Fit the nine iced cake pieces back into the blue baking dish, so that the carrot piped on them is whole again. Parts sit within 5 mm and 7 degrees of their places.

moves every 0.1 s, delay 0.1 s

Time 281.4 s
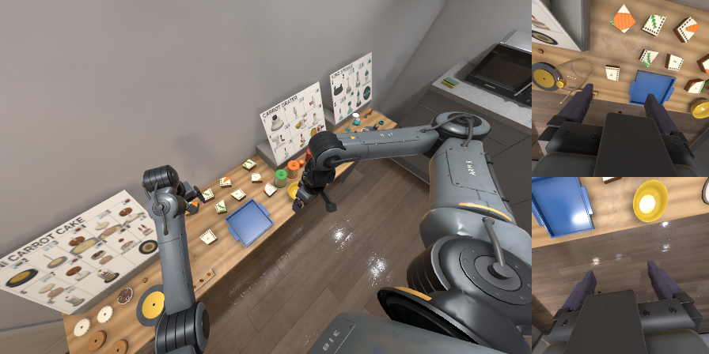C559 R534663321500600500577500564094e604579326 L425661315500600500577500564094e449632232

hold
B501501504
B505503515
B511507529
B516510542
B519513554
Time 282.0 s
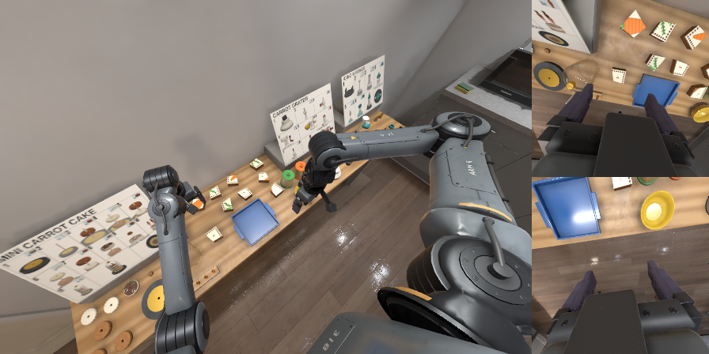C559 R533660317500600500575500566094e605577322 L424658308500600500575500566094e452629226

B521515563
B523517568
B525518571
B525517571
B523516567
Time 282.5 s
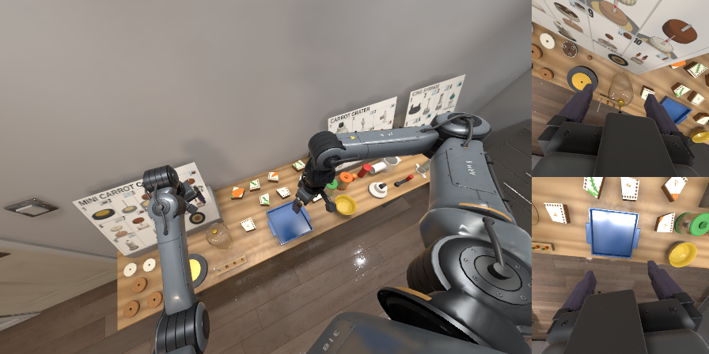C559 R533658319500600500575500566094e608575323 L424657309500600500575500566094e454628227

B521515561
B518513552
B514510540
B510506527
B505502513
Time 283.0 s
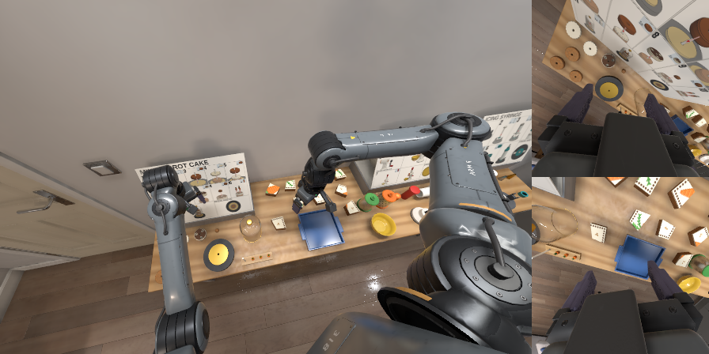C559 R539660318500600500576500565094e609577324 L430659310500600500576500565094e456630227

hold
hold
hold
hold
hold
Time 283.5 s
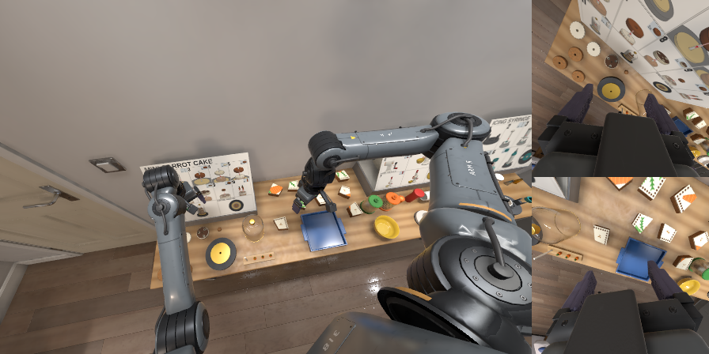C559 R540659318500600500577500564094e610575323 L431657311500600500577500564094e456628228

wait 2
R499501502500501500500
R497505506499503500500
R494509511498506500500
R491513515498508501500
R490517520498511501500
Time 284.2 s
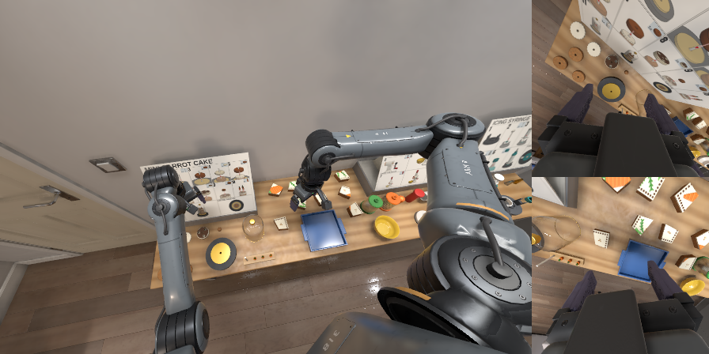C559 R538662321500600498581501559094e609576324 L431657311500600500577500564094e456628228

R490521525498513500500
R490524529498514500500
R491528533498516501500
R495531535499517501500
R498533536500517500500
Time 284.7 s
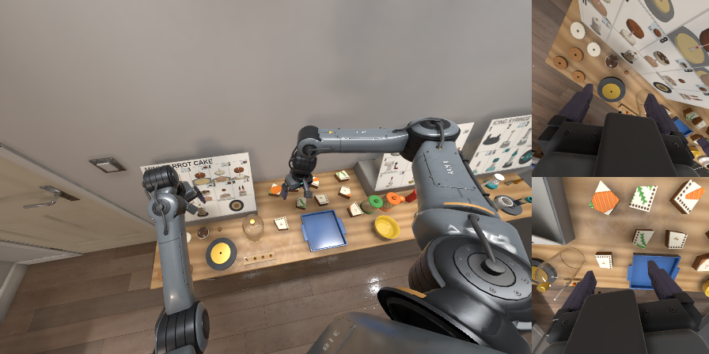C559 R533673335498600494592504538094e602581327 L431657311500600500577500564094e456628228

R501534537501517499500
R504533537501517499500
R508531535502516499500
R511529532503514499500
R512526527503512499500
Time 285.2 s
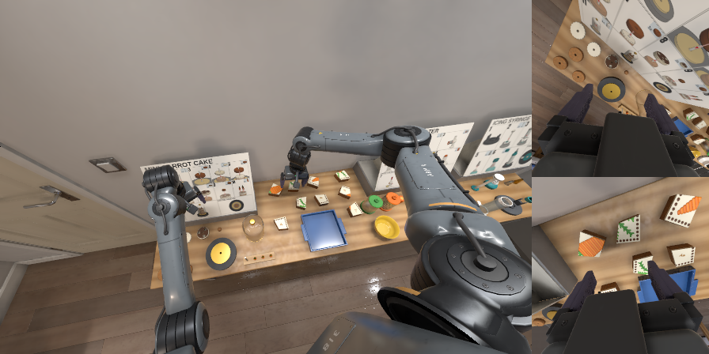C559 R535693357498600495600502504094e594589328 L431657311500600500577500564094e456628228

R511521523503510499500
R510517519503508499500
R508512513502506499500
R505507507
R502502503501501500500
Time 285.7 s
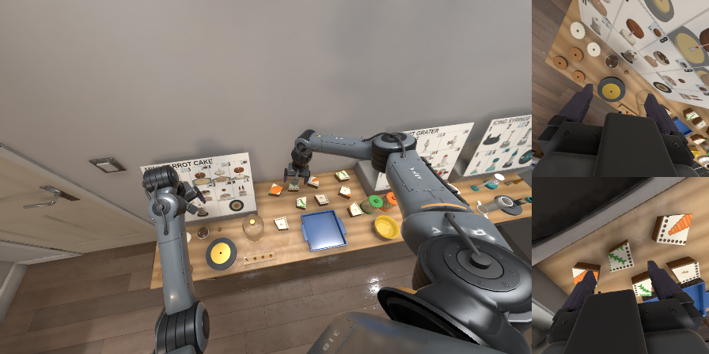C559 R541703367500600499599500489094e589594328 L431657311500600500577500564094e456628228

hold
hold
R499505501500500500474
R499511502
R499515501
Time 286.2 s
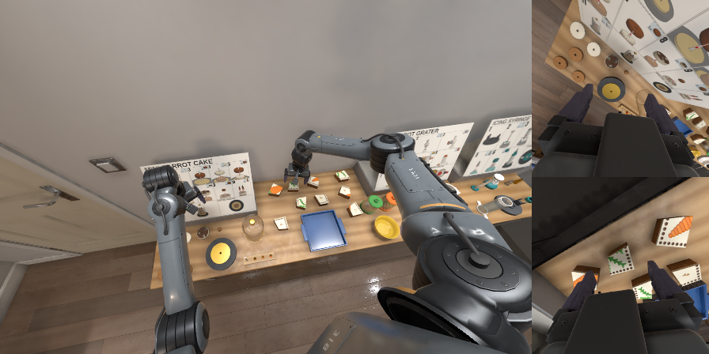C559 R541705368500600500599500488094e589595328 L431657311500600500577500564094e456628228

R500517501
R501517501
R500516500
R500513500
R500510500500500500478
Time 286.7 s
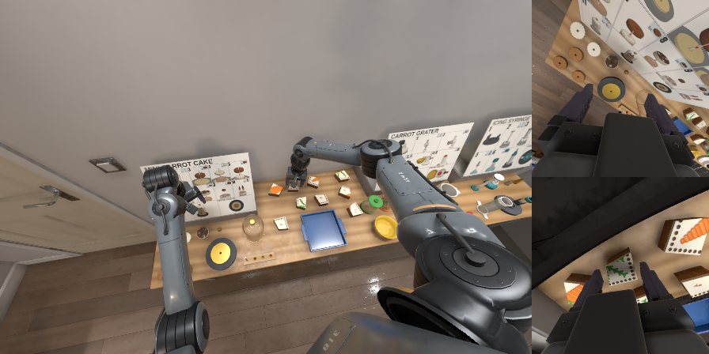C559 R541714368500600500599500488068e584600327 L431657311500600500577500564094e456628228

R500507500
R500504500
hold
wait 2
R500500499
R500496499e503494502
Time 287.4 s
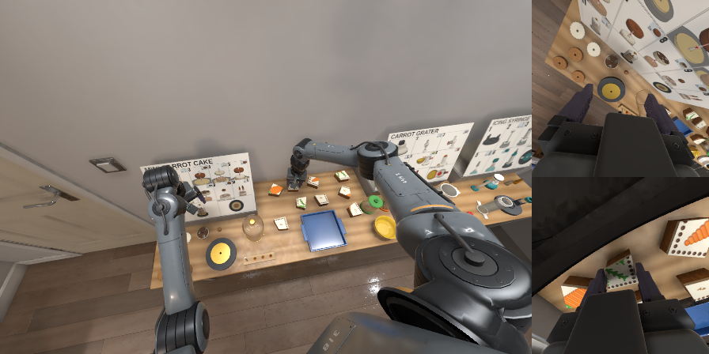C559 R541716368500600499599500488054e582602326 L431657311500600500577500564094e456628228

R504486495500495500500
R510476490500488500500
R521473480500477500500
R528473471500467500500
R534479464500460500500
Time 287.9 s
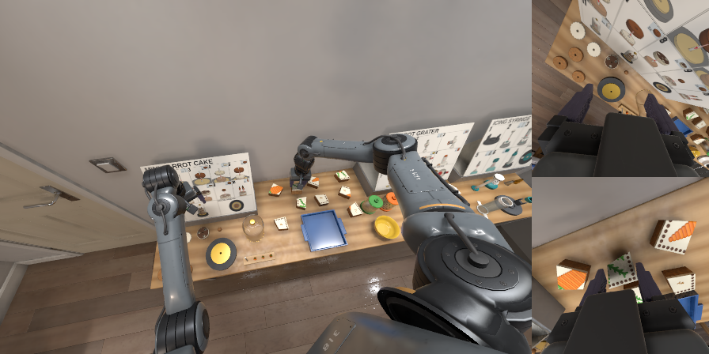C559 R544708365500600500600500501055e593594327 L431657311500600500577500564094e456628228

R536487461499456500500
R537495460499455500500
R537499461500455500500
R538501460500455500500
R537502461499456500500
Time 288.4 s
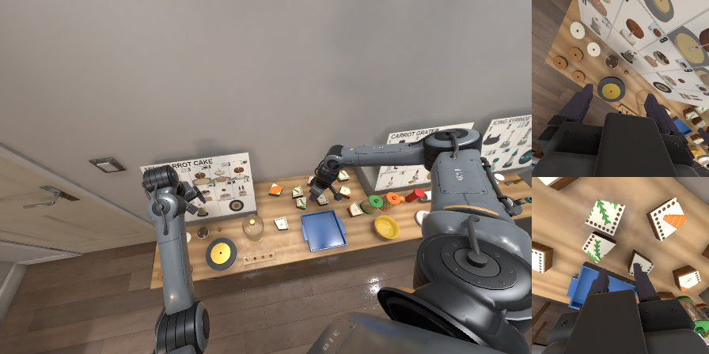C559 R563700344500600500569500573046e617582318 L431657311500600500577500564094e456628228

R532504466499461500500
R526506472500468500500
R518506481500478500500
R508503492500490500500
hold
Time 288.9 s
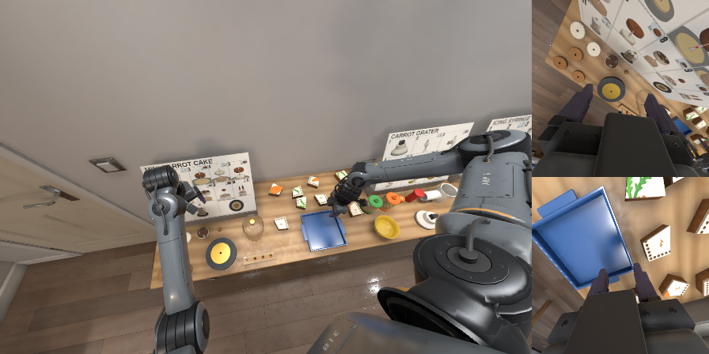C559 R581703325500600500501500600046e628576310 L431657311500600500577500564094e456628228

hold
R495500505500506500520
R489501511500513500500
R478501521500525500500
R469502529500536500500
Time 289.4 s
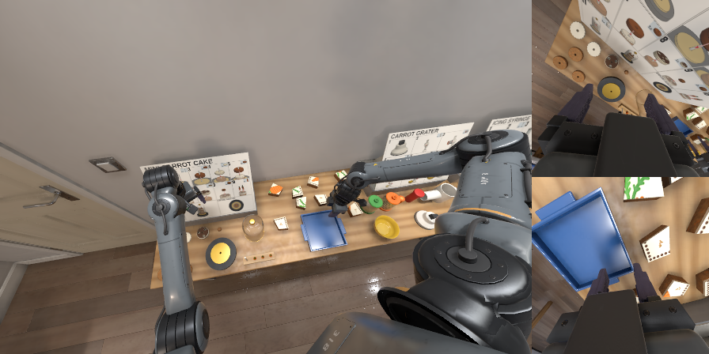C559 R579703327500600500508500600046e626577311 L431657311500600500577500564094e456628228

R463504535500543500500
R460505538500546500500
R459505539500548500500
R460506539500547500500
R465506534500541500500e462517514
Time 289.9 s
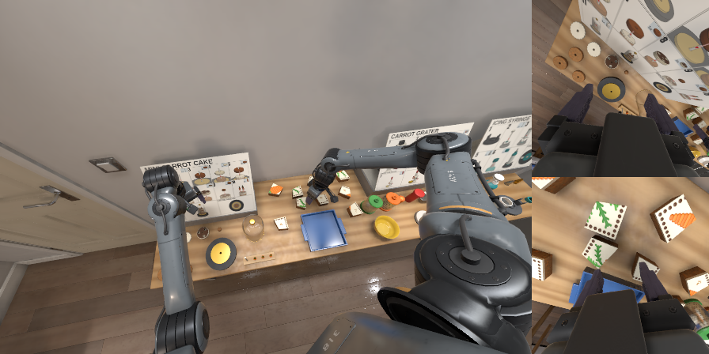C559 R559705346500600500578500563066e611588321 L431657311500600500577500564094e456628228

R471505527500534500500
R480503519500524500500
R489503511500514500500
R495501505501507500500
hold
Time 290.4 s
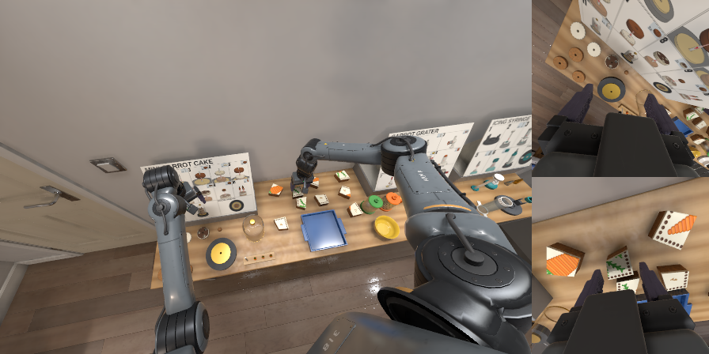C559 R545708359500600500599500511066e595596325 L431657311500600500577500564094e456628228

hold
hold
R500505501
R500510501
R499514501
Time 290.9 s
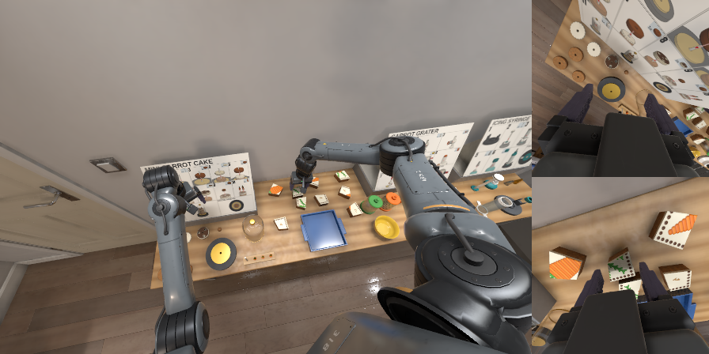C559 R545708360500600500600500509066e595596325 L431657311500600500577500564094e456628228

R499516501
R500515500
R500511500
R500507500
R499504500
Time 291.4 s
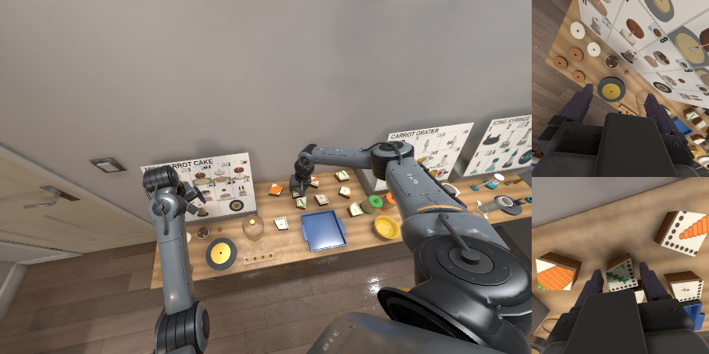C559 R545716360500600500600500509066e591600325 L431657311500600500577500564094e456628228

hold
hold
R500500501500500500478
hold
R500499500
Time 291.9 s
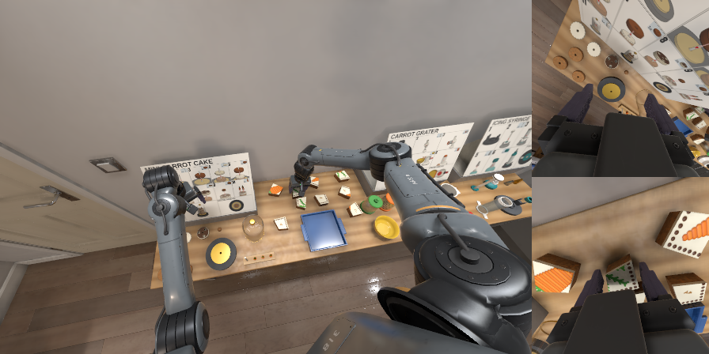C559 R545717360500600500600500509066e590601325 L431657311500600500577500564094e456628228

hold
R500500500
hold
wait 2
R500497500
R500492500
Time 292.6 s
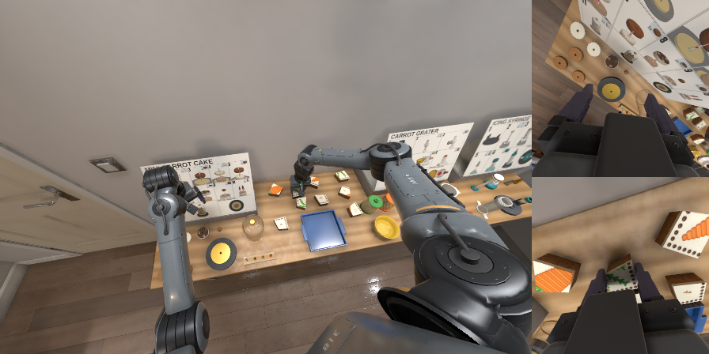C559 R545717360500600500600500509052e590601325 L431657311500600500577500564094e456628228

R500485500
R501479499500499500500
R506475496500494500500
R512474489499487499500
R521480479499475500500
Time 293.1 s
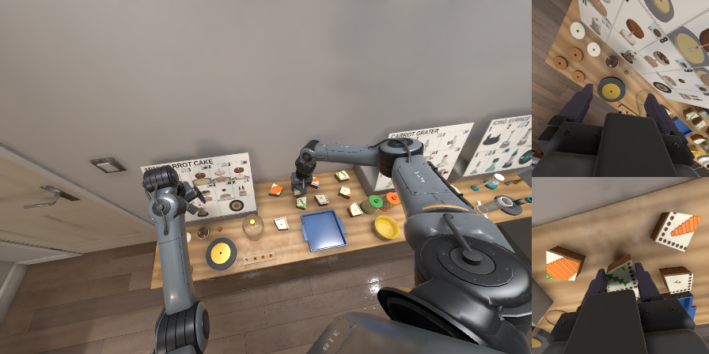C559 R546708359500600501599500513052e596596325 L431657311500600500577500564094e456628228

R530488469500464500500e535478491
R538495462500457500500e537478487
R539499460500453500500e536480484
R540501459499451500500
R540502459499452500500
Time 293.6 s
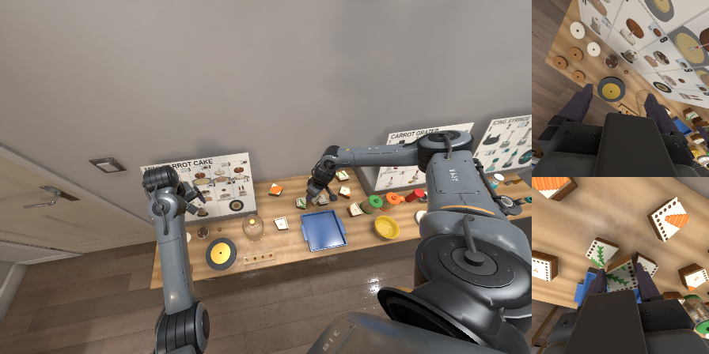C559 R562702342500600501568500574052e615584319 L431657311500600500577500564094e456628228

R535504464500458500500
R528505471500465500500
R519505480500475500500
R512504489500485500500
R506502495
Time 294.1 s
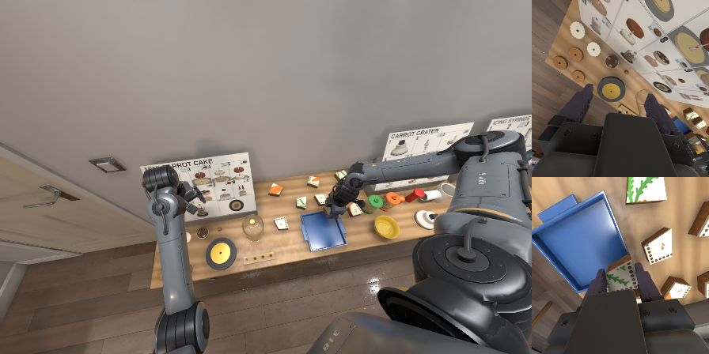C559 R580704325500600500502500600052e627577311 L431657311500600500577500564094e456628228

R501500499500498500500
hold
hold
R500502500
R500504501
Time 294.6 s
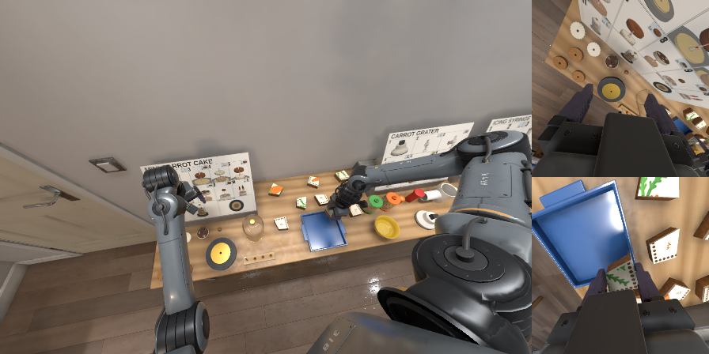C559 R581704323500600500495500600052e627577310 L431657311500600500577500564094e456628228

R500506500
R500508500
R501511500
R501512500
R500512500
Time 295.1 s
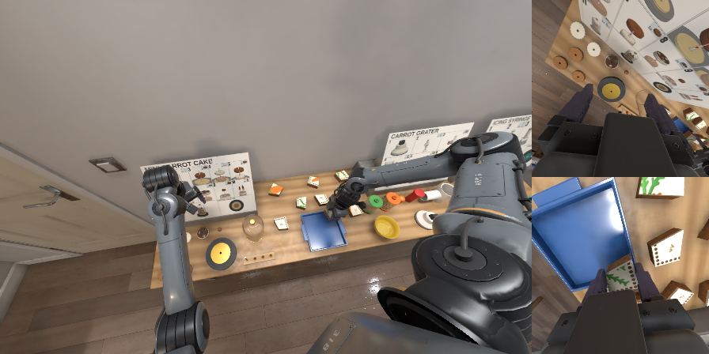C559 R581708323500600500495500600052e626579311 L431657311500600500577500564094e456628228

R500512500
R500511500
R500509500
R500506500
R500504500500500500514
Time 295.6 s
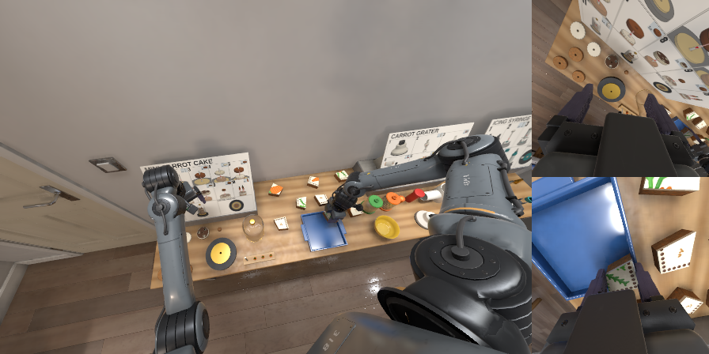C559 R581715323500600500495500600052e623583313 L431657311500600500577500564094e456628228

R500502500500500500508
hold
hold
hold
hold
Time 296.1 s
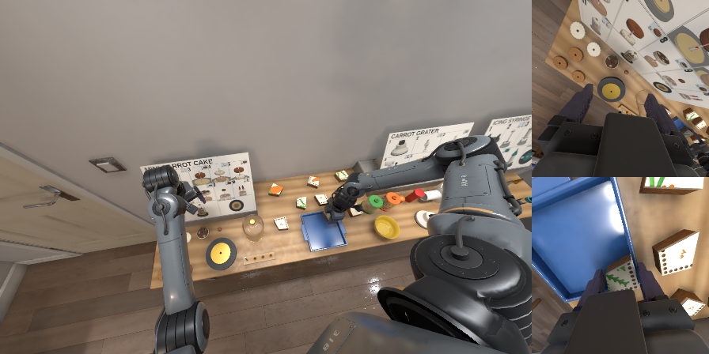C559 R581716323500600500495500600060e623584313 L431657311500600500577500564094e456628228

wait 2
R500491500
R501482500
R509477503500497500500
R520478505500494500511
R537487509500489500500
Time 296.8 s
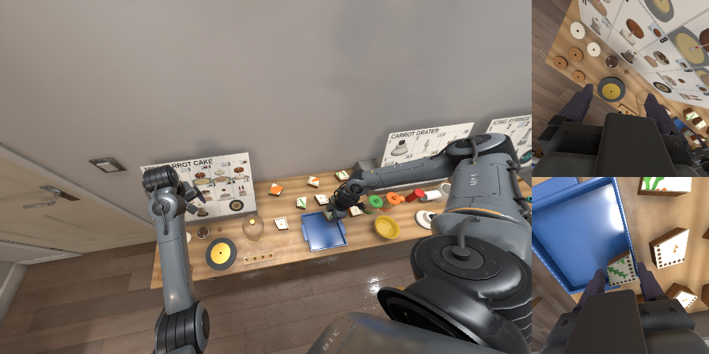C559 R583709324500600500493500600060e626579311 L431657311500600500577500564094e456628228

R552497512500484500500
R556503512500483500500
R550504511500484500500
R535504508500488500500
R521503505500493500500
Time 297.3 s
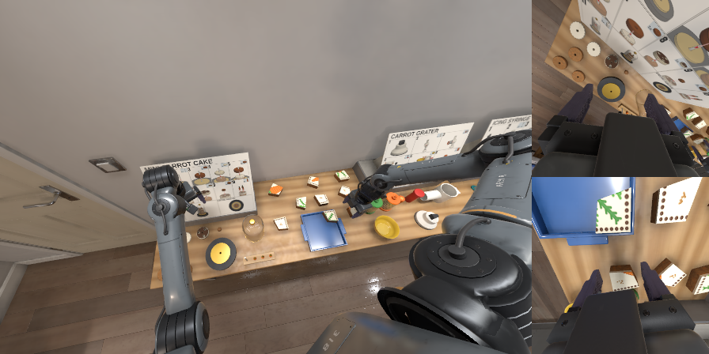C559 R608707329500600500467500594071e633570305 L431657311500600500577500564094e456628228

R509501502
R503500500
hold
hold
hold
R500505500
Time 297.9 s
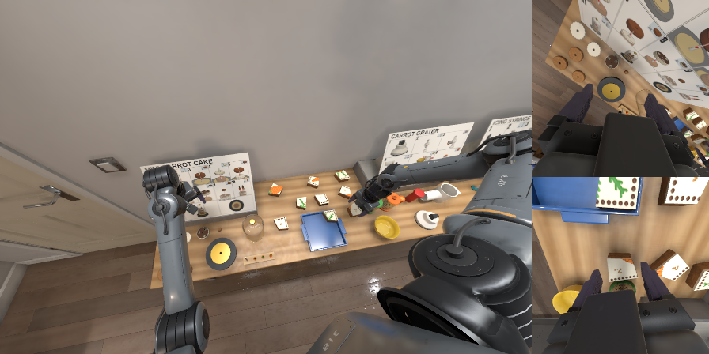C559 R614708331500600500461500592071e633570304 L431657311500600500577500564094e456628228

R501510500
R501514500
R501515500
R500514500
R500510500
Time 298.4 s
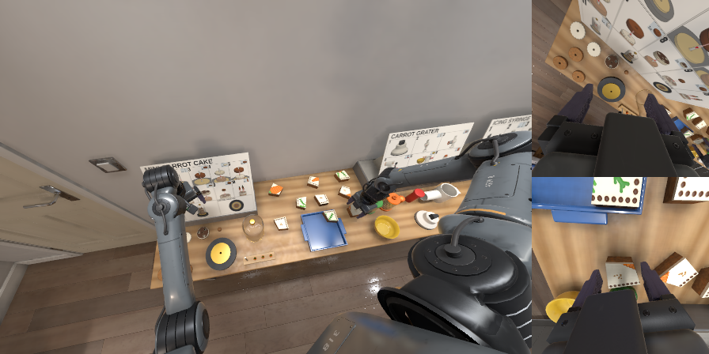C559 R614714331500600500461500592071e631574307 L431657311500600500577500564094e456628228

R500507500
R500504501
hold
R500500500
R500500500500500500478
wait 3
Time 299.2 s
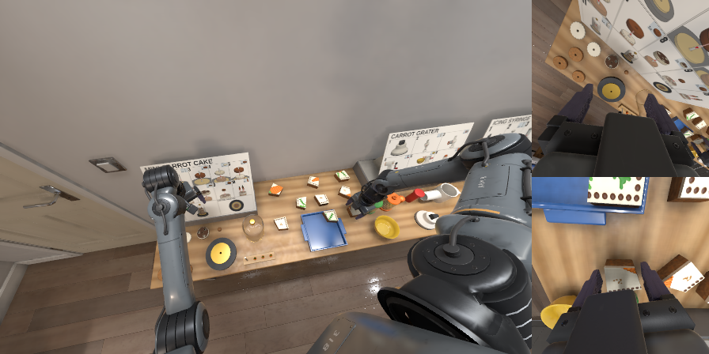C559 R614717331500600500461500592071e630577308 L431657311500600500577500564094e456628228

hold
hold
hold
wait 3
R500497500
R500492499500499500500
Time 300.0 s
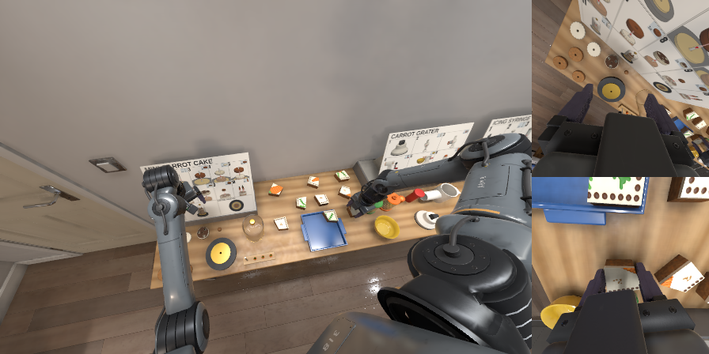C559 R614717331500600500461500592057e630577308 L431657311500600500577500564094e456628228

R497485498500494500500
R492479497500488500500
R485475493500476500500
R478475489500465500500
R473481487500458500500
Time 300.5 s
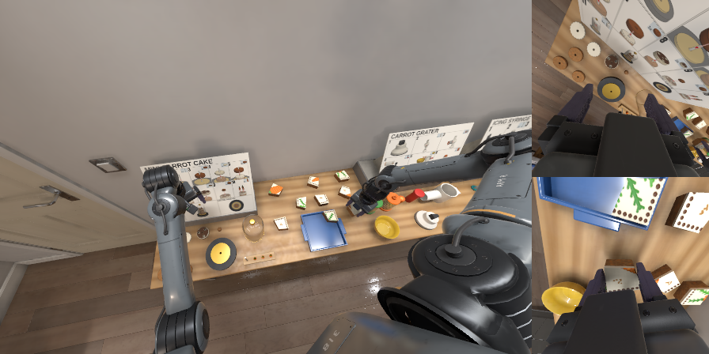C559 R609706328500600500437500577057e633570305 L431657311500600500577500564094e456628228

R471488487500455500500
R471494486499454500500
R471498485499453500500
R470500486500453500500
R470500486500453500500
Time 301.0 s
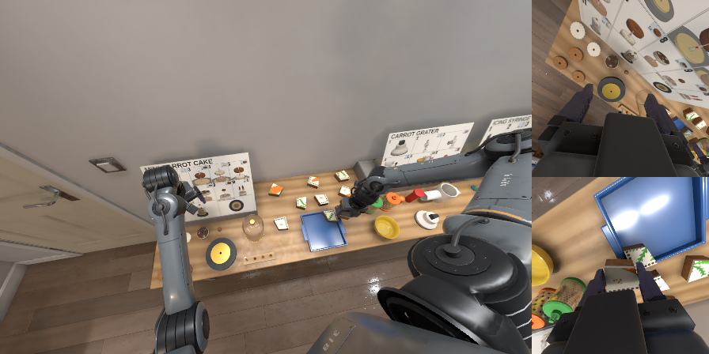C559 R593701321500600500400500501057e633569305 L431657311500600500577500564094e456628228

R471500486500453500500
R471500486500453500500
R471500486500453500500
R470500486500453500500
R470501486500453500500e485514512
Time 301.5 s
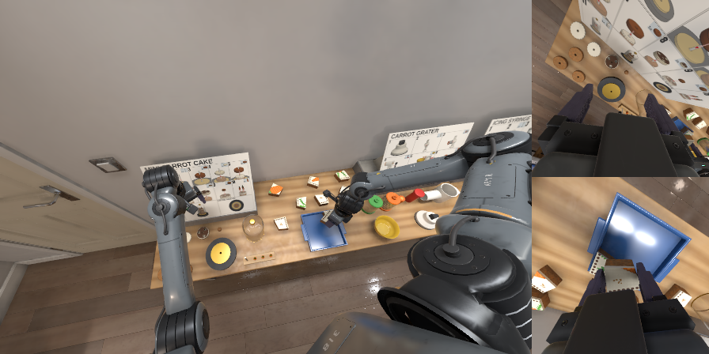C559 R577701313500600500438500421057e629576309 L431657311500600500577500564094e456628228

R471502486500454500500
R474503489500459500500
R481506490499467500500
R487506493499477500500
R492504496500486500500
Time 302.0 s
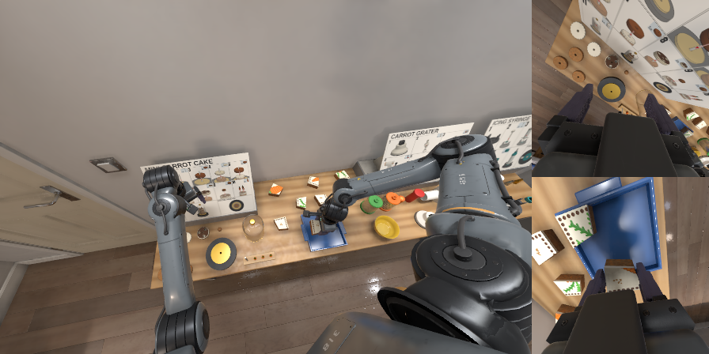C559 R563704306500600500509500400057e621584315 L431657311500600500577500564094e456628228

R496502498
R499500500500499500500
hold
hold
R499502500
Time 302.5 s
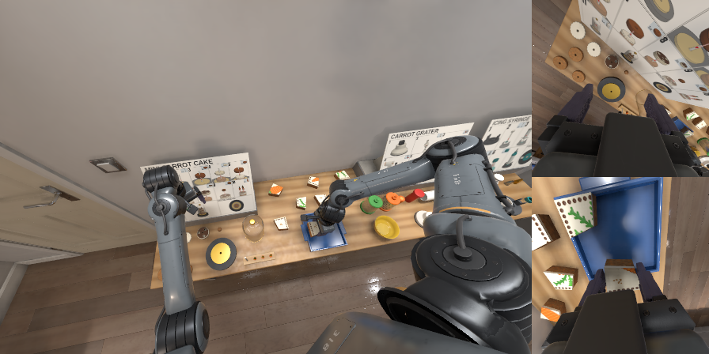C559 R562705306500600500518500402057e619586316 L431657311500600500577500564094e456628228

R499504499
R499506499
R500508500
R501510500
R501512500500499500500
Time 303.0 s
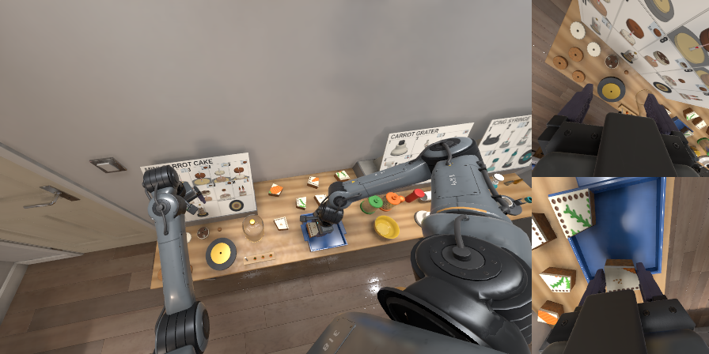C559 R561707306500600500517500402057e618588316 L431657311500600500577500564094e456628228

R500512500
R500512500
R500511500
R500509500
R500506500
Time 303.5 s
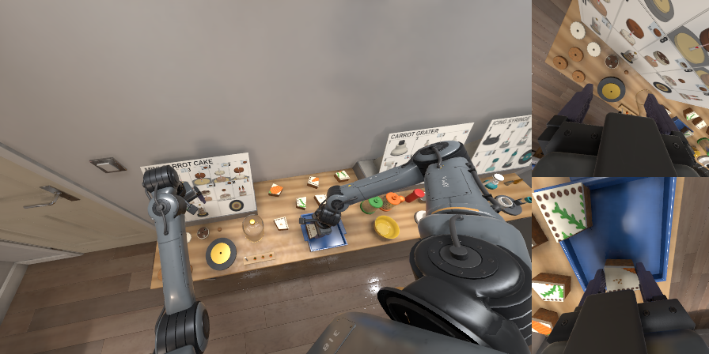C559 R562714306500600500518500402057e615592316 L431657311500600500577500564094e456628228

R500504500500500500514
R500501500500500500508
hold
hold
hold
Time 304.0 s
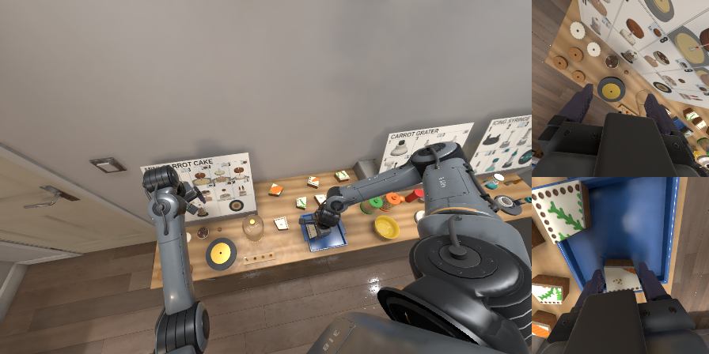C559 R562716306500600500518500402065e615593316 L431657311500600500577500564094e456628228

R500500500
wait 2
R500492500
R499483500500501500500
R495478502500506500500
R488478502500512500505
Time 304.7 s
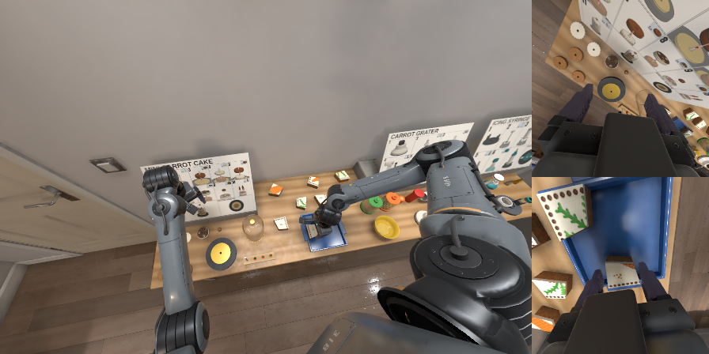C559 R561711306500600500516500401065e616591316 L431657311500600500577500564094e456628228

R477486503500523500500e488502508
R467496505500534500500e477511512
R460500506500540500497
R457500507500544500500
R457501507500546500500
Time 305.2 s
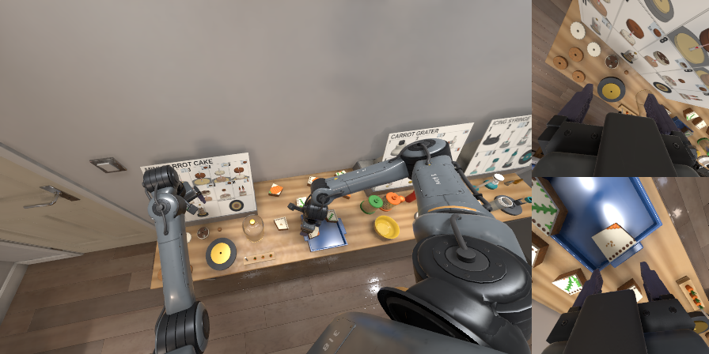C559 R545706308500600500460500408070e608593320 L431657311500600500577500564094e456628228

R458502506500545500507
R462503505500539500500
R469503505500532500500
R479503503500523500500
R488503502500514500500
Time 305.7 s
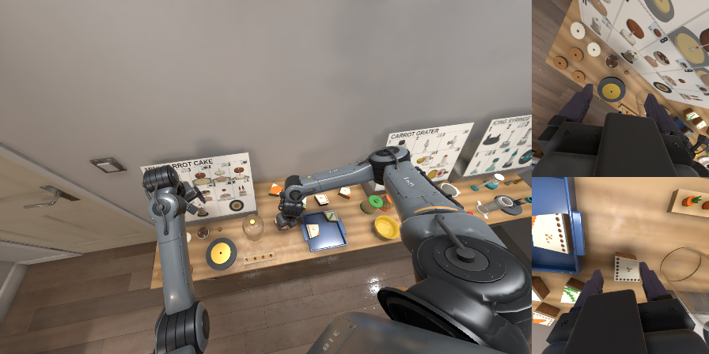C559 R525707311500600500409500458067e591604323 L431657311500600500577500564094e456628228

R494502501
hold
R500500500501500500500
hold
hold
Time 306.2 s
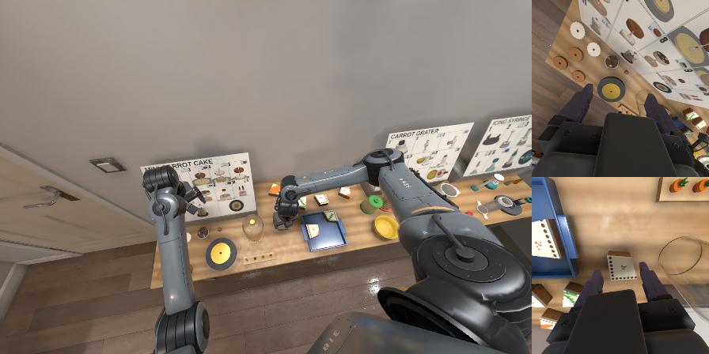C559 R522708312500600500406500466067e588606323 L431657311500600500577500564094e456628228

R500504500
R500509500
R500514500
R500516500e495504499
R501514500
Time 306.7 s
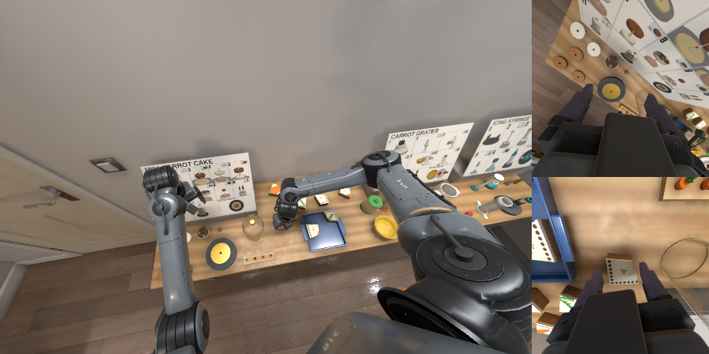C559 R522713312500600500406500466067e587607322 L431657311500600500577500564094e456628228

R500510500
R500506499
R500504500
hold
hold
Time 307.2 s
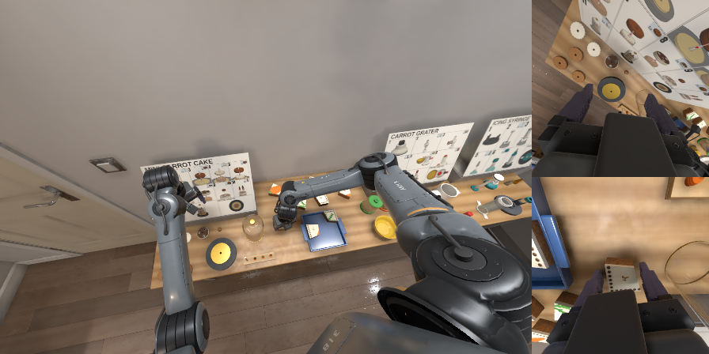C559 R523717312500600500406500466067e586609322 L431657311500600500577500564094e456628228

R500499500500500500478
R500500500
hold
hold
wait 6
R500497500
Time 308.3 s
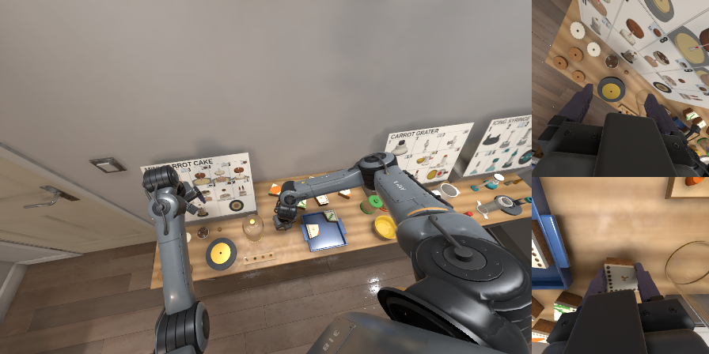C559 R523717312500600500406500466052e586609322 L431657311500600500577500564094e456628228

R501492500500501500500
R506485499500505500500
R515479496500511500500
R530475492500521500500
R543475489499531500500
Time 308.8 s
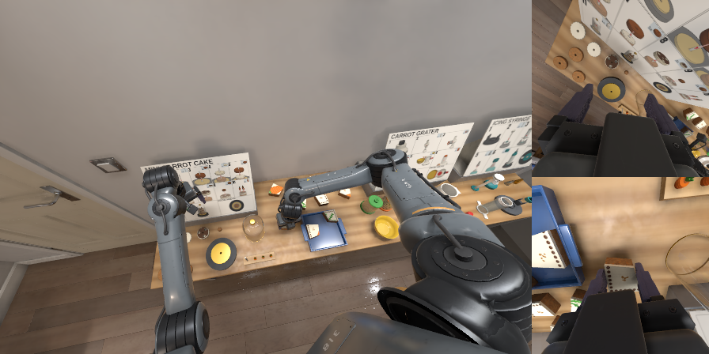C559 R527709310500600501402500479052e590606322 L431657311500600500577500564094e456628228

R551481487499538500500
R554488486500541500500
R556494485500541500500
R556499486499541500500
R556501486499542500500
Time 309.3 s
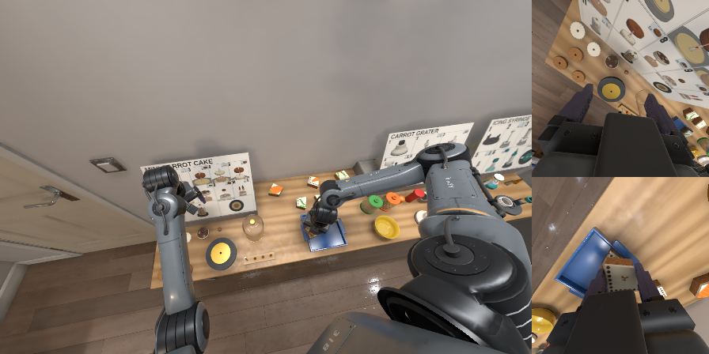C559 R556702303500600500414500551052e616592316 L431657311500600500577500564094e456628228

R555502486500541500500
R549504487500536500500
R539505490500530500500
R527505493500520500500
R517504496500512500500
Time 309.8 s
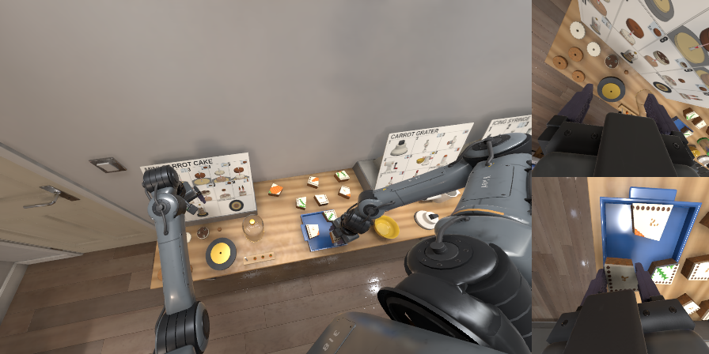C559 R582704296500600500465500594052e630576307 L431657311500600500577500564094e456628228

R508502498
R502500499500501500500
hold
hold
R500502500
R500504500
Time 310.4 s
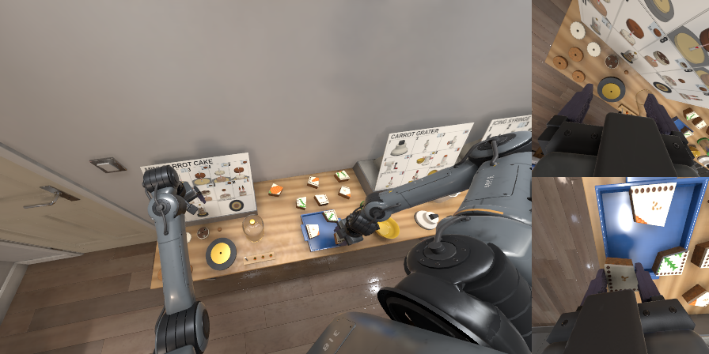C559 R585704295500600500472500596052e631574306 L431657311500600500577500564094e456628228

R500506500
R500508500
R500510499
R500512500
R500512500
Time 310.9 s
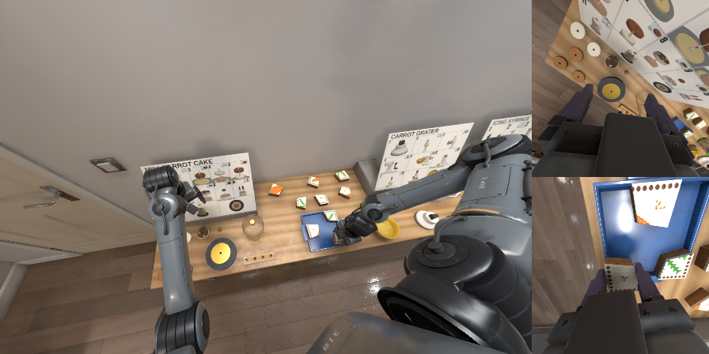C559 R585708295500600500472500596052e630577307 L431657311500600500577500564094e456628228

R499512500
R500511500
R500508500
R500505500
R500504500500500500514
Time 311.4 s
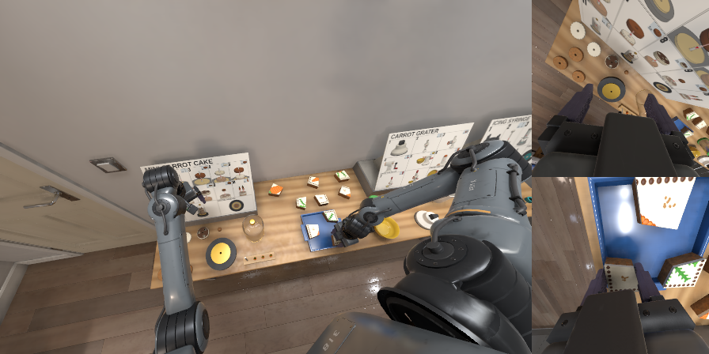C559 R585714295500600500472500596052e629582308 L431657311500600500577500564094e456628228

R500502500500500500508
hold
hold
hold
hold
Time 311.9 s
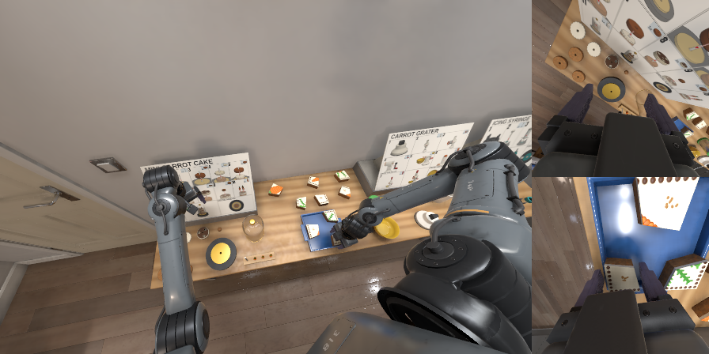C559 R585716295500600500472500596060e628583308 L431657311500600500577500564094e456628228

hold
hold
R500492500
R500483501500501500500
R499478508500506500500
R497478517500512500508
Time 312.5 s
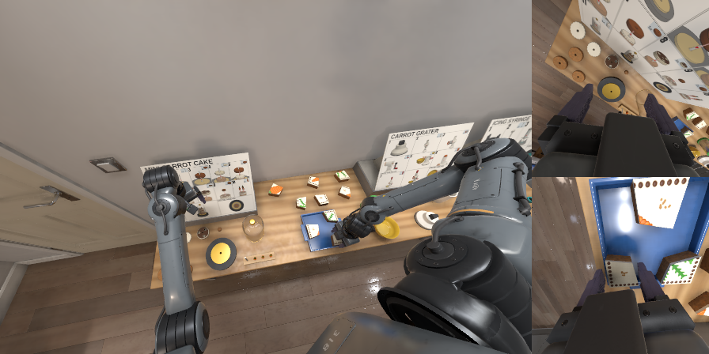C559 R585712295500600500472500596060e630580307 L431657311500600500577500564094e456628228

R494486531500523500500
R491496545500534500500
R489500555500541500500
R489500559500545500500
R489500560500546500500
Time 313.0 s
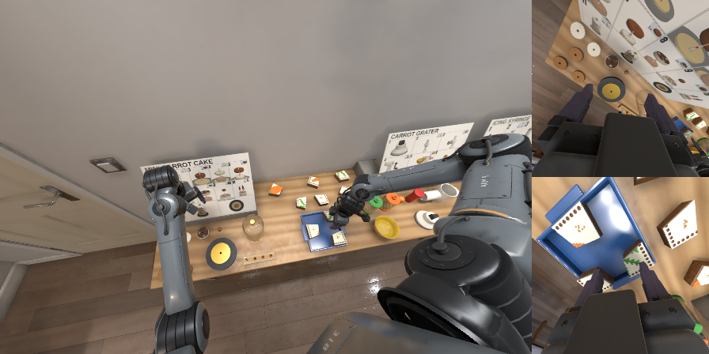C559 R582706315500600500523500597067e629577309 L431657311500600500577500564094e456628228

R489500560500546500500
R489500560500546500500e480516514
R489500560500546500500
R488499561500546500500
R489501558500545500500
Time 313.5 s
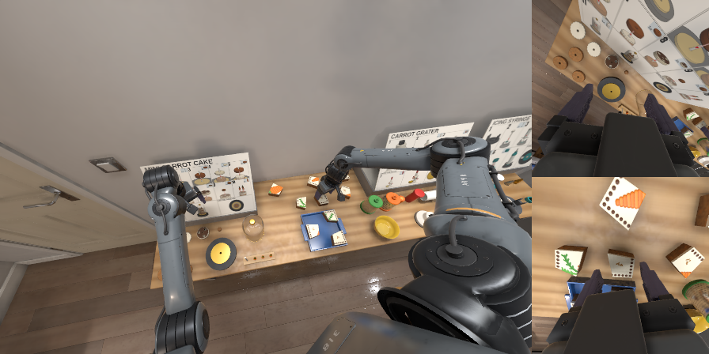C559 R575706352500600500593500536068e619586315 L431657311500600500577500564094e456628228

R490503551500540500500
R493504542500533499500
R495504530501523499500
R497503518501513500500
R500502508501506500500
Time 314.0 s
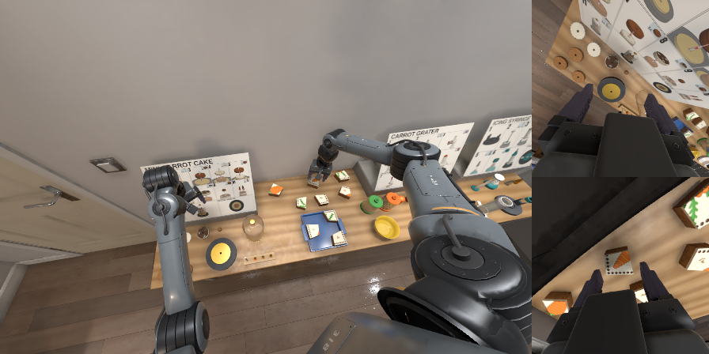C559 R571707375500600500597500474068e603597322 L431657311500600500577500564094e456628228

hold
hold
hold
R500505501
R499510502
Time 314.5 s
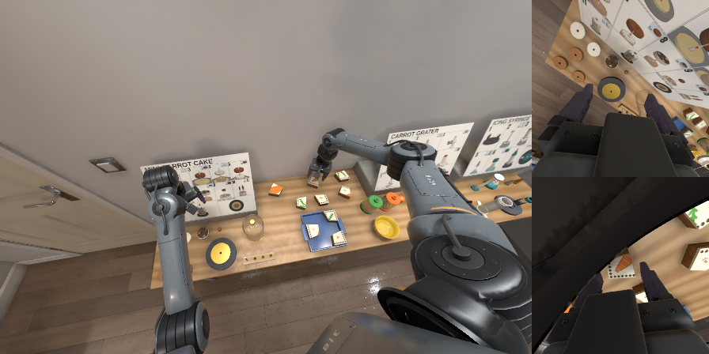C559 R571708376500600500596500471068e601598322 L431657311500600500577500564094e456628228

R499514502
R499516502
R500514501
R499510500
R500506500
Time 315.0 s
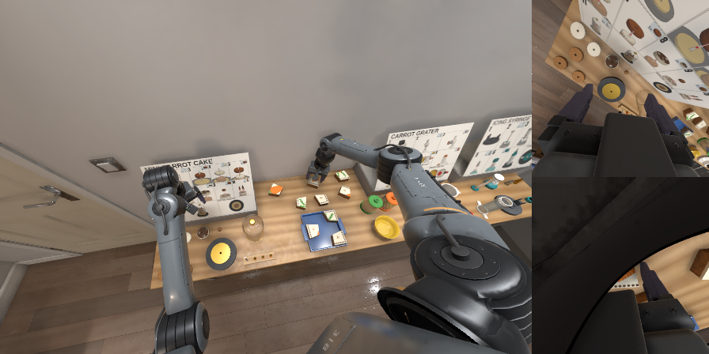C559 R570715377500600500596500471068e596602322 L431657311500600500577500564094e456628228

R500504500
hold
hold
R500500500500500500478
hold
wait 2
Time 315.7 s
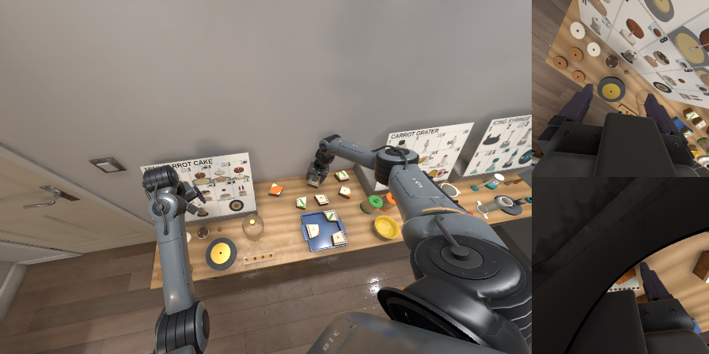C559 R570717377500600500596500472068e595604322 L431657311500600500577500564094e456628228

hold
hold
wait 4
R500497500
R500492499
R499485493500499500500
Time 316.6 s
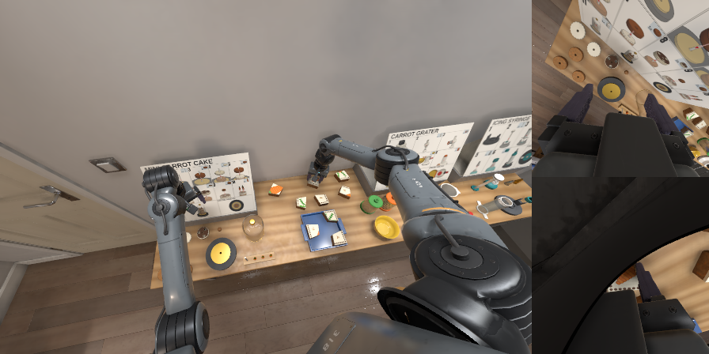C559 R570717377500600500596500472054e595603322 L431657311500600500577500564094e456628228

R498479484500497500500
R497475468500494500500
R495475454499491500500e537472491
R494481444499489500500
R493487439499488500500
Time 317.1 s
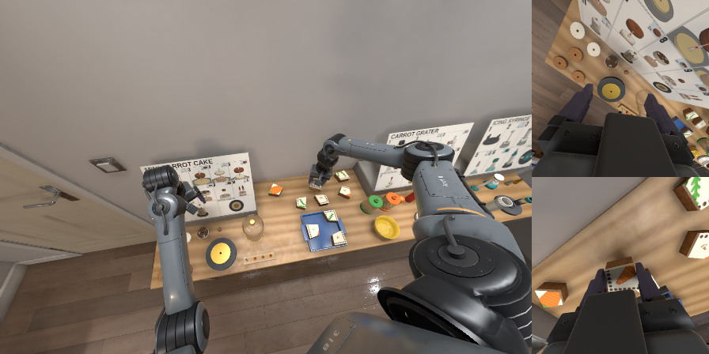C559 R569706366500600501598500478054e610593319 L431657311500600500577500564094e456628228

R493495437499488500500
R493499437499488500500
R492500438499487500500
R493501438500488500500
R493501438500488501500
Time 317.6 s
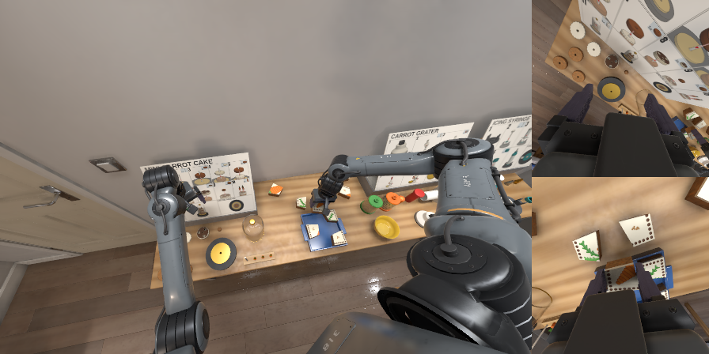C559 R565701333500600500600500501054e621586314 L431657311500600500577500564094e456628228

R493502439499488501500
R494504447499490500500
R495506456500492500500
R496505470500494500500
R498504482499496500500
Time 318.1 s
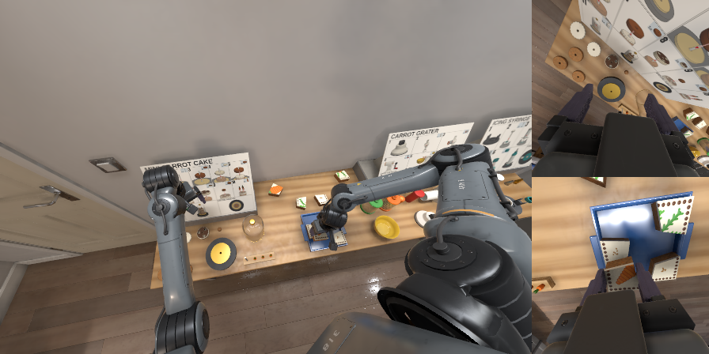C559 R561703299500600500597500524054e622589312 L431657311500600500577500564094e456628228

R499502492
hold
hold
hold
R500502501
R500504501
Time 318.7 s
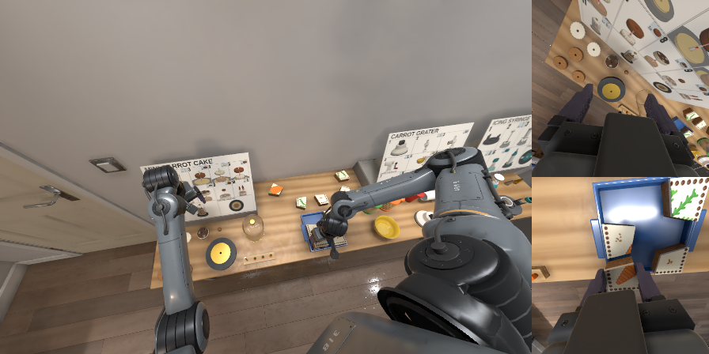C559 R561704294500600500596500527054e622591311 L431657311500600500577500564094e456628228

R500506500
R500508500
R500510500
R500511500
R500512501501500500500
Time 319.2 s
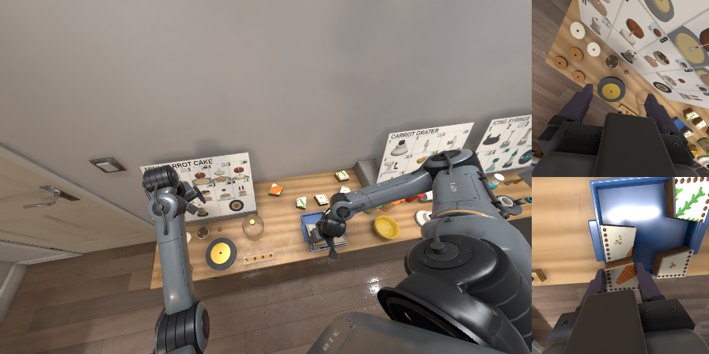C559 R561708294500600500596500527054e621594311 L431657311500600500577500564094e456628228

R500512500
R500511500e495505502
R500508500
R500505501
R501504499500500500515
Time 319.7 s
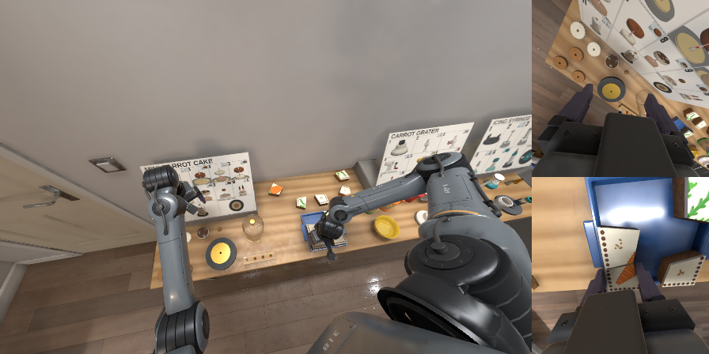C559 R560714294500600501596500527054e619597312 L431657311500600500577500564094e456628228

R500502499500500500508
hold
hold
hold
hold
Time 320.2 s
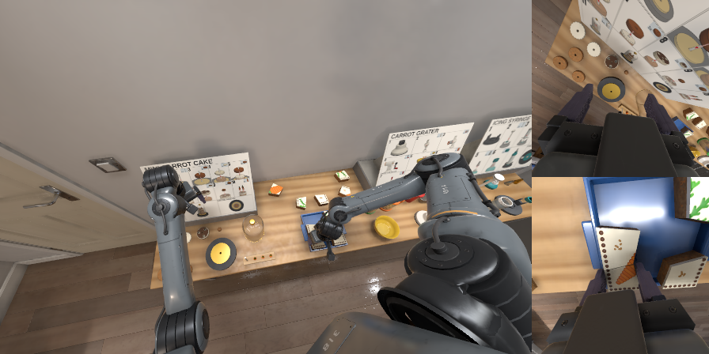C559 R561715294500600500596500527062e619597311 L431657311500600500577500564094e456628228

hold
hold
R500492500
R500483501
R503478508
R505478516500500500503
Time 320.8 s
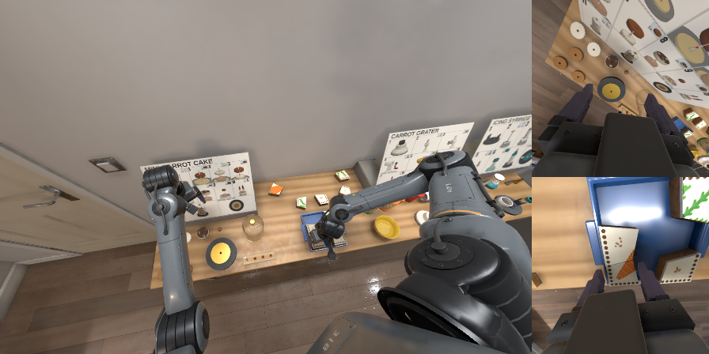C559 R561710294500600500596500527062e620595312 L431657311500600500577500564094e456628228

R510486529
R514496541499499500500
R517500550
R518500554500499500500
R519500555
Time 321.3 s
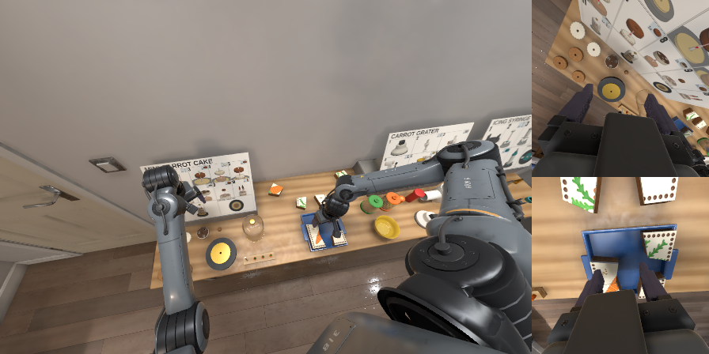C559 R567705312500600500596501528065e624586312 L431657311500600500577500564094e456628228

R519501554500499500500
R517503548
R513504539
R509504527501499499500
R506503516
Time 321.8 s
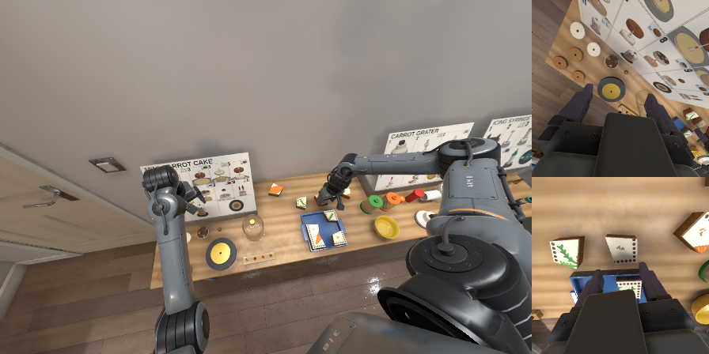C559 R577707341500600500596500529065e623585313 L431657311500600500577500564094e456628228

R503502507
hold
R499500500
hold
hold
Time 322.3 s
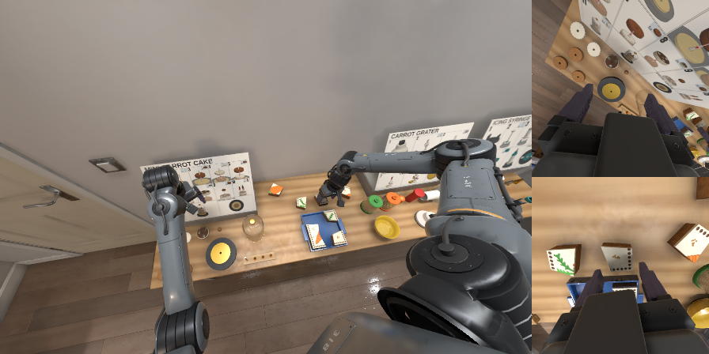C559 R578707344500600500595500530065e622586313 L431657311500600500577500564094e456628228

hold
R501504500
R501509500
R500514499
R500516499
R500515500
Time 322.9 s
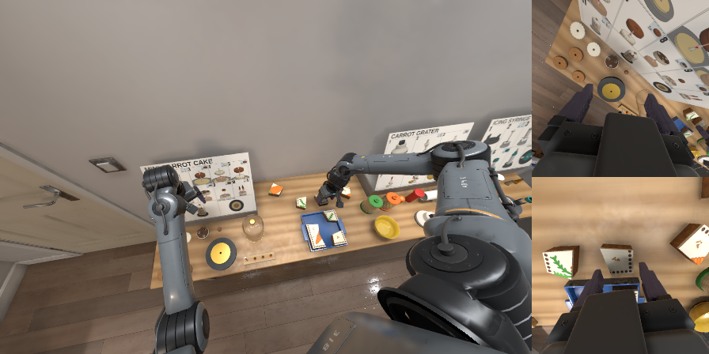C559 R578710344500600500595500530065e621588314 L431657311500600500577500564094e456628228

R501511500
R501507500
R500504500
hold
hold
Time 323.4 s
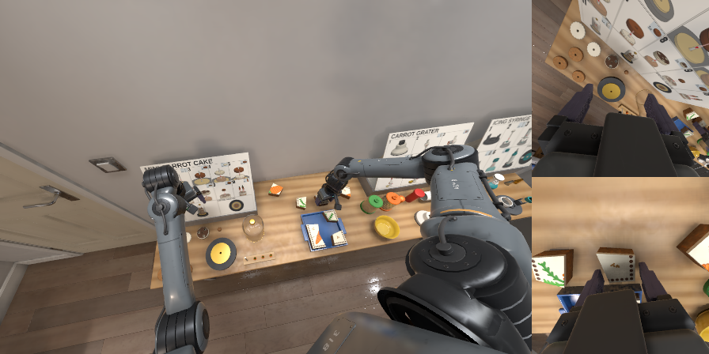C559 R578716344500600500595500530065e619592314 L431657311500600500577500564094e456628228

R500500500500500500478
hold
hold
hold
hold
hold
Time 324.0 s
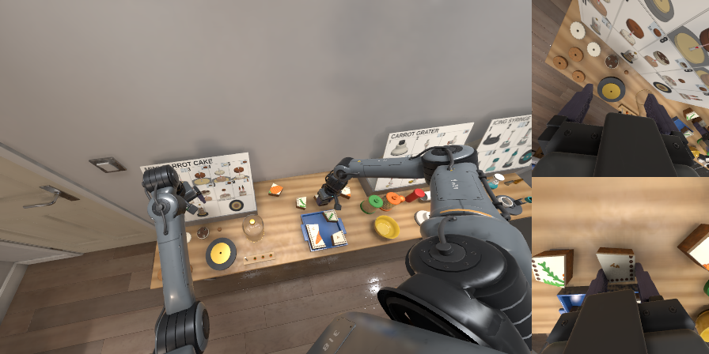C559 R578717343500600500595500530050e619592314 L431657311500600500577500564094e456628228

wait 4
R500497500
R500492500
R499485499500495500500
R498479497500488500500
R495475495500477500500
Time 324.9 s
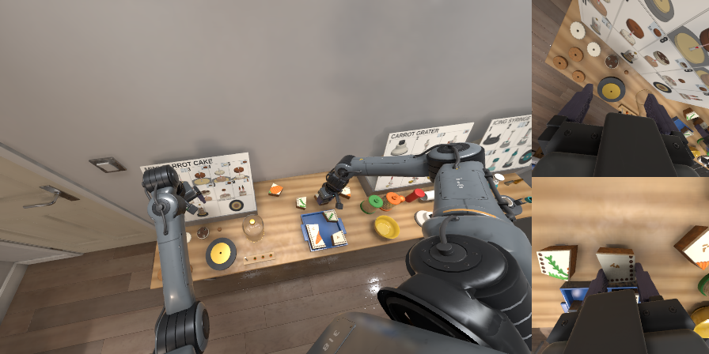C559 R578712343500600500594500535050e620589314 L431657311500600500577500564094e456628228

R491474492499467500500
R489480490499461500500
R489488490500457500500
R489494489500456500500
R489498488500456500500e497498503
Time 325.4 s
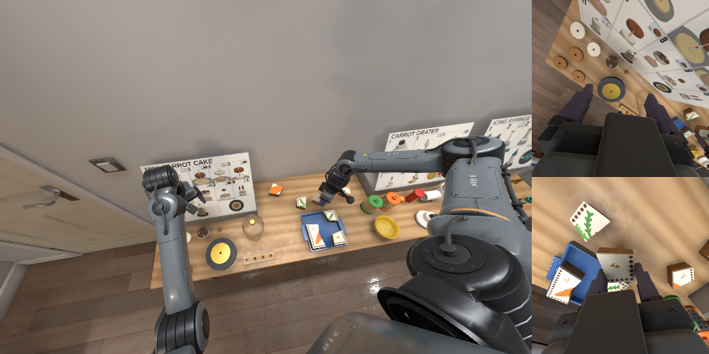C559 R573701338500600500549500587050e623583313 L431657311500600500577500564094e456628228

R488500489500456500500
R488500490500455500500
R489501488500455500500
R490500489500456500500
R489500489500456500500
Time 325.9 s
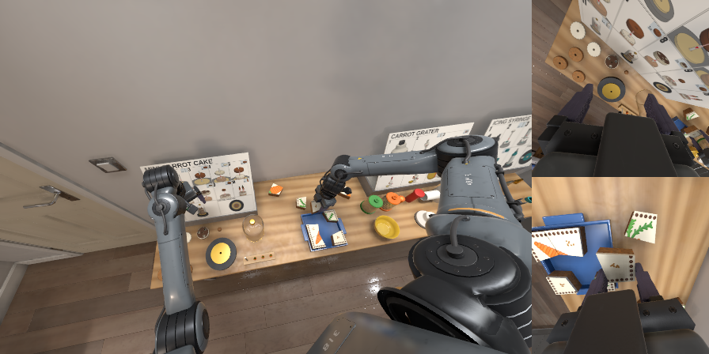C559 R566701332500600500466500594050e621584314 L431657311500600500577500564094e456628228

R488500489500455500500
R489500489500455500500
R489500489500456500500
R489500489500456500500
R489502489500456500500
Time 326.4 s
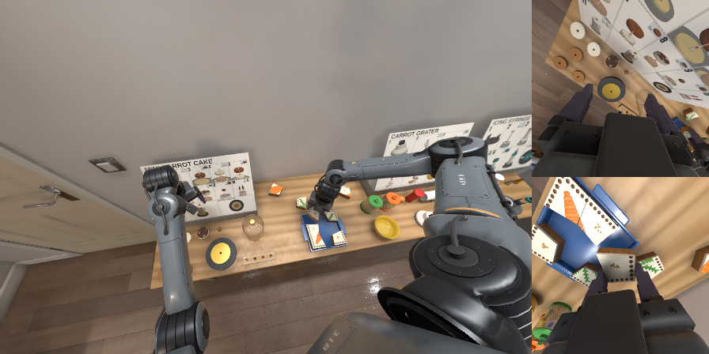C559 R561702326500600500410500544050e619586315 L431657311500600500577500564094e456628228

R490504491500461500500
R492505493500469500500
R495505495500478500500
R497504497500487500500e495501503
R499502498500494500500
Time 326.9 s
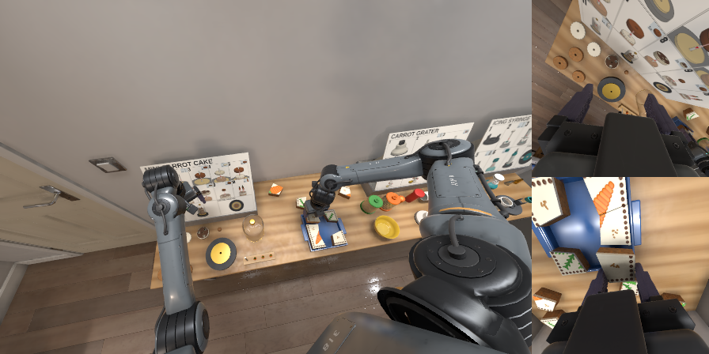C559 R556704322500600500403500477050e616590317 L431657311500600500577500564094e456628228

hold
hold
R500500500
hold
R500501501
R500503501
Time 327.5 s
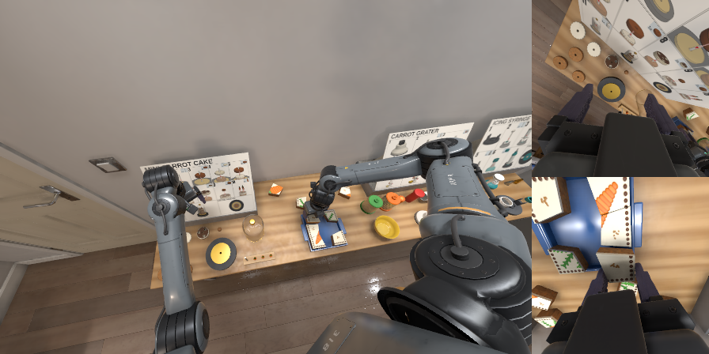C559 R556704321500600500403500474050e615589317 L431657311500600500577500564094e456628228

R499506501
R499509500
R500510500
R501511500
R500512501
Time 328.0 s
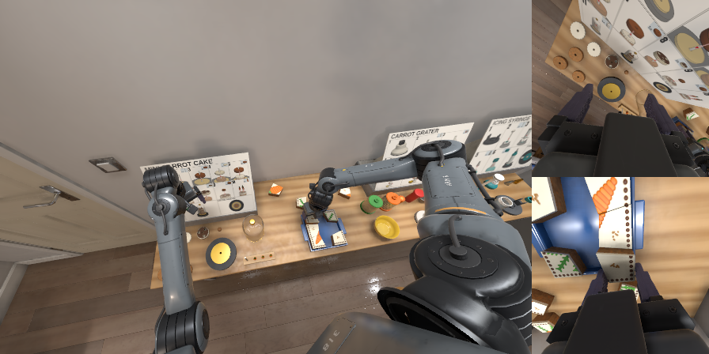C559 R555709322500600500403500474050e614591318 L431657311500600500577500564094e456628228

R500512500
R500510500
R500508500
R500506500
R500504500500499500515
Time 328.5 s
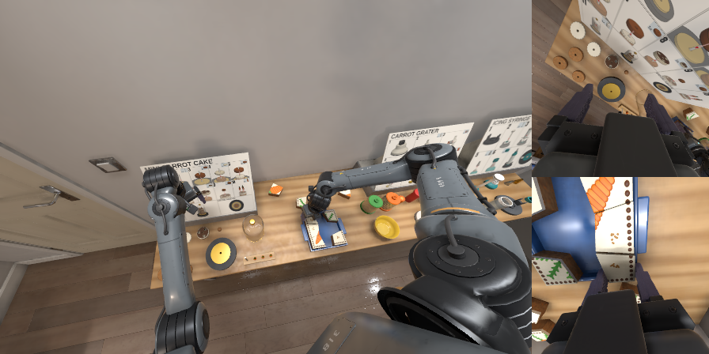C559 R555714322500600500403500474050e612595318 L431657311500600500577500564094e456628228

R500502500500500500508
hold
R500500500500500500500
hold
hold
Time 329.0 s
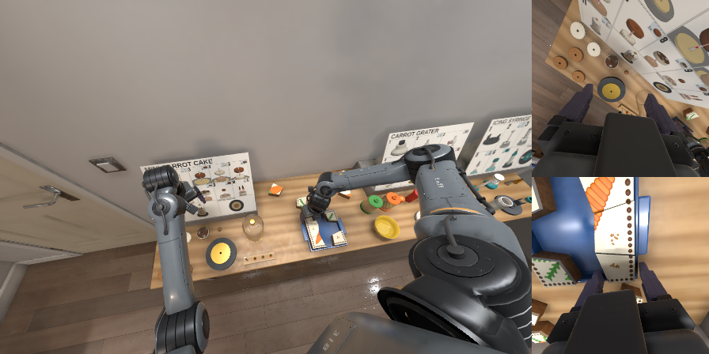C559 R555715322500600500404500474062e611595318 L431657311500600500577500564094e456628228

hold
hold
R500492500
R500483502500501500500
R497478509500505500500
R493479518500510500505
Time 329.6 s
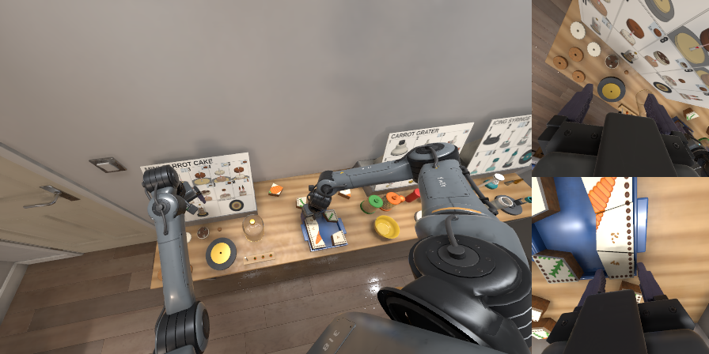C559 R555713322500600500403500474058e613593318 L431657311500600500577500564094e456628228

R488489531500518500500
R484500540500524500500
R486504533500520500500
R491503520500512500500
R497502509500506500500
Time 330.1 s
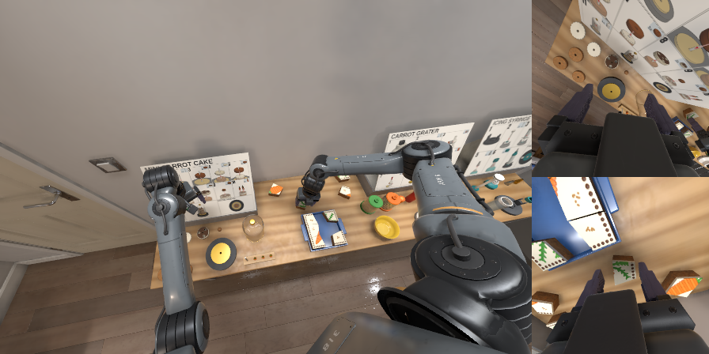C559 R549707338500600500400500506063e607594320 L431657311500600500577500564094e456628228

hold
hold
hold
R500504500
R500509500
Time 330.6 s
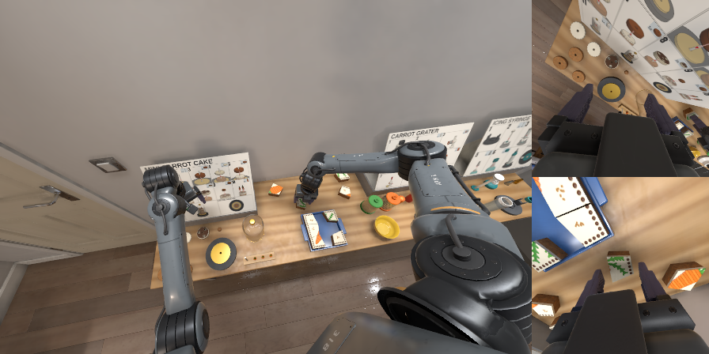C559 R548708340500600500401500512063e606595321 L431657311500600500577500564094e456628228

R500514499
R501516500
R500514501
R500511500
R500507500
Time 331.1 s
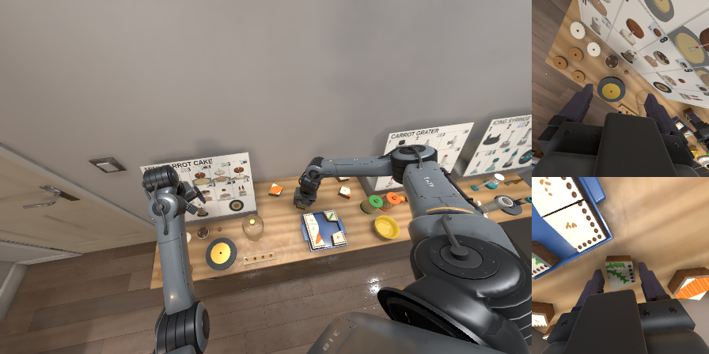C559 R548715340500600500401500511063e604599320 L431657311500600500577500564094e456628228

R500504500
hold
hold
R500500500500500500477
hold
hold
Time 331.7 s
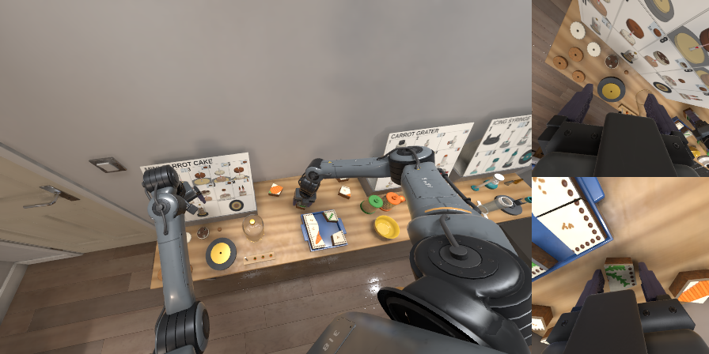C559 R548717340500600500401500511063e603600320 L431657311500600500577500564094e456628228

hold
hold
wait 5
R500497500
R500492500500501500500
R503485499500505500500
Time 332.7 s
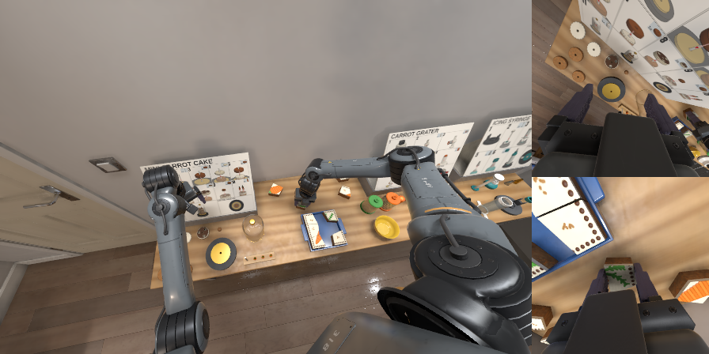C559 R548716340500600500401500511048e603600320 L431657311500600500577500564094e456628228

R506479496500512500500
R511475492500524500500
R516474488500535500500e521481495
R520480486499542500500e521481494
R521488485499545500500e520484492
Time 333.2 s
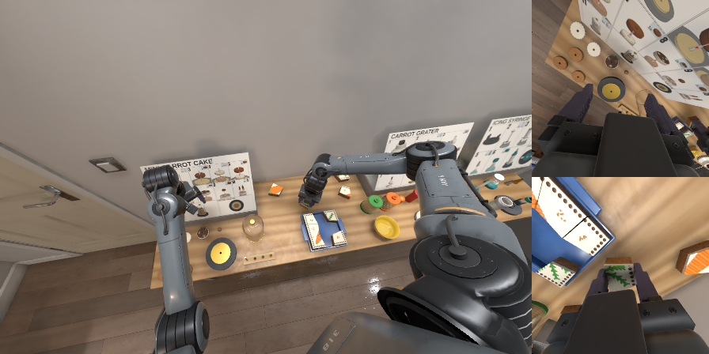C559 R553705337500600501411499545048e611592319 L431657311500600500577500564094e456628228

R521495484499547500500
R521499484500548500500
R521500484500547500500
R521500484500547500500
R522500485500547500500
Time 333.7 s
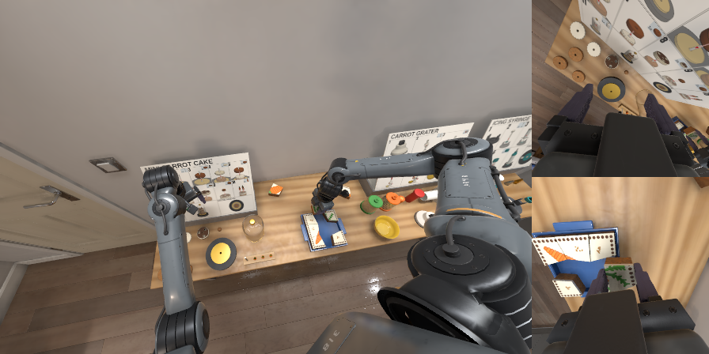C559 R563702329500600500471500596048e621585314 L431657311500600500577500564094e456628228

R522500484499547500500
R521500484499547500500
R521500484500547500500
R521500485500547500500
R521501485500546500500
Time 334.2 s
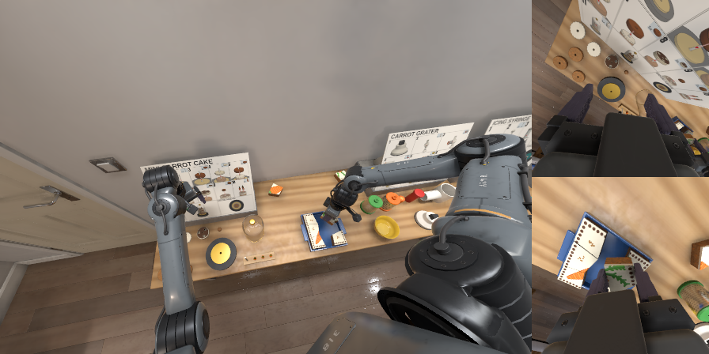C559 R575702320500600500558500582048e628578310 L431657311500600500577500564094e456628228

R519504486500540500500
R515506488500533500500
R510505492500524500500
R506503496500514500500
R503502499500506500500
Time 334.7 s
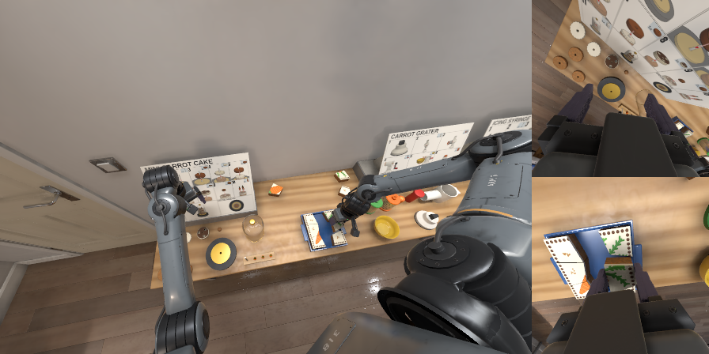C559 R586704312500600500599500517048e631573307 L431657311500600500577500564094e456628228

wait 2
R500500500500500500500
hold
R499501499
R499503498
R499506499
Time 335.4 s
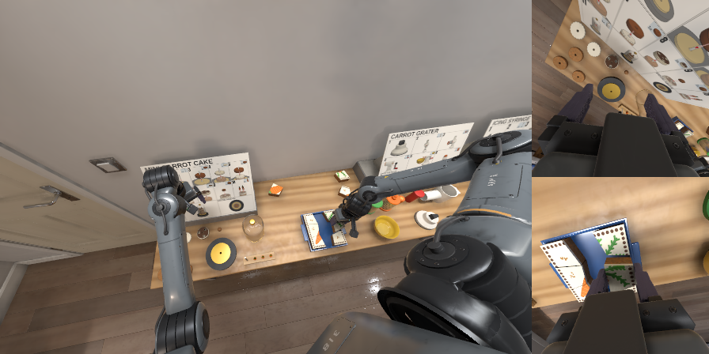C559 R586705312500600500599500511048e631574307 L431657311500600500577500564094e456628228

R500508500
R500510500
R500512500
R500512500
R500511500
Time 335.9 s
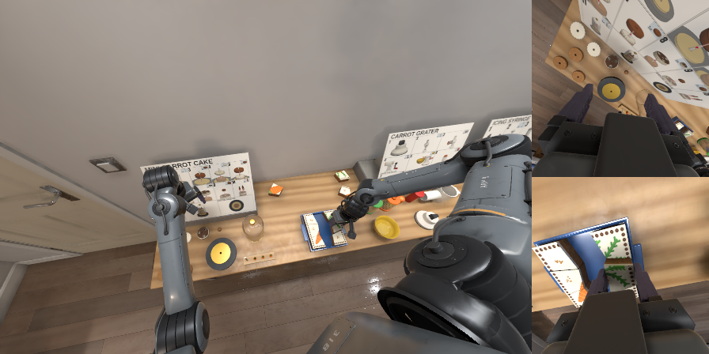C559 R586710312500600500599500511048e629578308 L431657311500600500577500564094e456628228

R501510500
R500509500
R500506500
R500504500500501500514
R500502500500501500508
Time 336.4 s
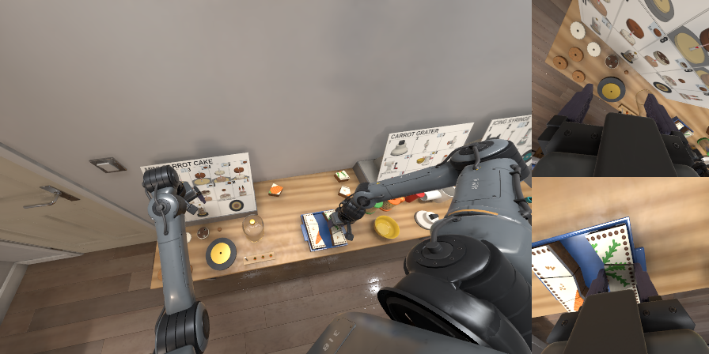C559 R586715312500600500599500511048e628582308 L431657311500600500577500564094e456628228

hold
hold
hold
hold
hold
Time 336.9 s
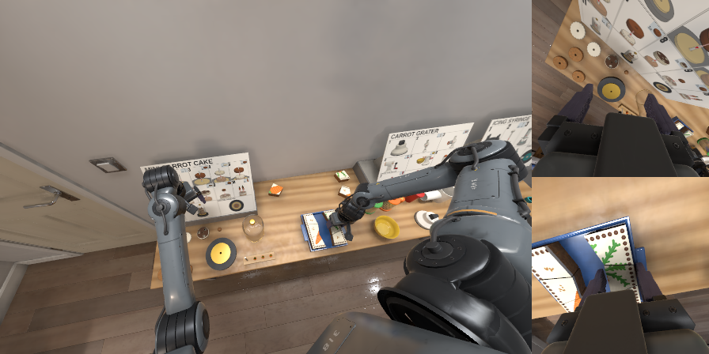C559 R586715312500600500599500510056e628582308 L431657311500600500577500564094e456628228

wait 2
R500491500
R500483501500499500500
R502478507500495500500
R504478514500490500511
R508486527500481500500
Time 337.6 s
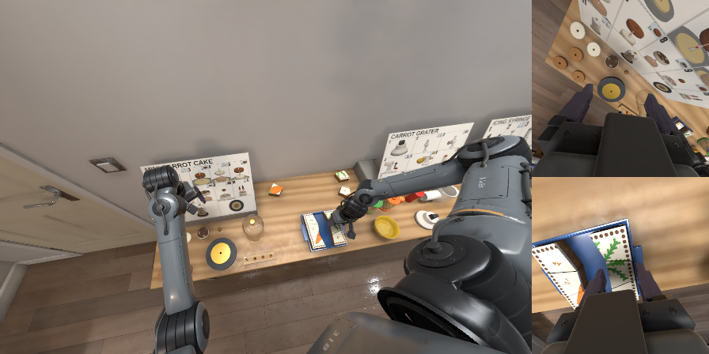C559 R586709313500600500599500514056e630577308 L431657311500600500577500564094e456628228

R511496539500472500500
R514500547500467500500
R515500550500464500500
R515500552500463500500
R515500552500463500500
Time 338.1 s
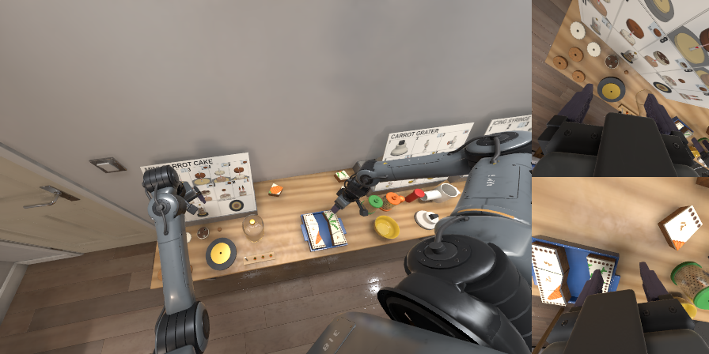C559 R593705334500600500578500562067e629575308 L431657311500600500577500564094e456628228

R515500552500463500500
R515500552500462499500e484516511
R515500553501462499500
R514501552501463500500
R514504544500468500500
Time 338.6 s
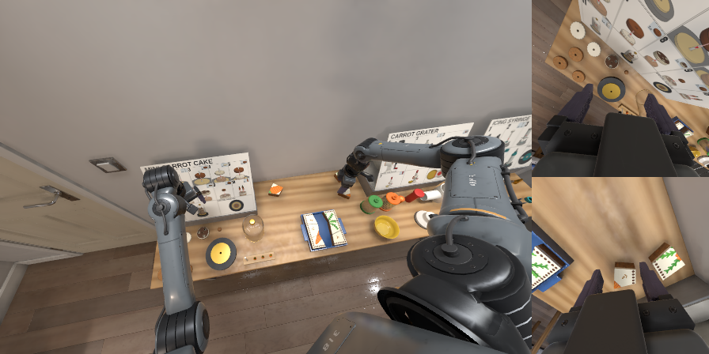C559 R601705364500600500518500598067e622584314 L431657311500600500577500564094e456628228

R511504537500473499500
R508504526501481499500
R505503515501489500500
R504502506500495499500
R501501502
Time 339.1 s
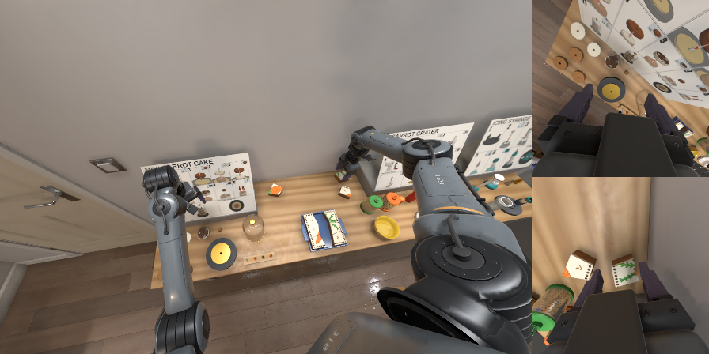C559 R607707381499600500474500597067e607594320 L431657311500600500577500564094e456628228

hold
hold
R503502501501500497500
R505504502502500495500
R506507502501500494500
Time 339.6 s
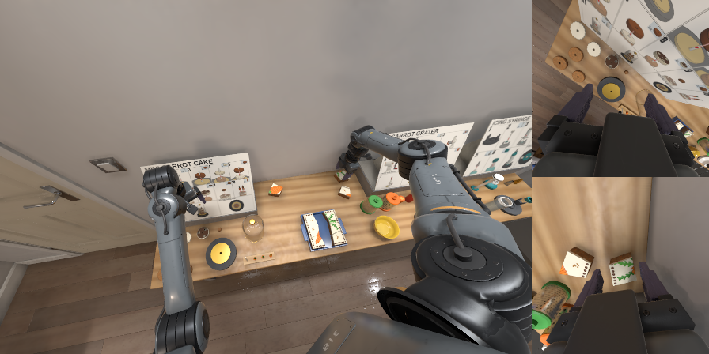C559 R607708382502600500473500596067e606595321 L431657311500600500577500564094e456628228

R507509502501500493500
R504512502501500495500
R502514501
R500513500
R500510500
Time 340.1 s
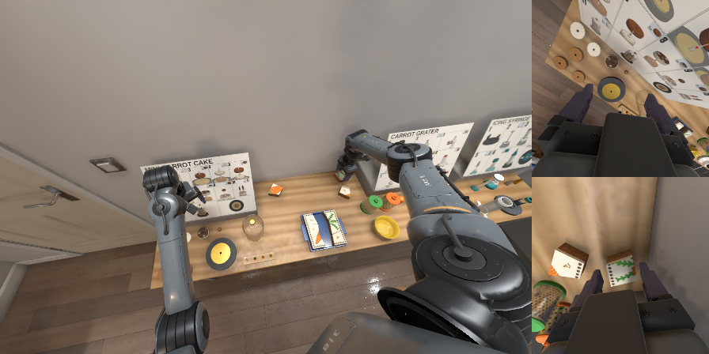C559 R610713383511599502473501596067e600600322 L431657311500600500577500564094e456628228

R500506500
R501504500
hold
hold
R500500500500500500478
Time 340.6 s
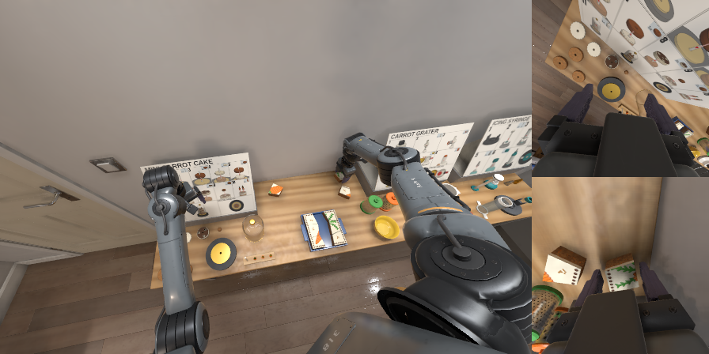C559 R610717383511599502473501596067e597603322 L431657311500600500577500564094e456628228

hold
hold
hold
hold
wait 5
R500497500
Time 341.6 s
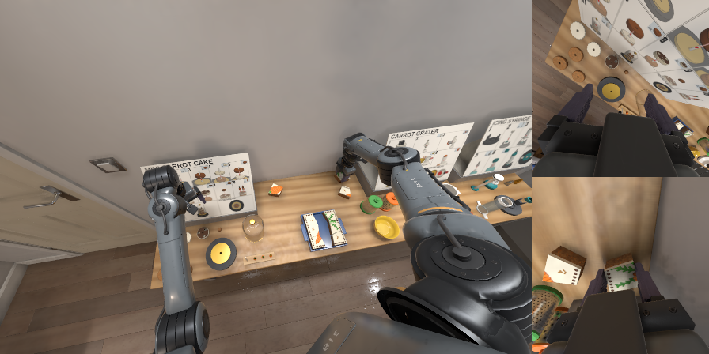C559 R610717383511599502473501596052e597603322 L431657311500600500577500564094e456628228

R499492500
R499485497500495500500
R496479493500488500500
R492475486500478500500
R486474479500469500500
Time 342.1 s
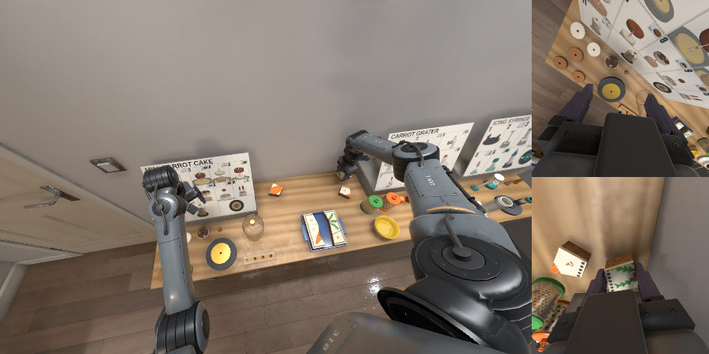C559 R609711381511599503464501593052e606596321 L431657311500600500577500564094e456628228

R483480474500462500500
R481488471499457500500
R481495470499456501500
R481498470499456501500
R481500470500456500500
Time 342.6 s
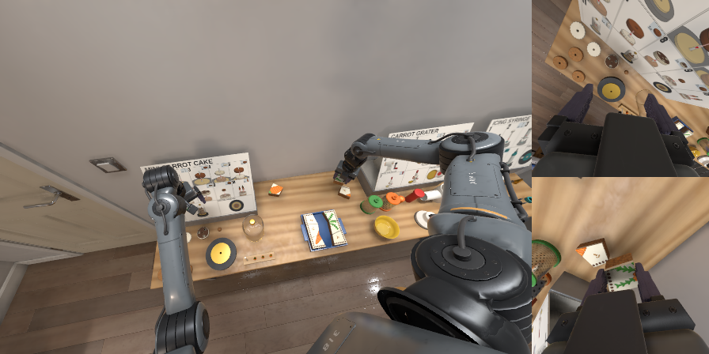C559 R601702369508599509415502553052e623581314 L431657311500600500577500564094e456628228

R480500470500455500500
R480500470500455501500
R482500470500456500500
R482500469499456500500
R481500469499455500500
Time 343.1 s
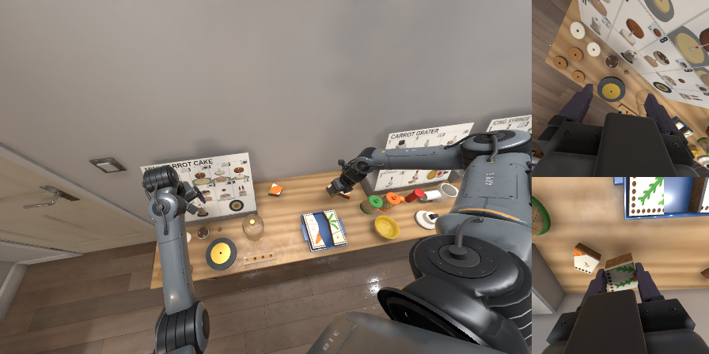C559 R590701352498599512405501470052e628575310 L431657311500600500577500564094e456628228

R481500469500455500500
R481500470500456500500
R482501469500456500500
R482502470500456501500
R484504473499461500500
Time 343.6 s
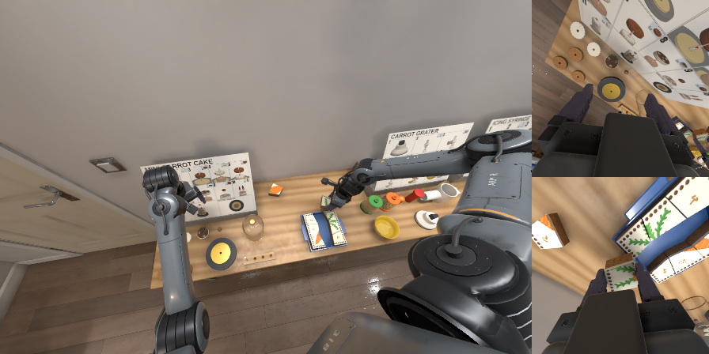C559 R579702333490599505468502405052e629574309 L431657311500600500577500564094e456628228

R487505477499467500500
R490505484500477500500
R495504490500486500500
R498502495500493500500
hold
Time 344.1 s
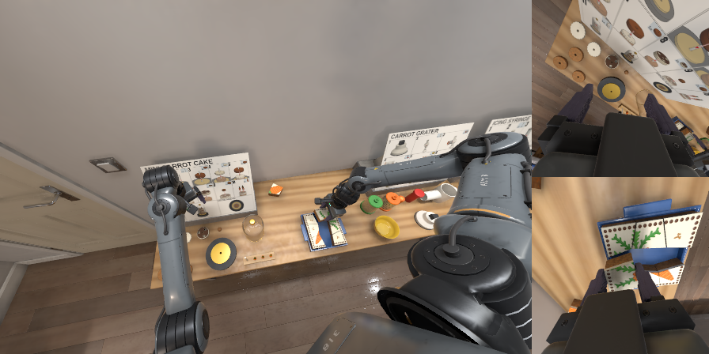C559 R573704322489599499520501402052e628577310 L431657311500600500577500564094e456628228

hold
hold
R500502501
R500504502
R500506501
R500508500
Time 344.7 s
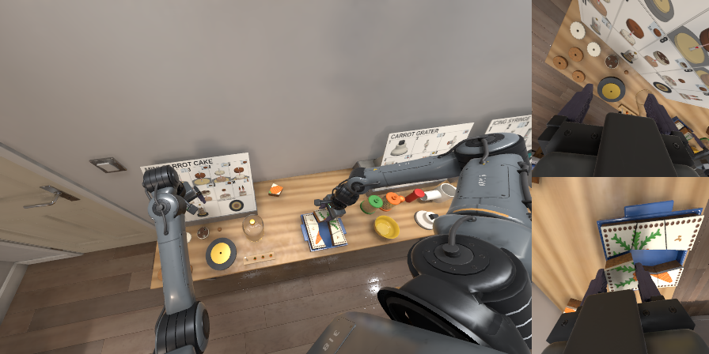C559 R572705322489599499524501403052e627578310 L431657311500600500577500564094e456628228

R500510500
R500511500
R500511500
R500511500
R500510500
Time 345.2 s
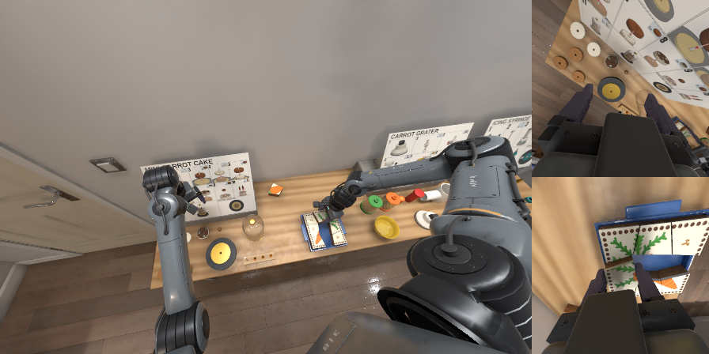C559 R572711322489599499524501403052e625582311 L431657311500600500577500564094e456628228

R500509501
R501506501
R500504501500500500514
R499502500500500500508
hold
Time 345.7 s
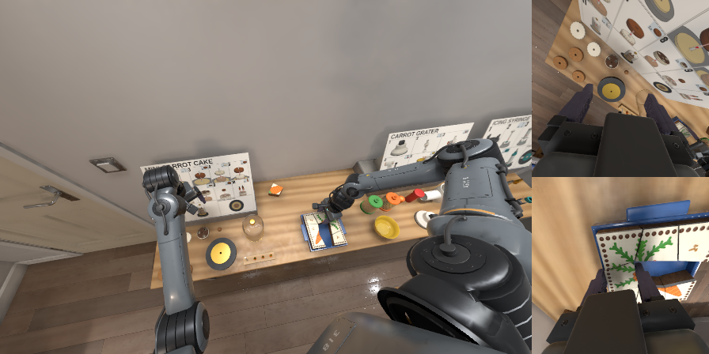C559 R573715322489599498524501403052e624585312 L431657311500600500577500564094e456628228

hold
hold
hold
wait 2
R501492500
R502483501500500499500
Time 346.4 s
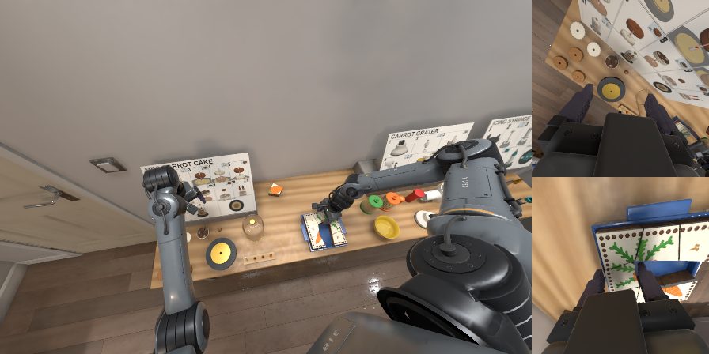C559 R572715322489599498524501403060e624585312 L431657311500600500577500564094e456628228

R505478506500502498500
R511478512500506498505
R521486522500511498500
R530496531499516497500
R536500537499519497500
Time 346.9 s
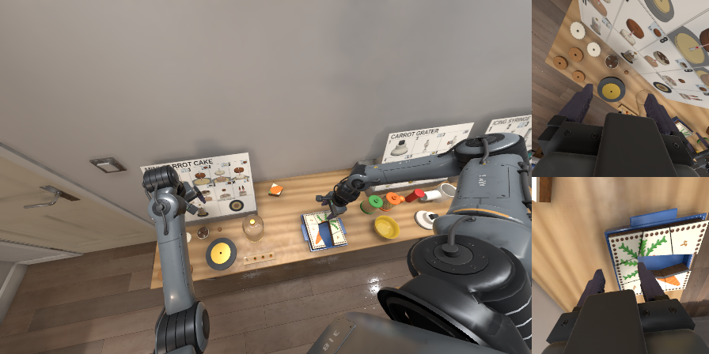C559 R578705328492600500515501401061e628578310 L431657311500600500577500564094e456628228

R539500540499520497500
R541501542499521497500
R539501541500521497500
R535502536500518497500
R529504529500515497500
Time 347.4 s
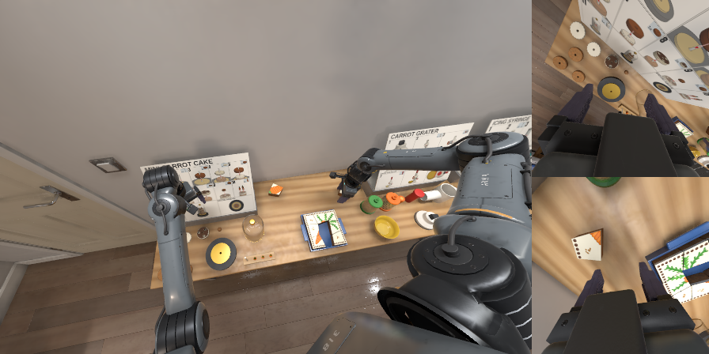C559 R599706350497600500476499403065e627578310 L431657311500600500577500564094e456628228

R519504521500510498500
R511503512500506499500
R506502505
hold
R500500500501500500500
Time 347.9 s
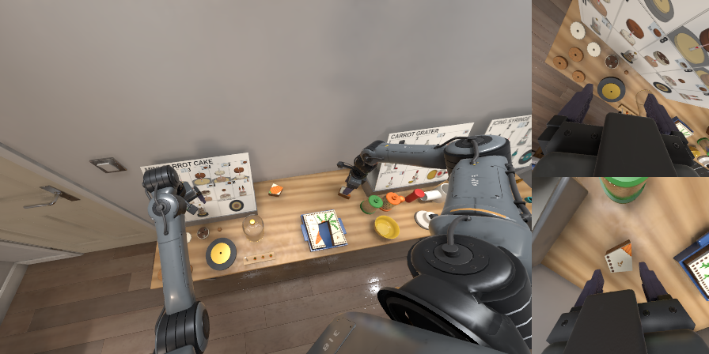C559 R609707359500600499459499409065e624582312 L431657311500600500577500564094e456628228

hold
hold
R499505500
R499510500
R499514500
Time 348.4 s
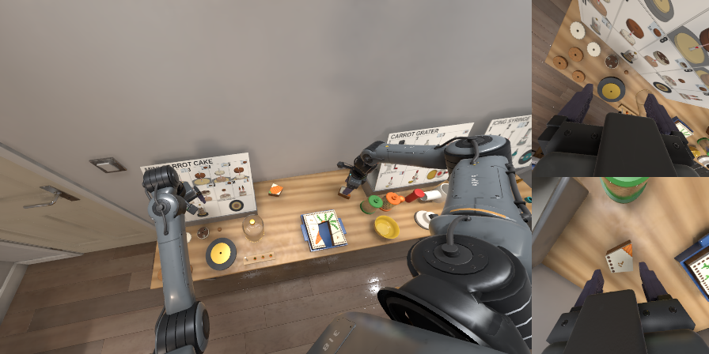C559 R609708360500600500459500409065e624582312 L431657311500600500577500564094e456628228

R500516501
R500515501
R500511500
R500507500
R500504500
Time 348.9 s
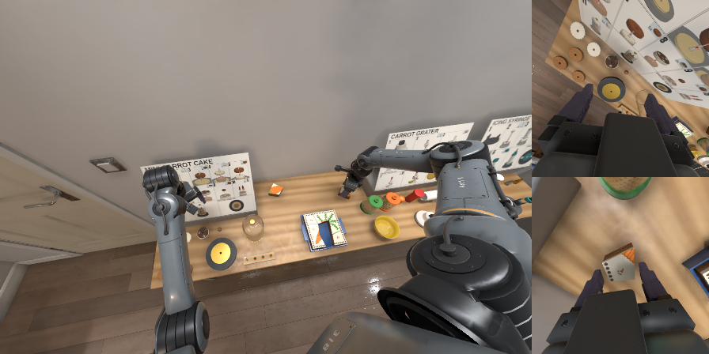C559 R609716360500600500459500409065e621588313 L431657311500600500577500564094e456628228

hold
hold
R500500500500500500478
hold
hold
hold
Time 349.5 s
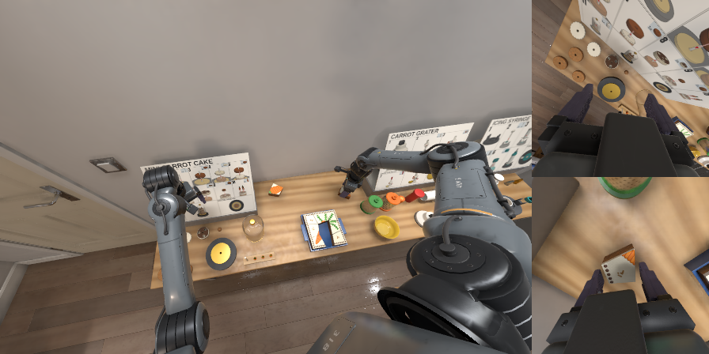C559 R609717360500600500459500409065e620589313 L431657311500600500577500564094e456628228

hold
hold
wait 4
R500497500
R500492499500501500500
R498485496500506500500
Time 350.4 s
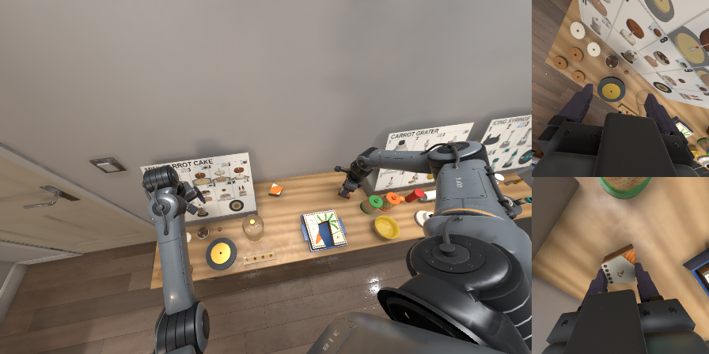C559 R609716359500600500459500409050e621588313 L431657311500600500577500564094e456628228

R495479490500513500500
R490475479500525500500
R485474468499536500500
R481480462499543500500
R480488459500547500500
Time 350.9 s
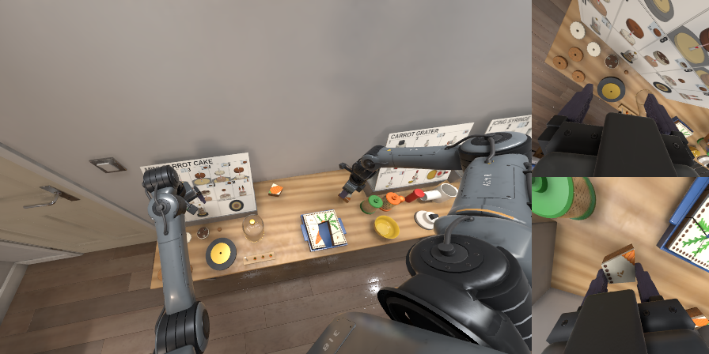C559 R603704348500600500423500436050e628577310 L431657311500600500577500564094e456628228

R479495458500548501500
R480499457500548501500
R480500458499549500500
R479500458499549500500
R479500458500548500500
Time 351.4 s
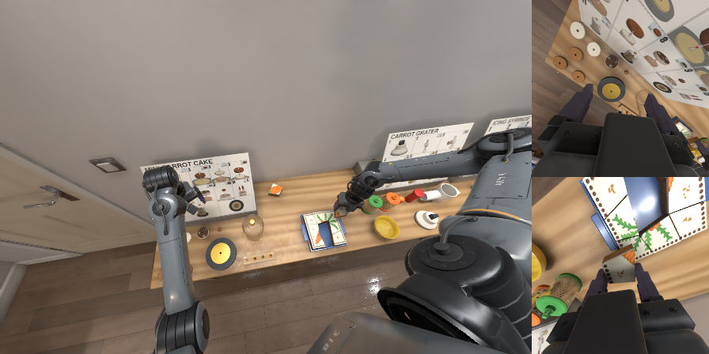C559 R592702325500600500403500523050e631571307 L431657311500600500577500564094e456628228

R480500458500548500500
R480501458500549501500
R480502460500548501500
R482504464499542500500
R485506470499534500500
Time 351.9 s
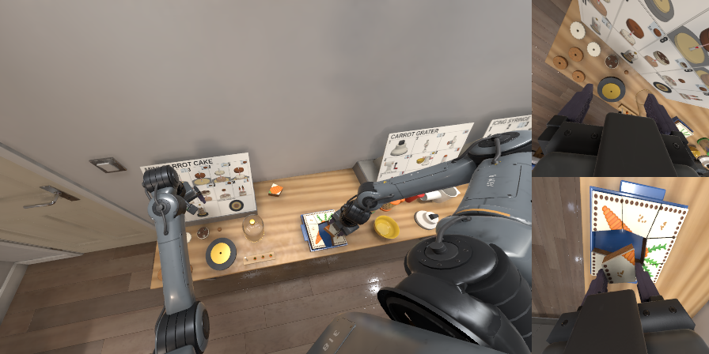C559 R581702304500600501452499588050e631574307 L431657311500600500577500564094e456628228

R490505479500524500500
R494504488500514500500
R498502495500507500500
hold
hold
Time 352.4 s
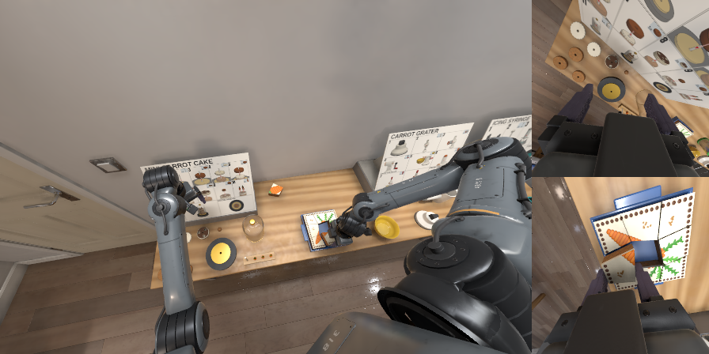C559 R576704294500600500490500600050e629580308 L431657311500600500577500564094e456628228

hold
R500502501
R500504500500501500500
R500506499
R500507500
R500510500
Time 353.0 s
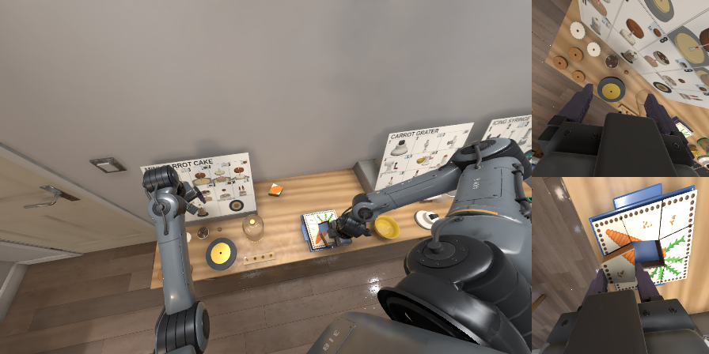C559 R576706294500600500491500600050e629581308 L431657311500600500577500564094e456628228

R500512500
R500512500
R501511500
R500510500
R500508500
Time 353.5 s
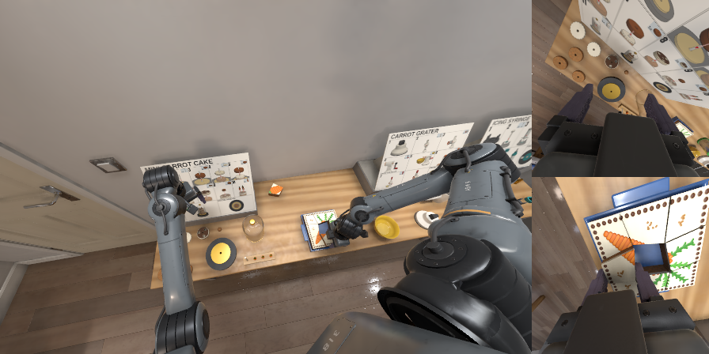C559 R577712294500600500491500600050e627586308 L431657311500600500577500564094e456628228

R500506500
R500504500500500500514
R500502500500500500508
hold
hold
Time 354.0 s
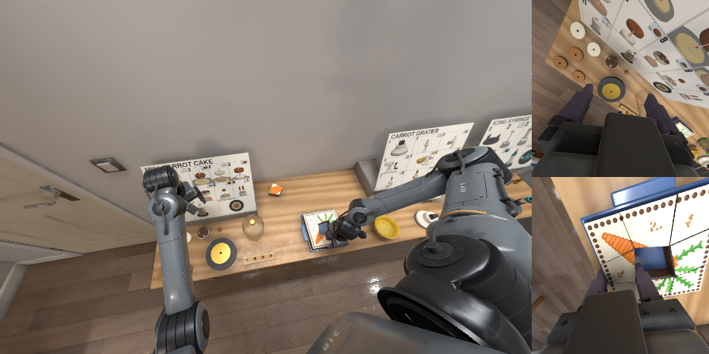C559 R576715294500600500491500600050e626588308 L431657311500600500577500564094e456628228

hold
hold
hold
hold
R500491500
R499483501
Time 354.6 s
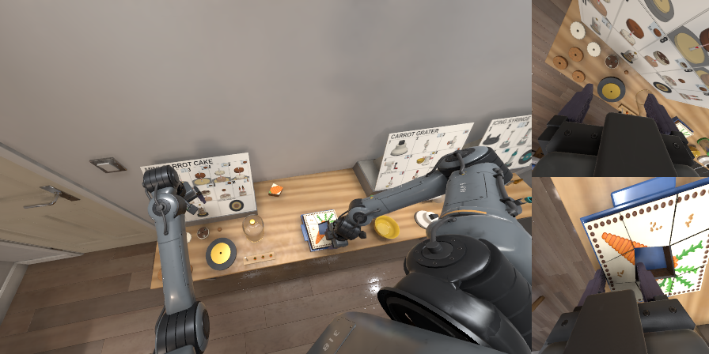C559 R577715294500600500491500600058e626588308 L431657311500600500577500564094e456628228

R496478506500498500500
R489478511500495500513
R479486520500490500500
R470496530500486500500
R464500537500484500500
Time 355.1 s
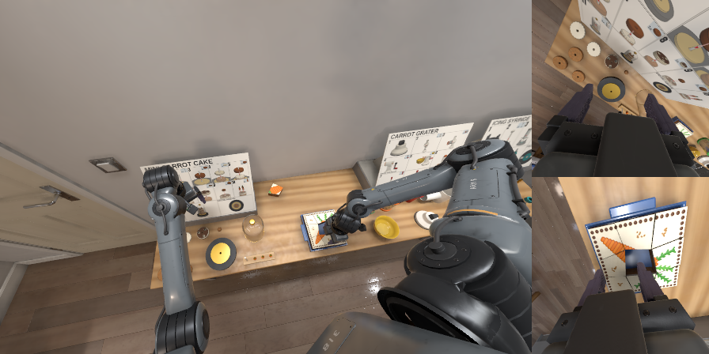C559 R573706298500600500485500599058e627583309 L431657311500600500577500564094e456628228

R461500540500482500500
R460500541500482499500
R460500540500482499500
R460500540500482500500e465516516
R460500541500482500500
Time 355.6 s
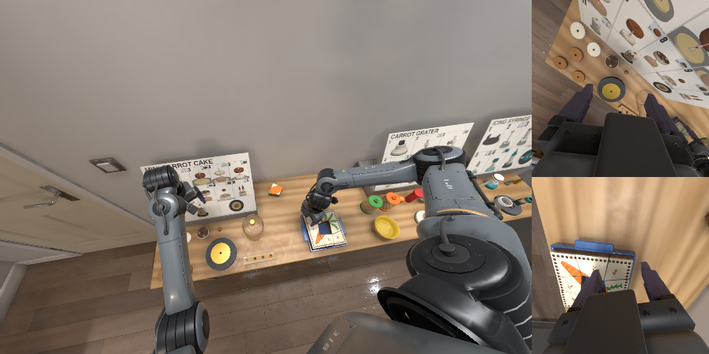C559 R553705319500600500454500589071e613596316 L431657311500600500577500564094e456628228

R460500542500482500500
R460500540500482500500
R460500540501482500500
R461501539501482500500
R466503535501484500500
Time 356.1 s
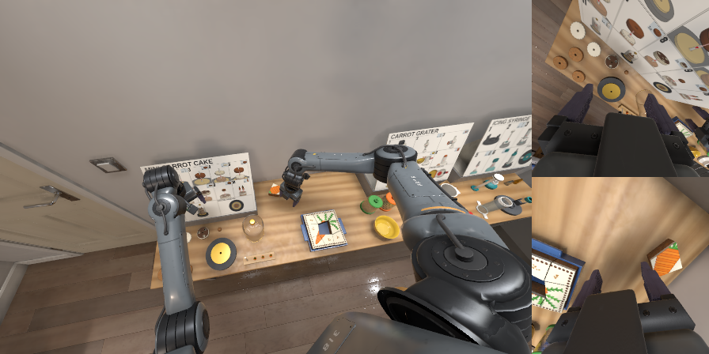C559 R531705341500600499426500568071e591602324 L431657311500600500577500564094e456628228

R472504529501487500500
R482504520500491500500
R489503512500495500500
R496501505501498500500
R498500501
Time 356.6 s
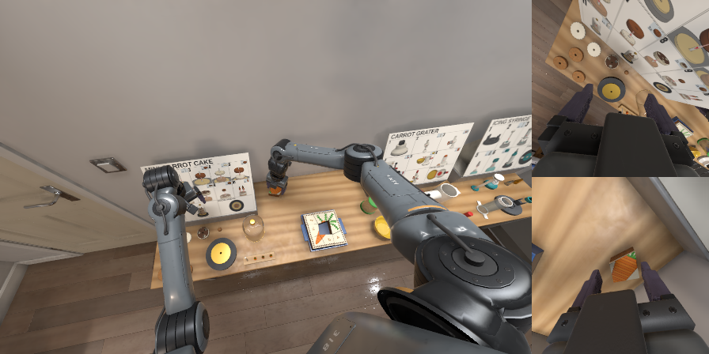C559 R515707358500600499412501547071e572604326 L431657311500600500577500564094e456628228

hold
hold
R500504501
R501509502
R500513501
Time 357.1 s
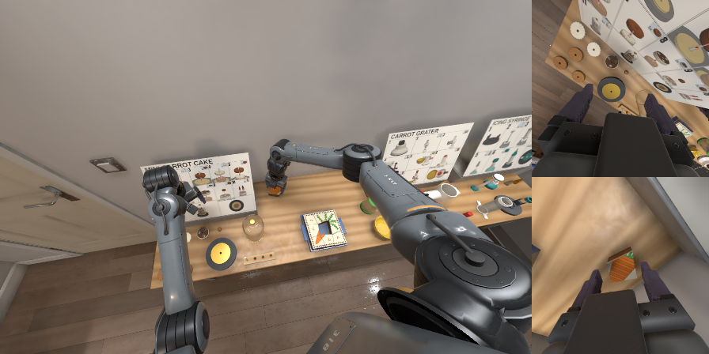C559 R515708358500600500411500546071e571605326 L431657311500600500577500564094e456628228

R500514500
R500513500
R501510500
R500506500
R499503500
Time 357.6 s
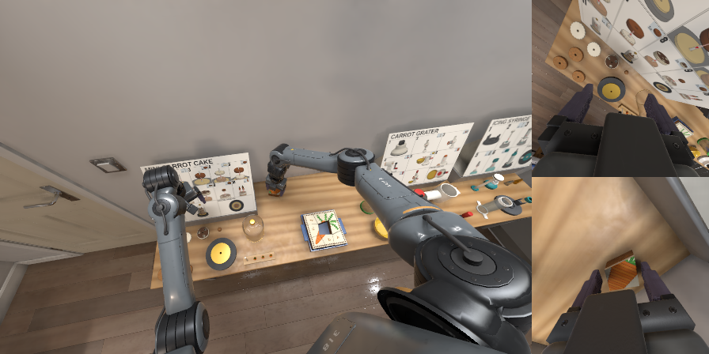C559 R515714358500600500411500546071e568608325 L431657311500600500577500564094e456628228

R499501500
hold
R500500500500500500478
hold
R500500500
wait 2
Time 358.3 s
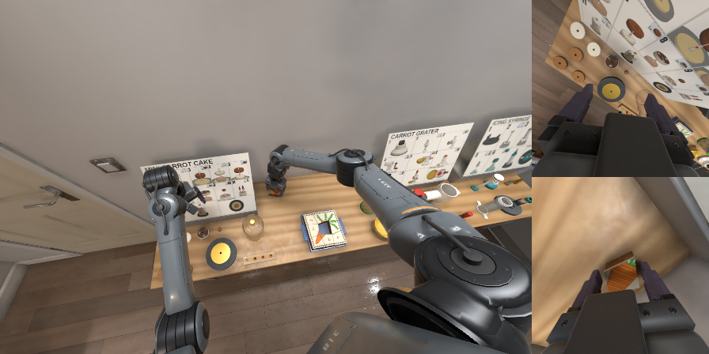C559 R515716358500600500411500547070e568608324 L431657311500600500577500564094e456628228

hold
hold
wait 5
R500497500
R501492500500501500500
R504485497500506500500
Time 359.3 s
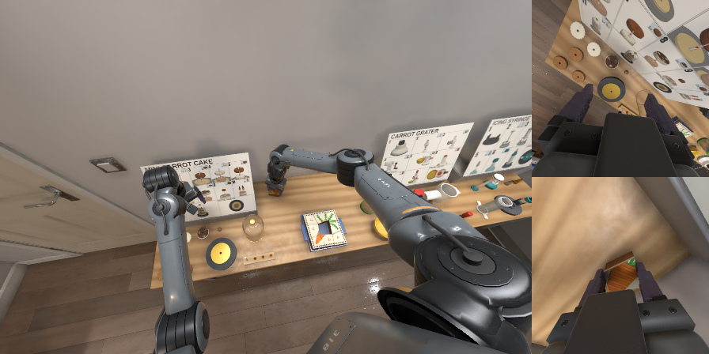C559 R515715358500600500411500546057e568608325 L431657311500600500577500564094e456628228

R510479492500513500500
R520475484500524500500
R529475477499536500500e544489499
R535481473499544500500
R537488470499547500500
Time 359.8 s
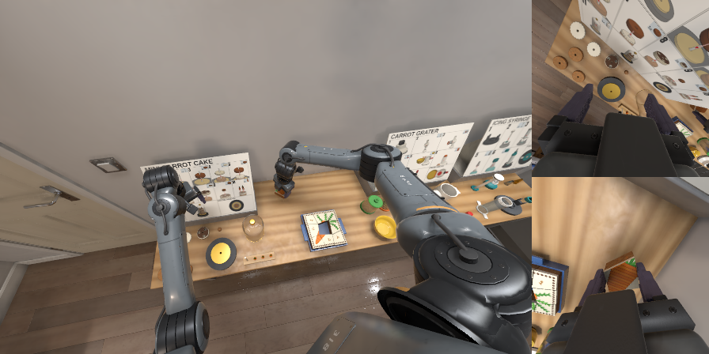C559 R525702350500600501441499581057e584603325 L431657311500600500577500564094e456628228

R537494469499548500500
R537499469500549500500
R538500470500549500500
R537500469499549501500
R537500470499549500500
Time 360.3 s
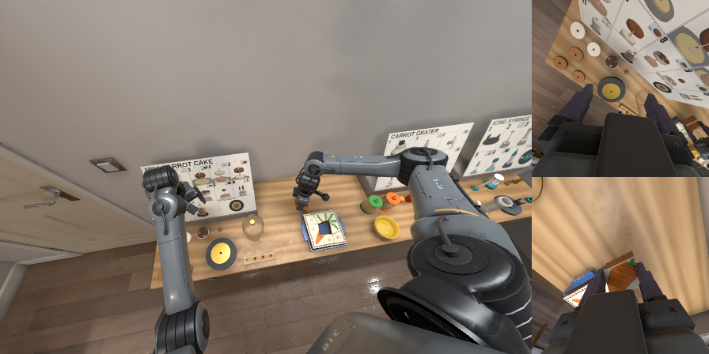C559 R543700335500600501521499598057e608599318 L431657311500600500577500564094e456628228

R538501470500549500500
R537501470500549500500
R537502470499548500500
R532504474500542501500
R526505478500534500500
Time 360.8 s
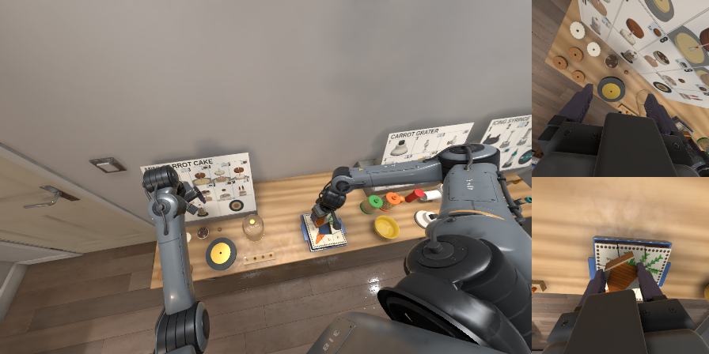C559 R564701318500600500591500541057e624587311 L431657311500600500577500564094e456628228

R518505485500524500500
R511504491500515500500
hold
hold
R500500500500500500500
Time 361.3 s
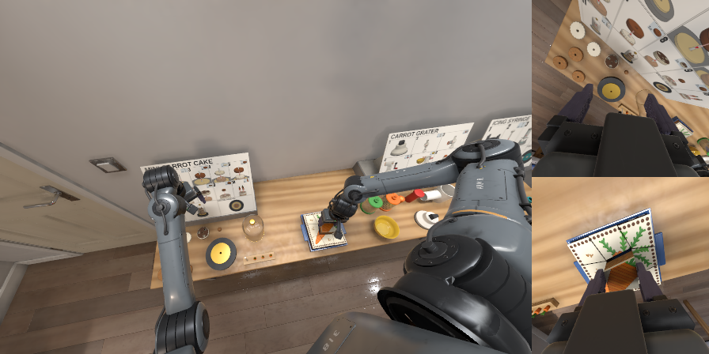C559 R573703310500600500600500502057e628582309 L431657311500600500577500564094e456628228

R500500500
hold
R499501501
R499503501500501500500
R500505500
R501507500
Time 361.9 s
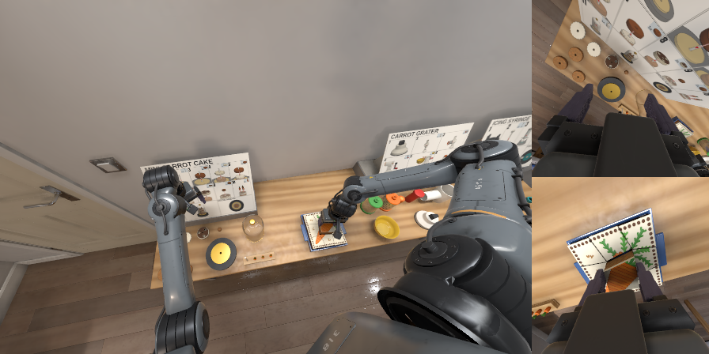C559 R573704311500600500600500501057e628582309 L431657311500600500577500564094e456628228

R500509500
R500510500
R500511500
R500510500
R500509500
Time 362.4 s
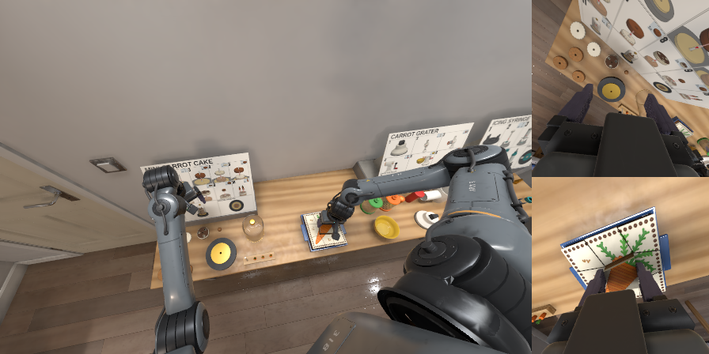C559 R573709311500600500600500501057e627586309 L431657311500600500577500564094e456628228

R500507500
R500505500
R500503500500500500514
R500502500500500500508
hold
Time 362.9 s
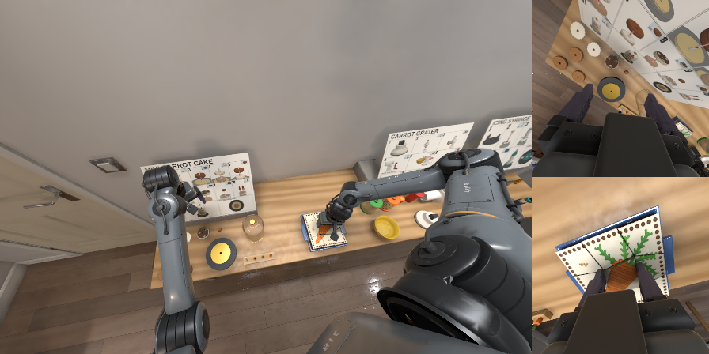C559 R573712311500600500600500501057e626589308 L431657311500600500577500564094e456628228

hold
hold
hold
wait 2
R500495500
R500488500500500500529
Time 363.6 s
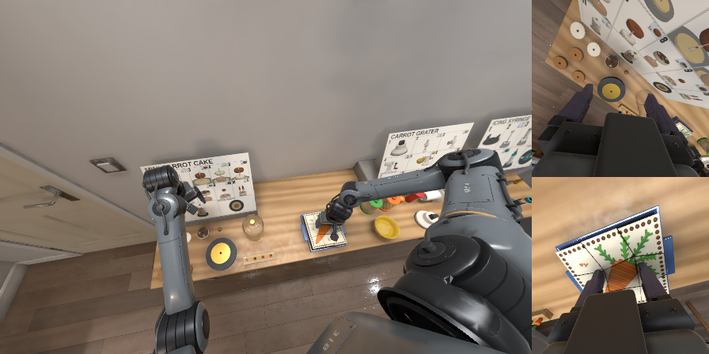C559 R573712311500600500600500501065e626589308 L431657311500600500577500564094e456628228

R500477500
R500468500
R500462501
R501460500
R500464500
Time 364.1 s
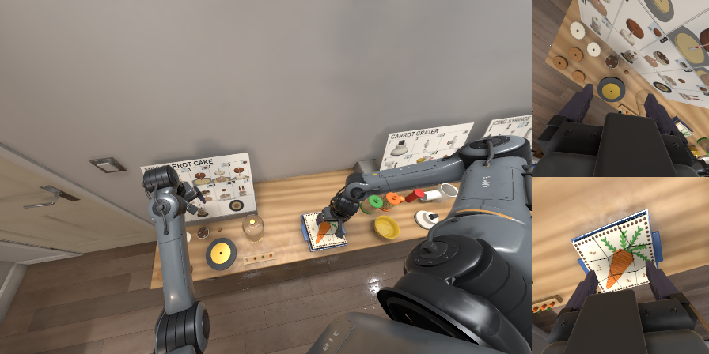C559 R573699311500600501600500501087e629578309 L431657311500600500577500564094e456628228

R500470500
R500479500
R500488500
R500495500
hold
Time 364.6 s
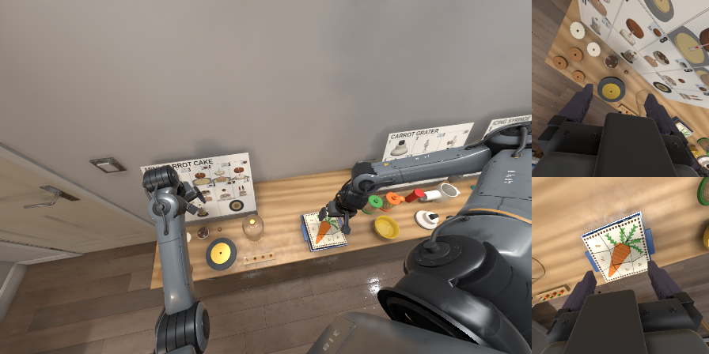C559 R573684311500600501600500500094e631567307 L431657311500600500577500564094e456628228

hold
hold
hold
hold
hold
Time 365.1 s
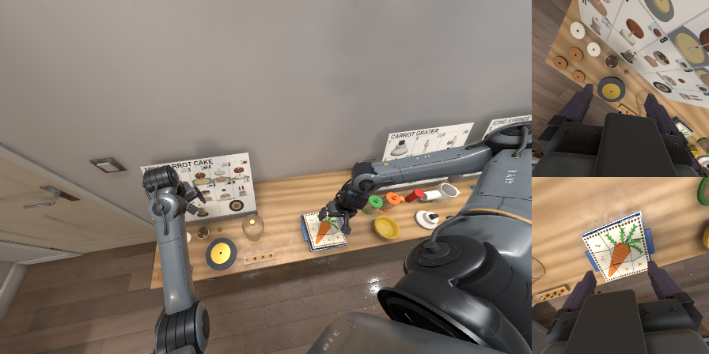C559 R573684311500600500600500500094e631567307 L431657311500600500577500564094e456628228

hold
hold
hold
hold
hold
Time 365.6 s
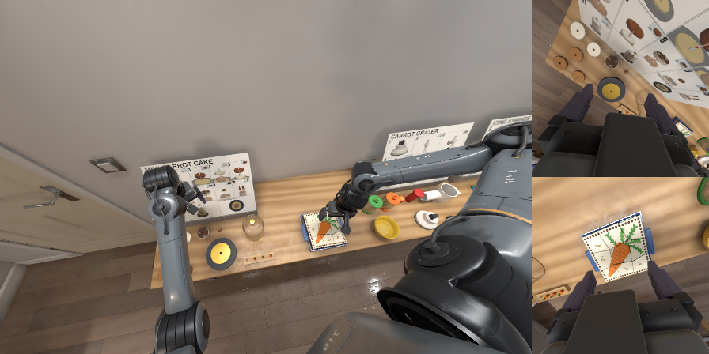C559 R573684311500600500600500500094e631567307 L431657311500600500577500564094e456628228

done
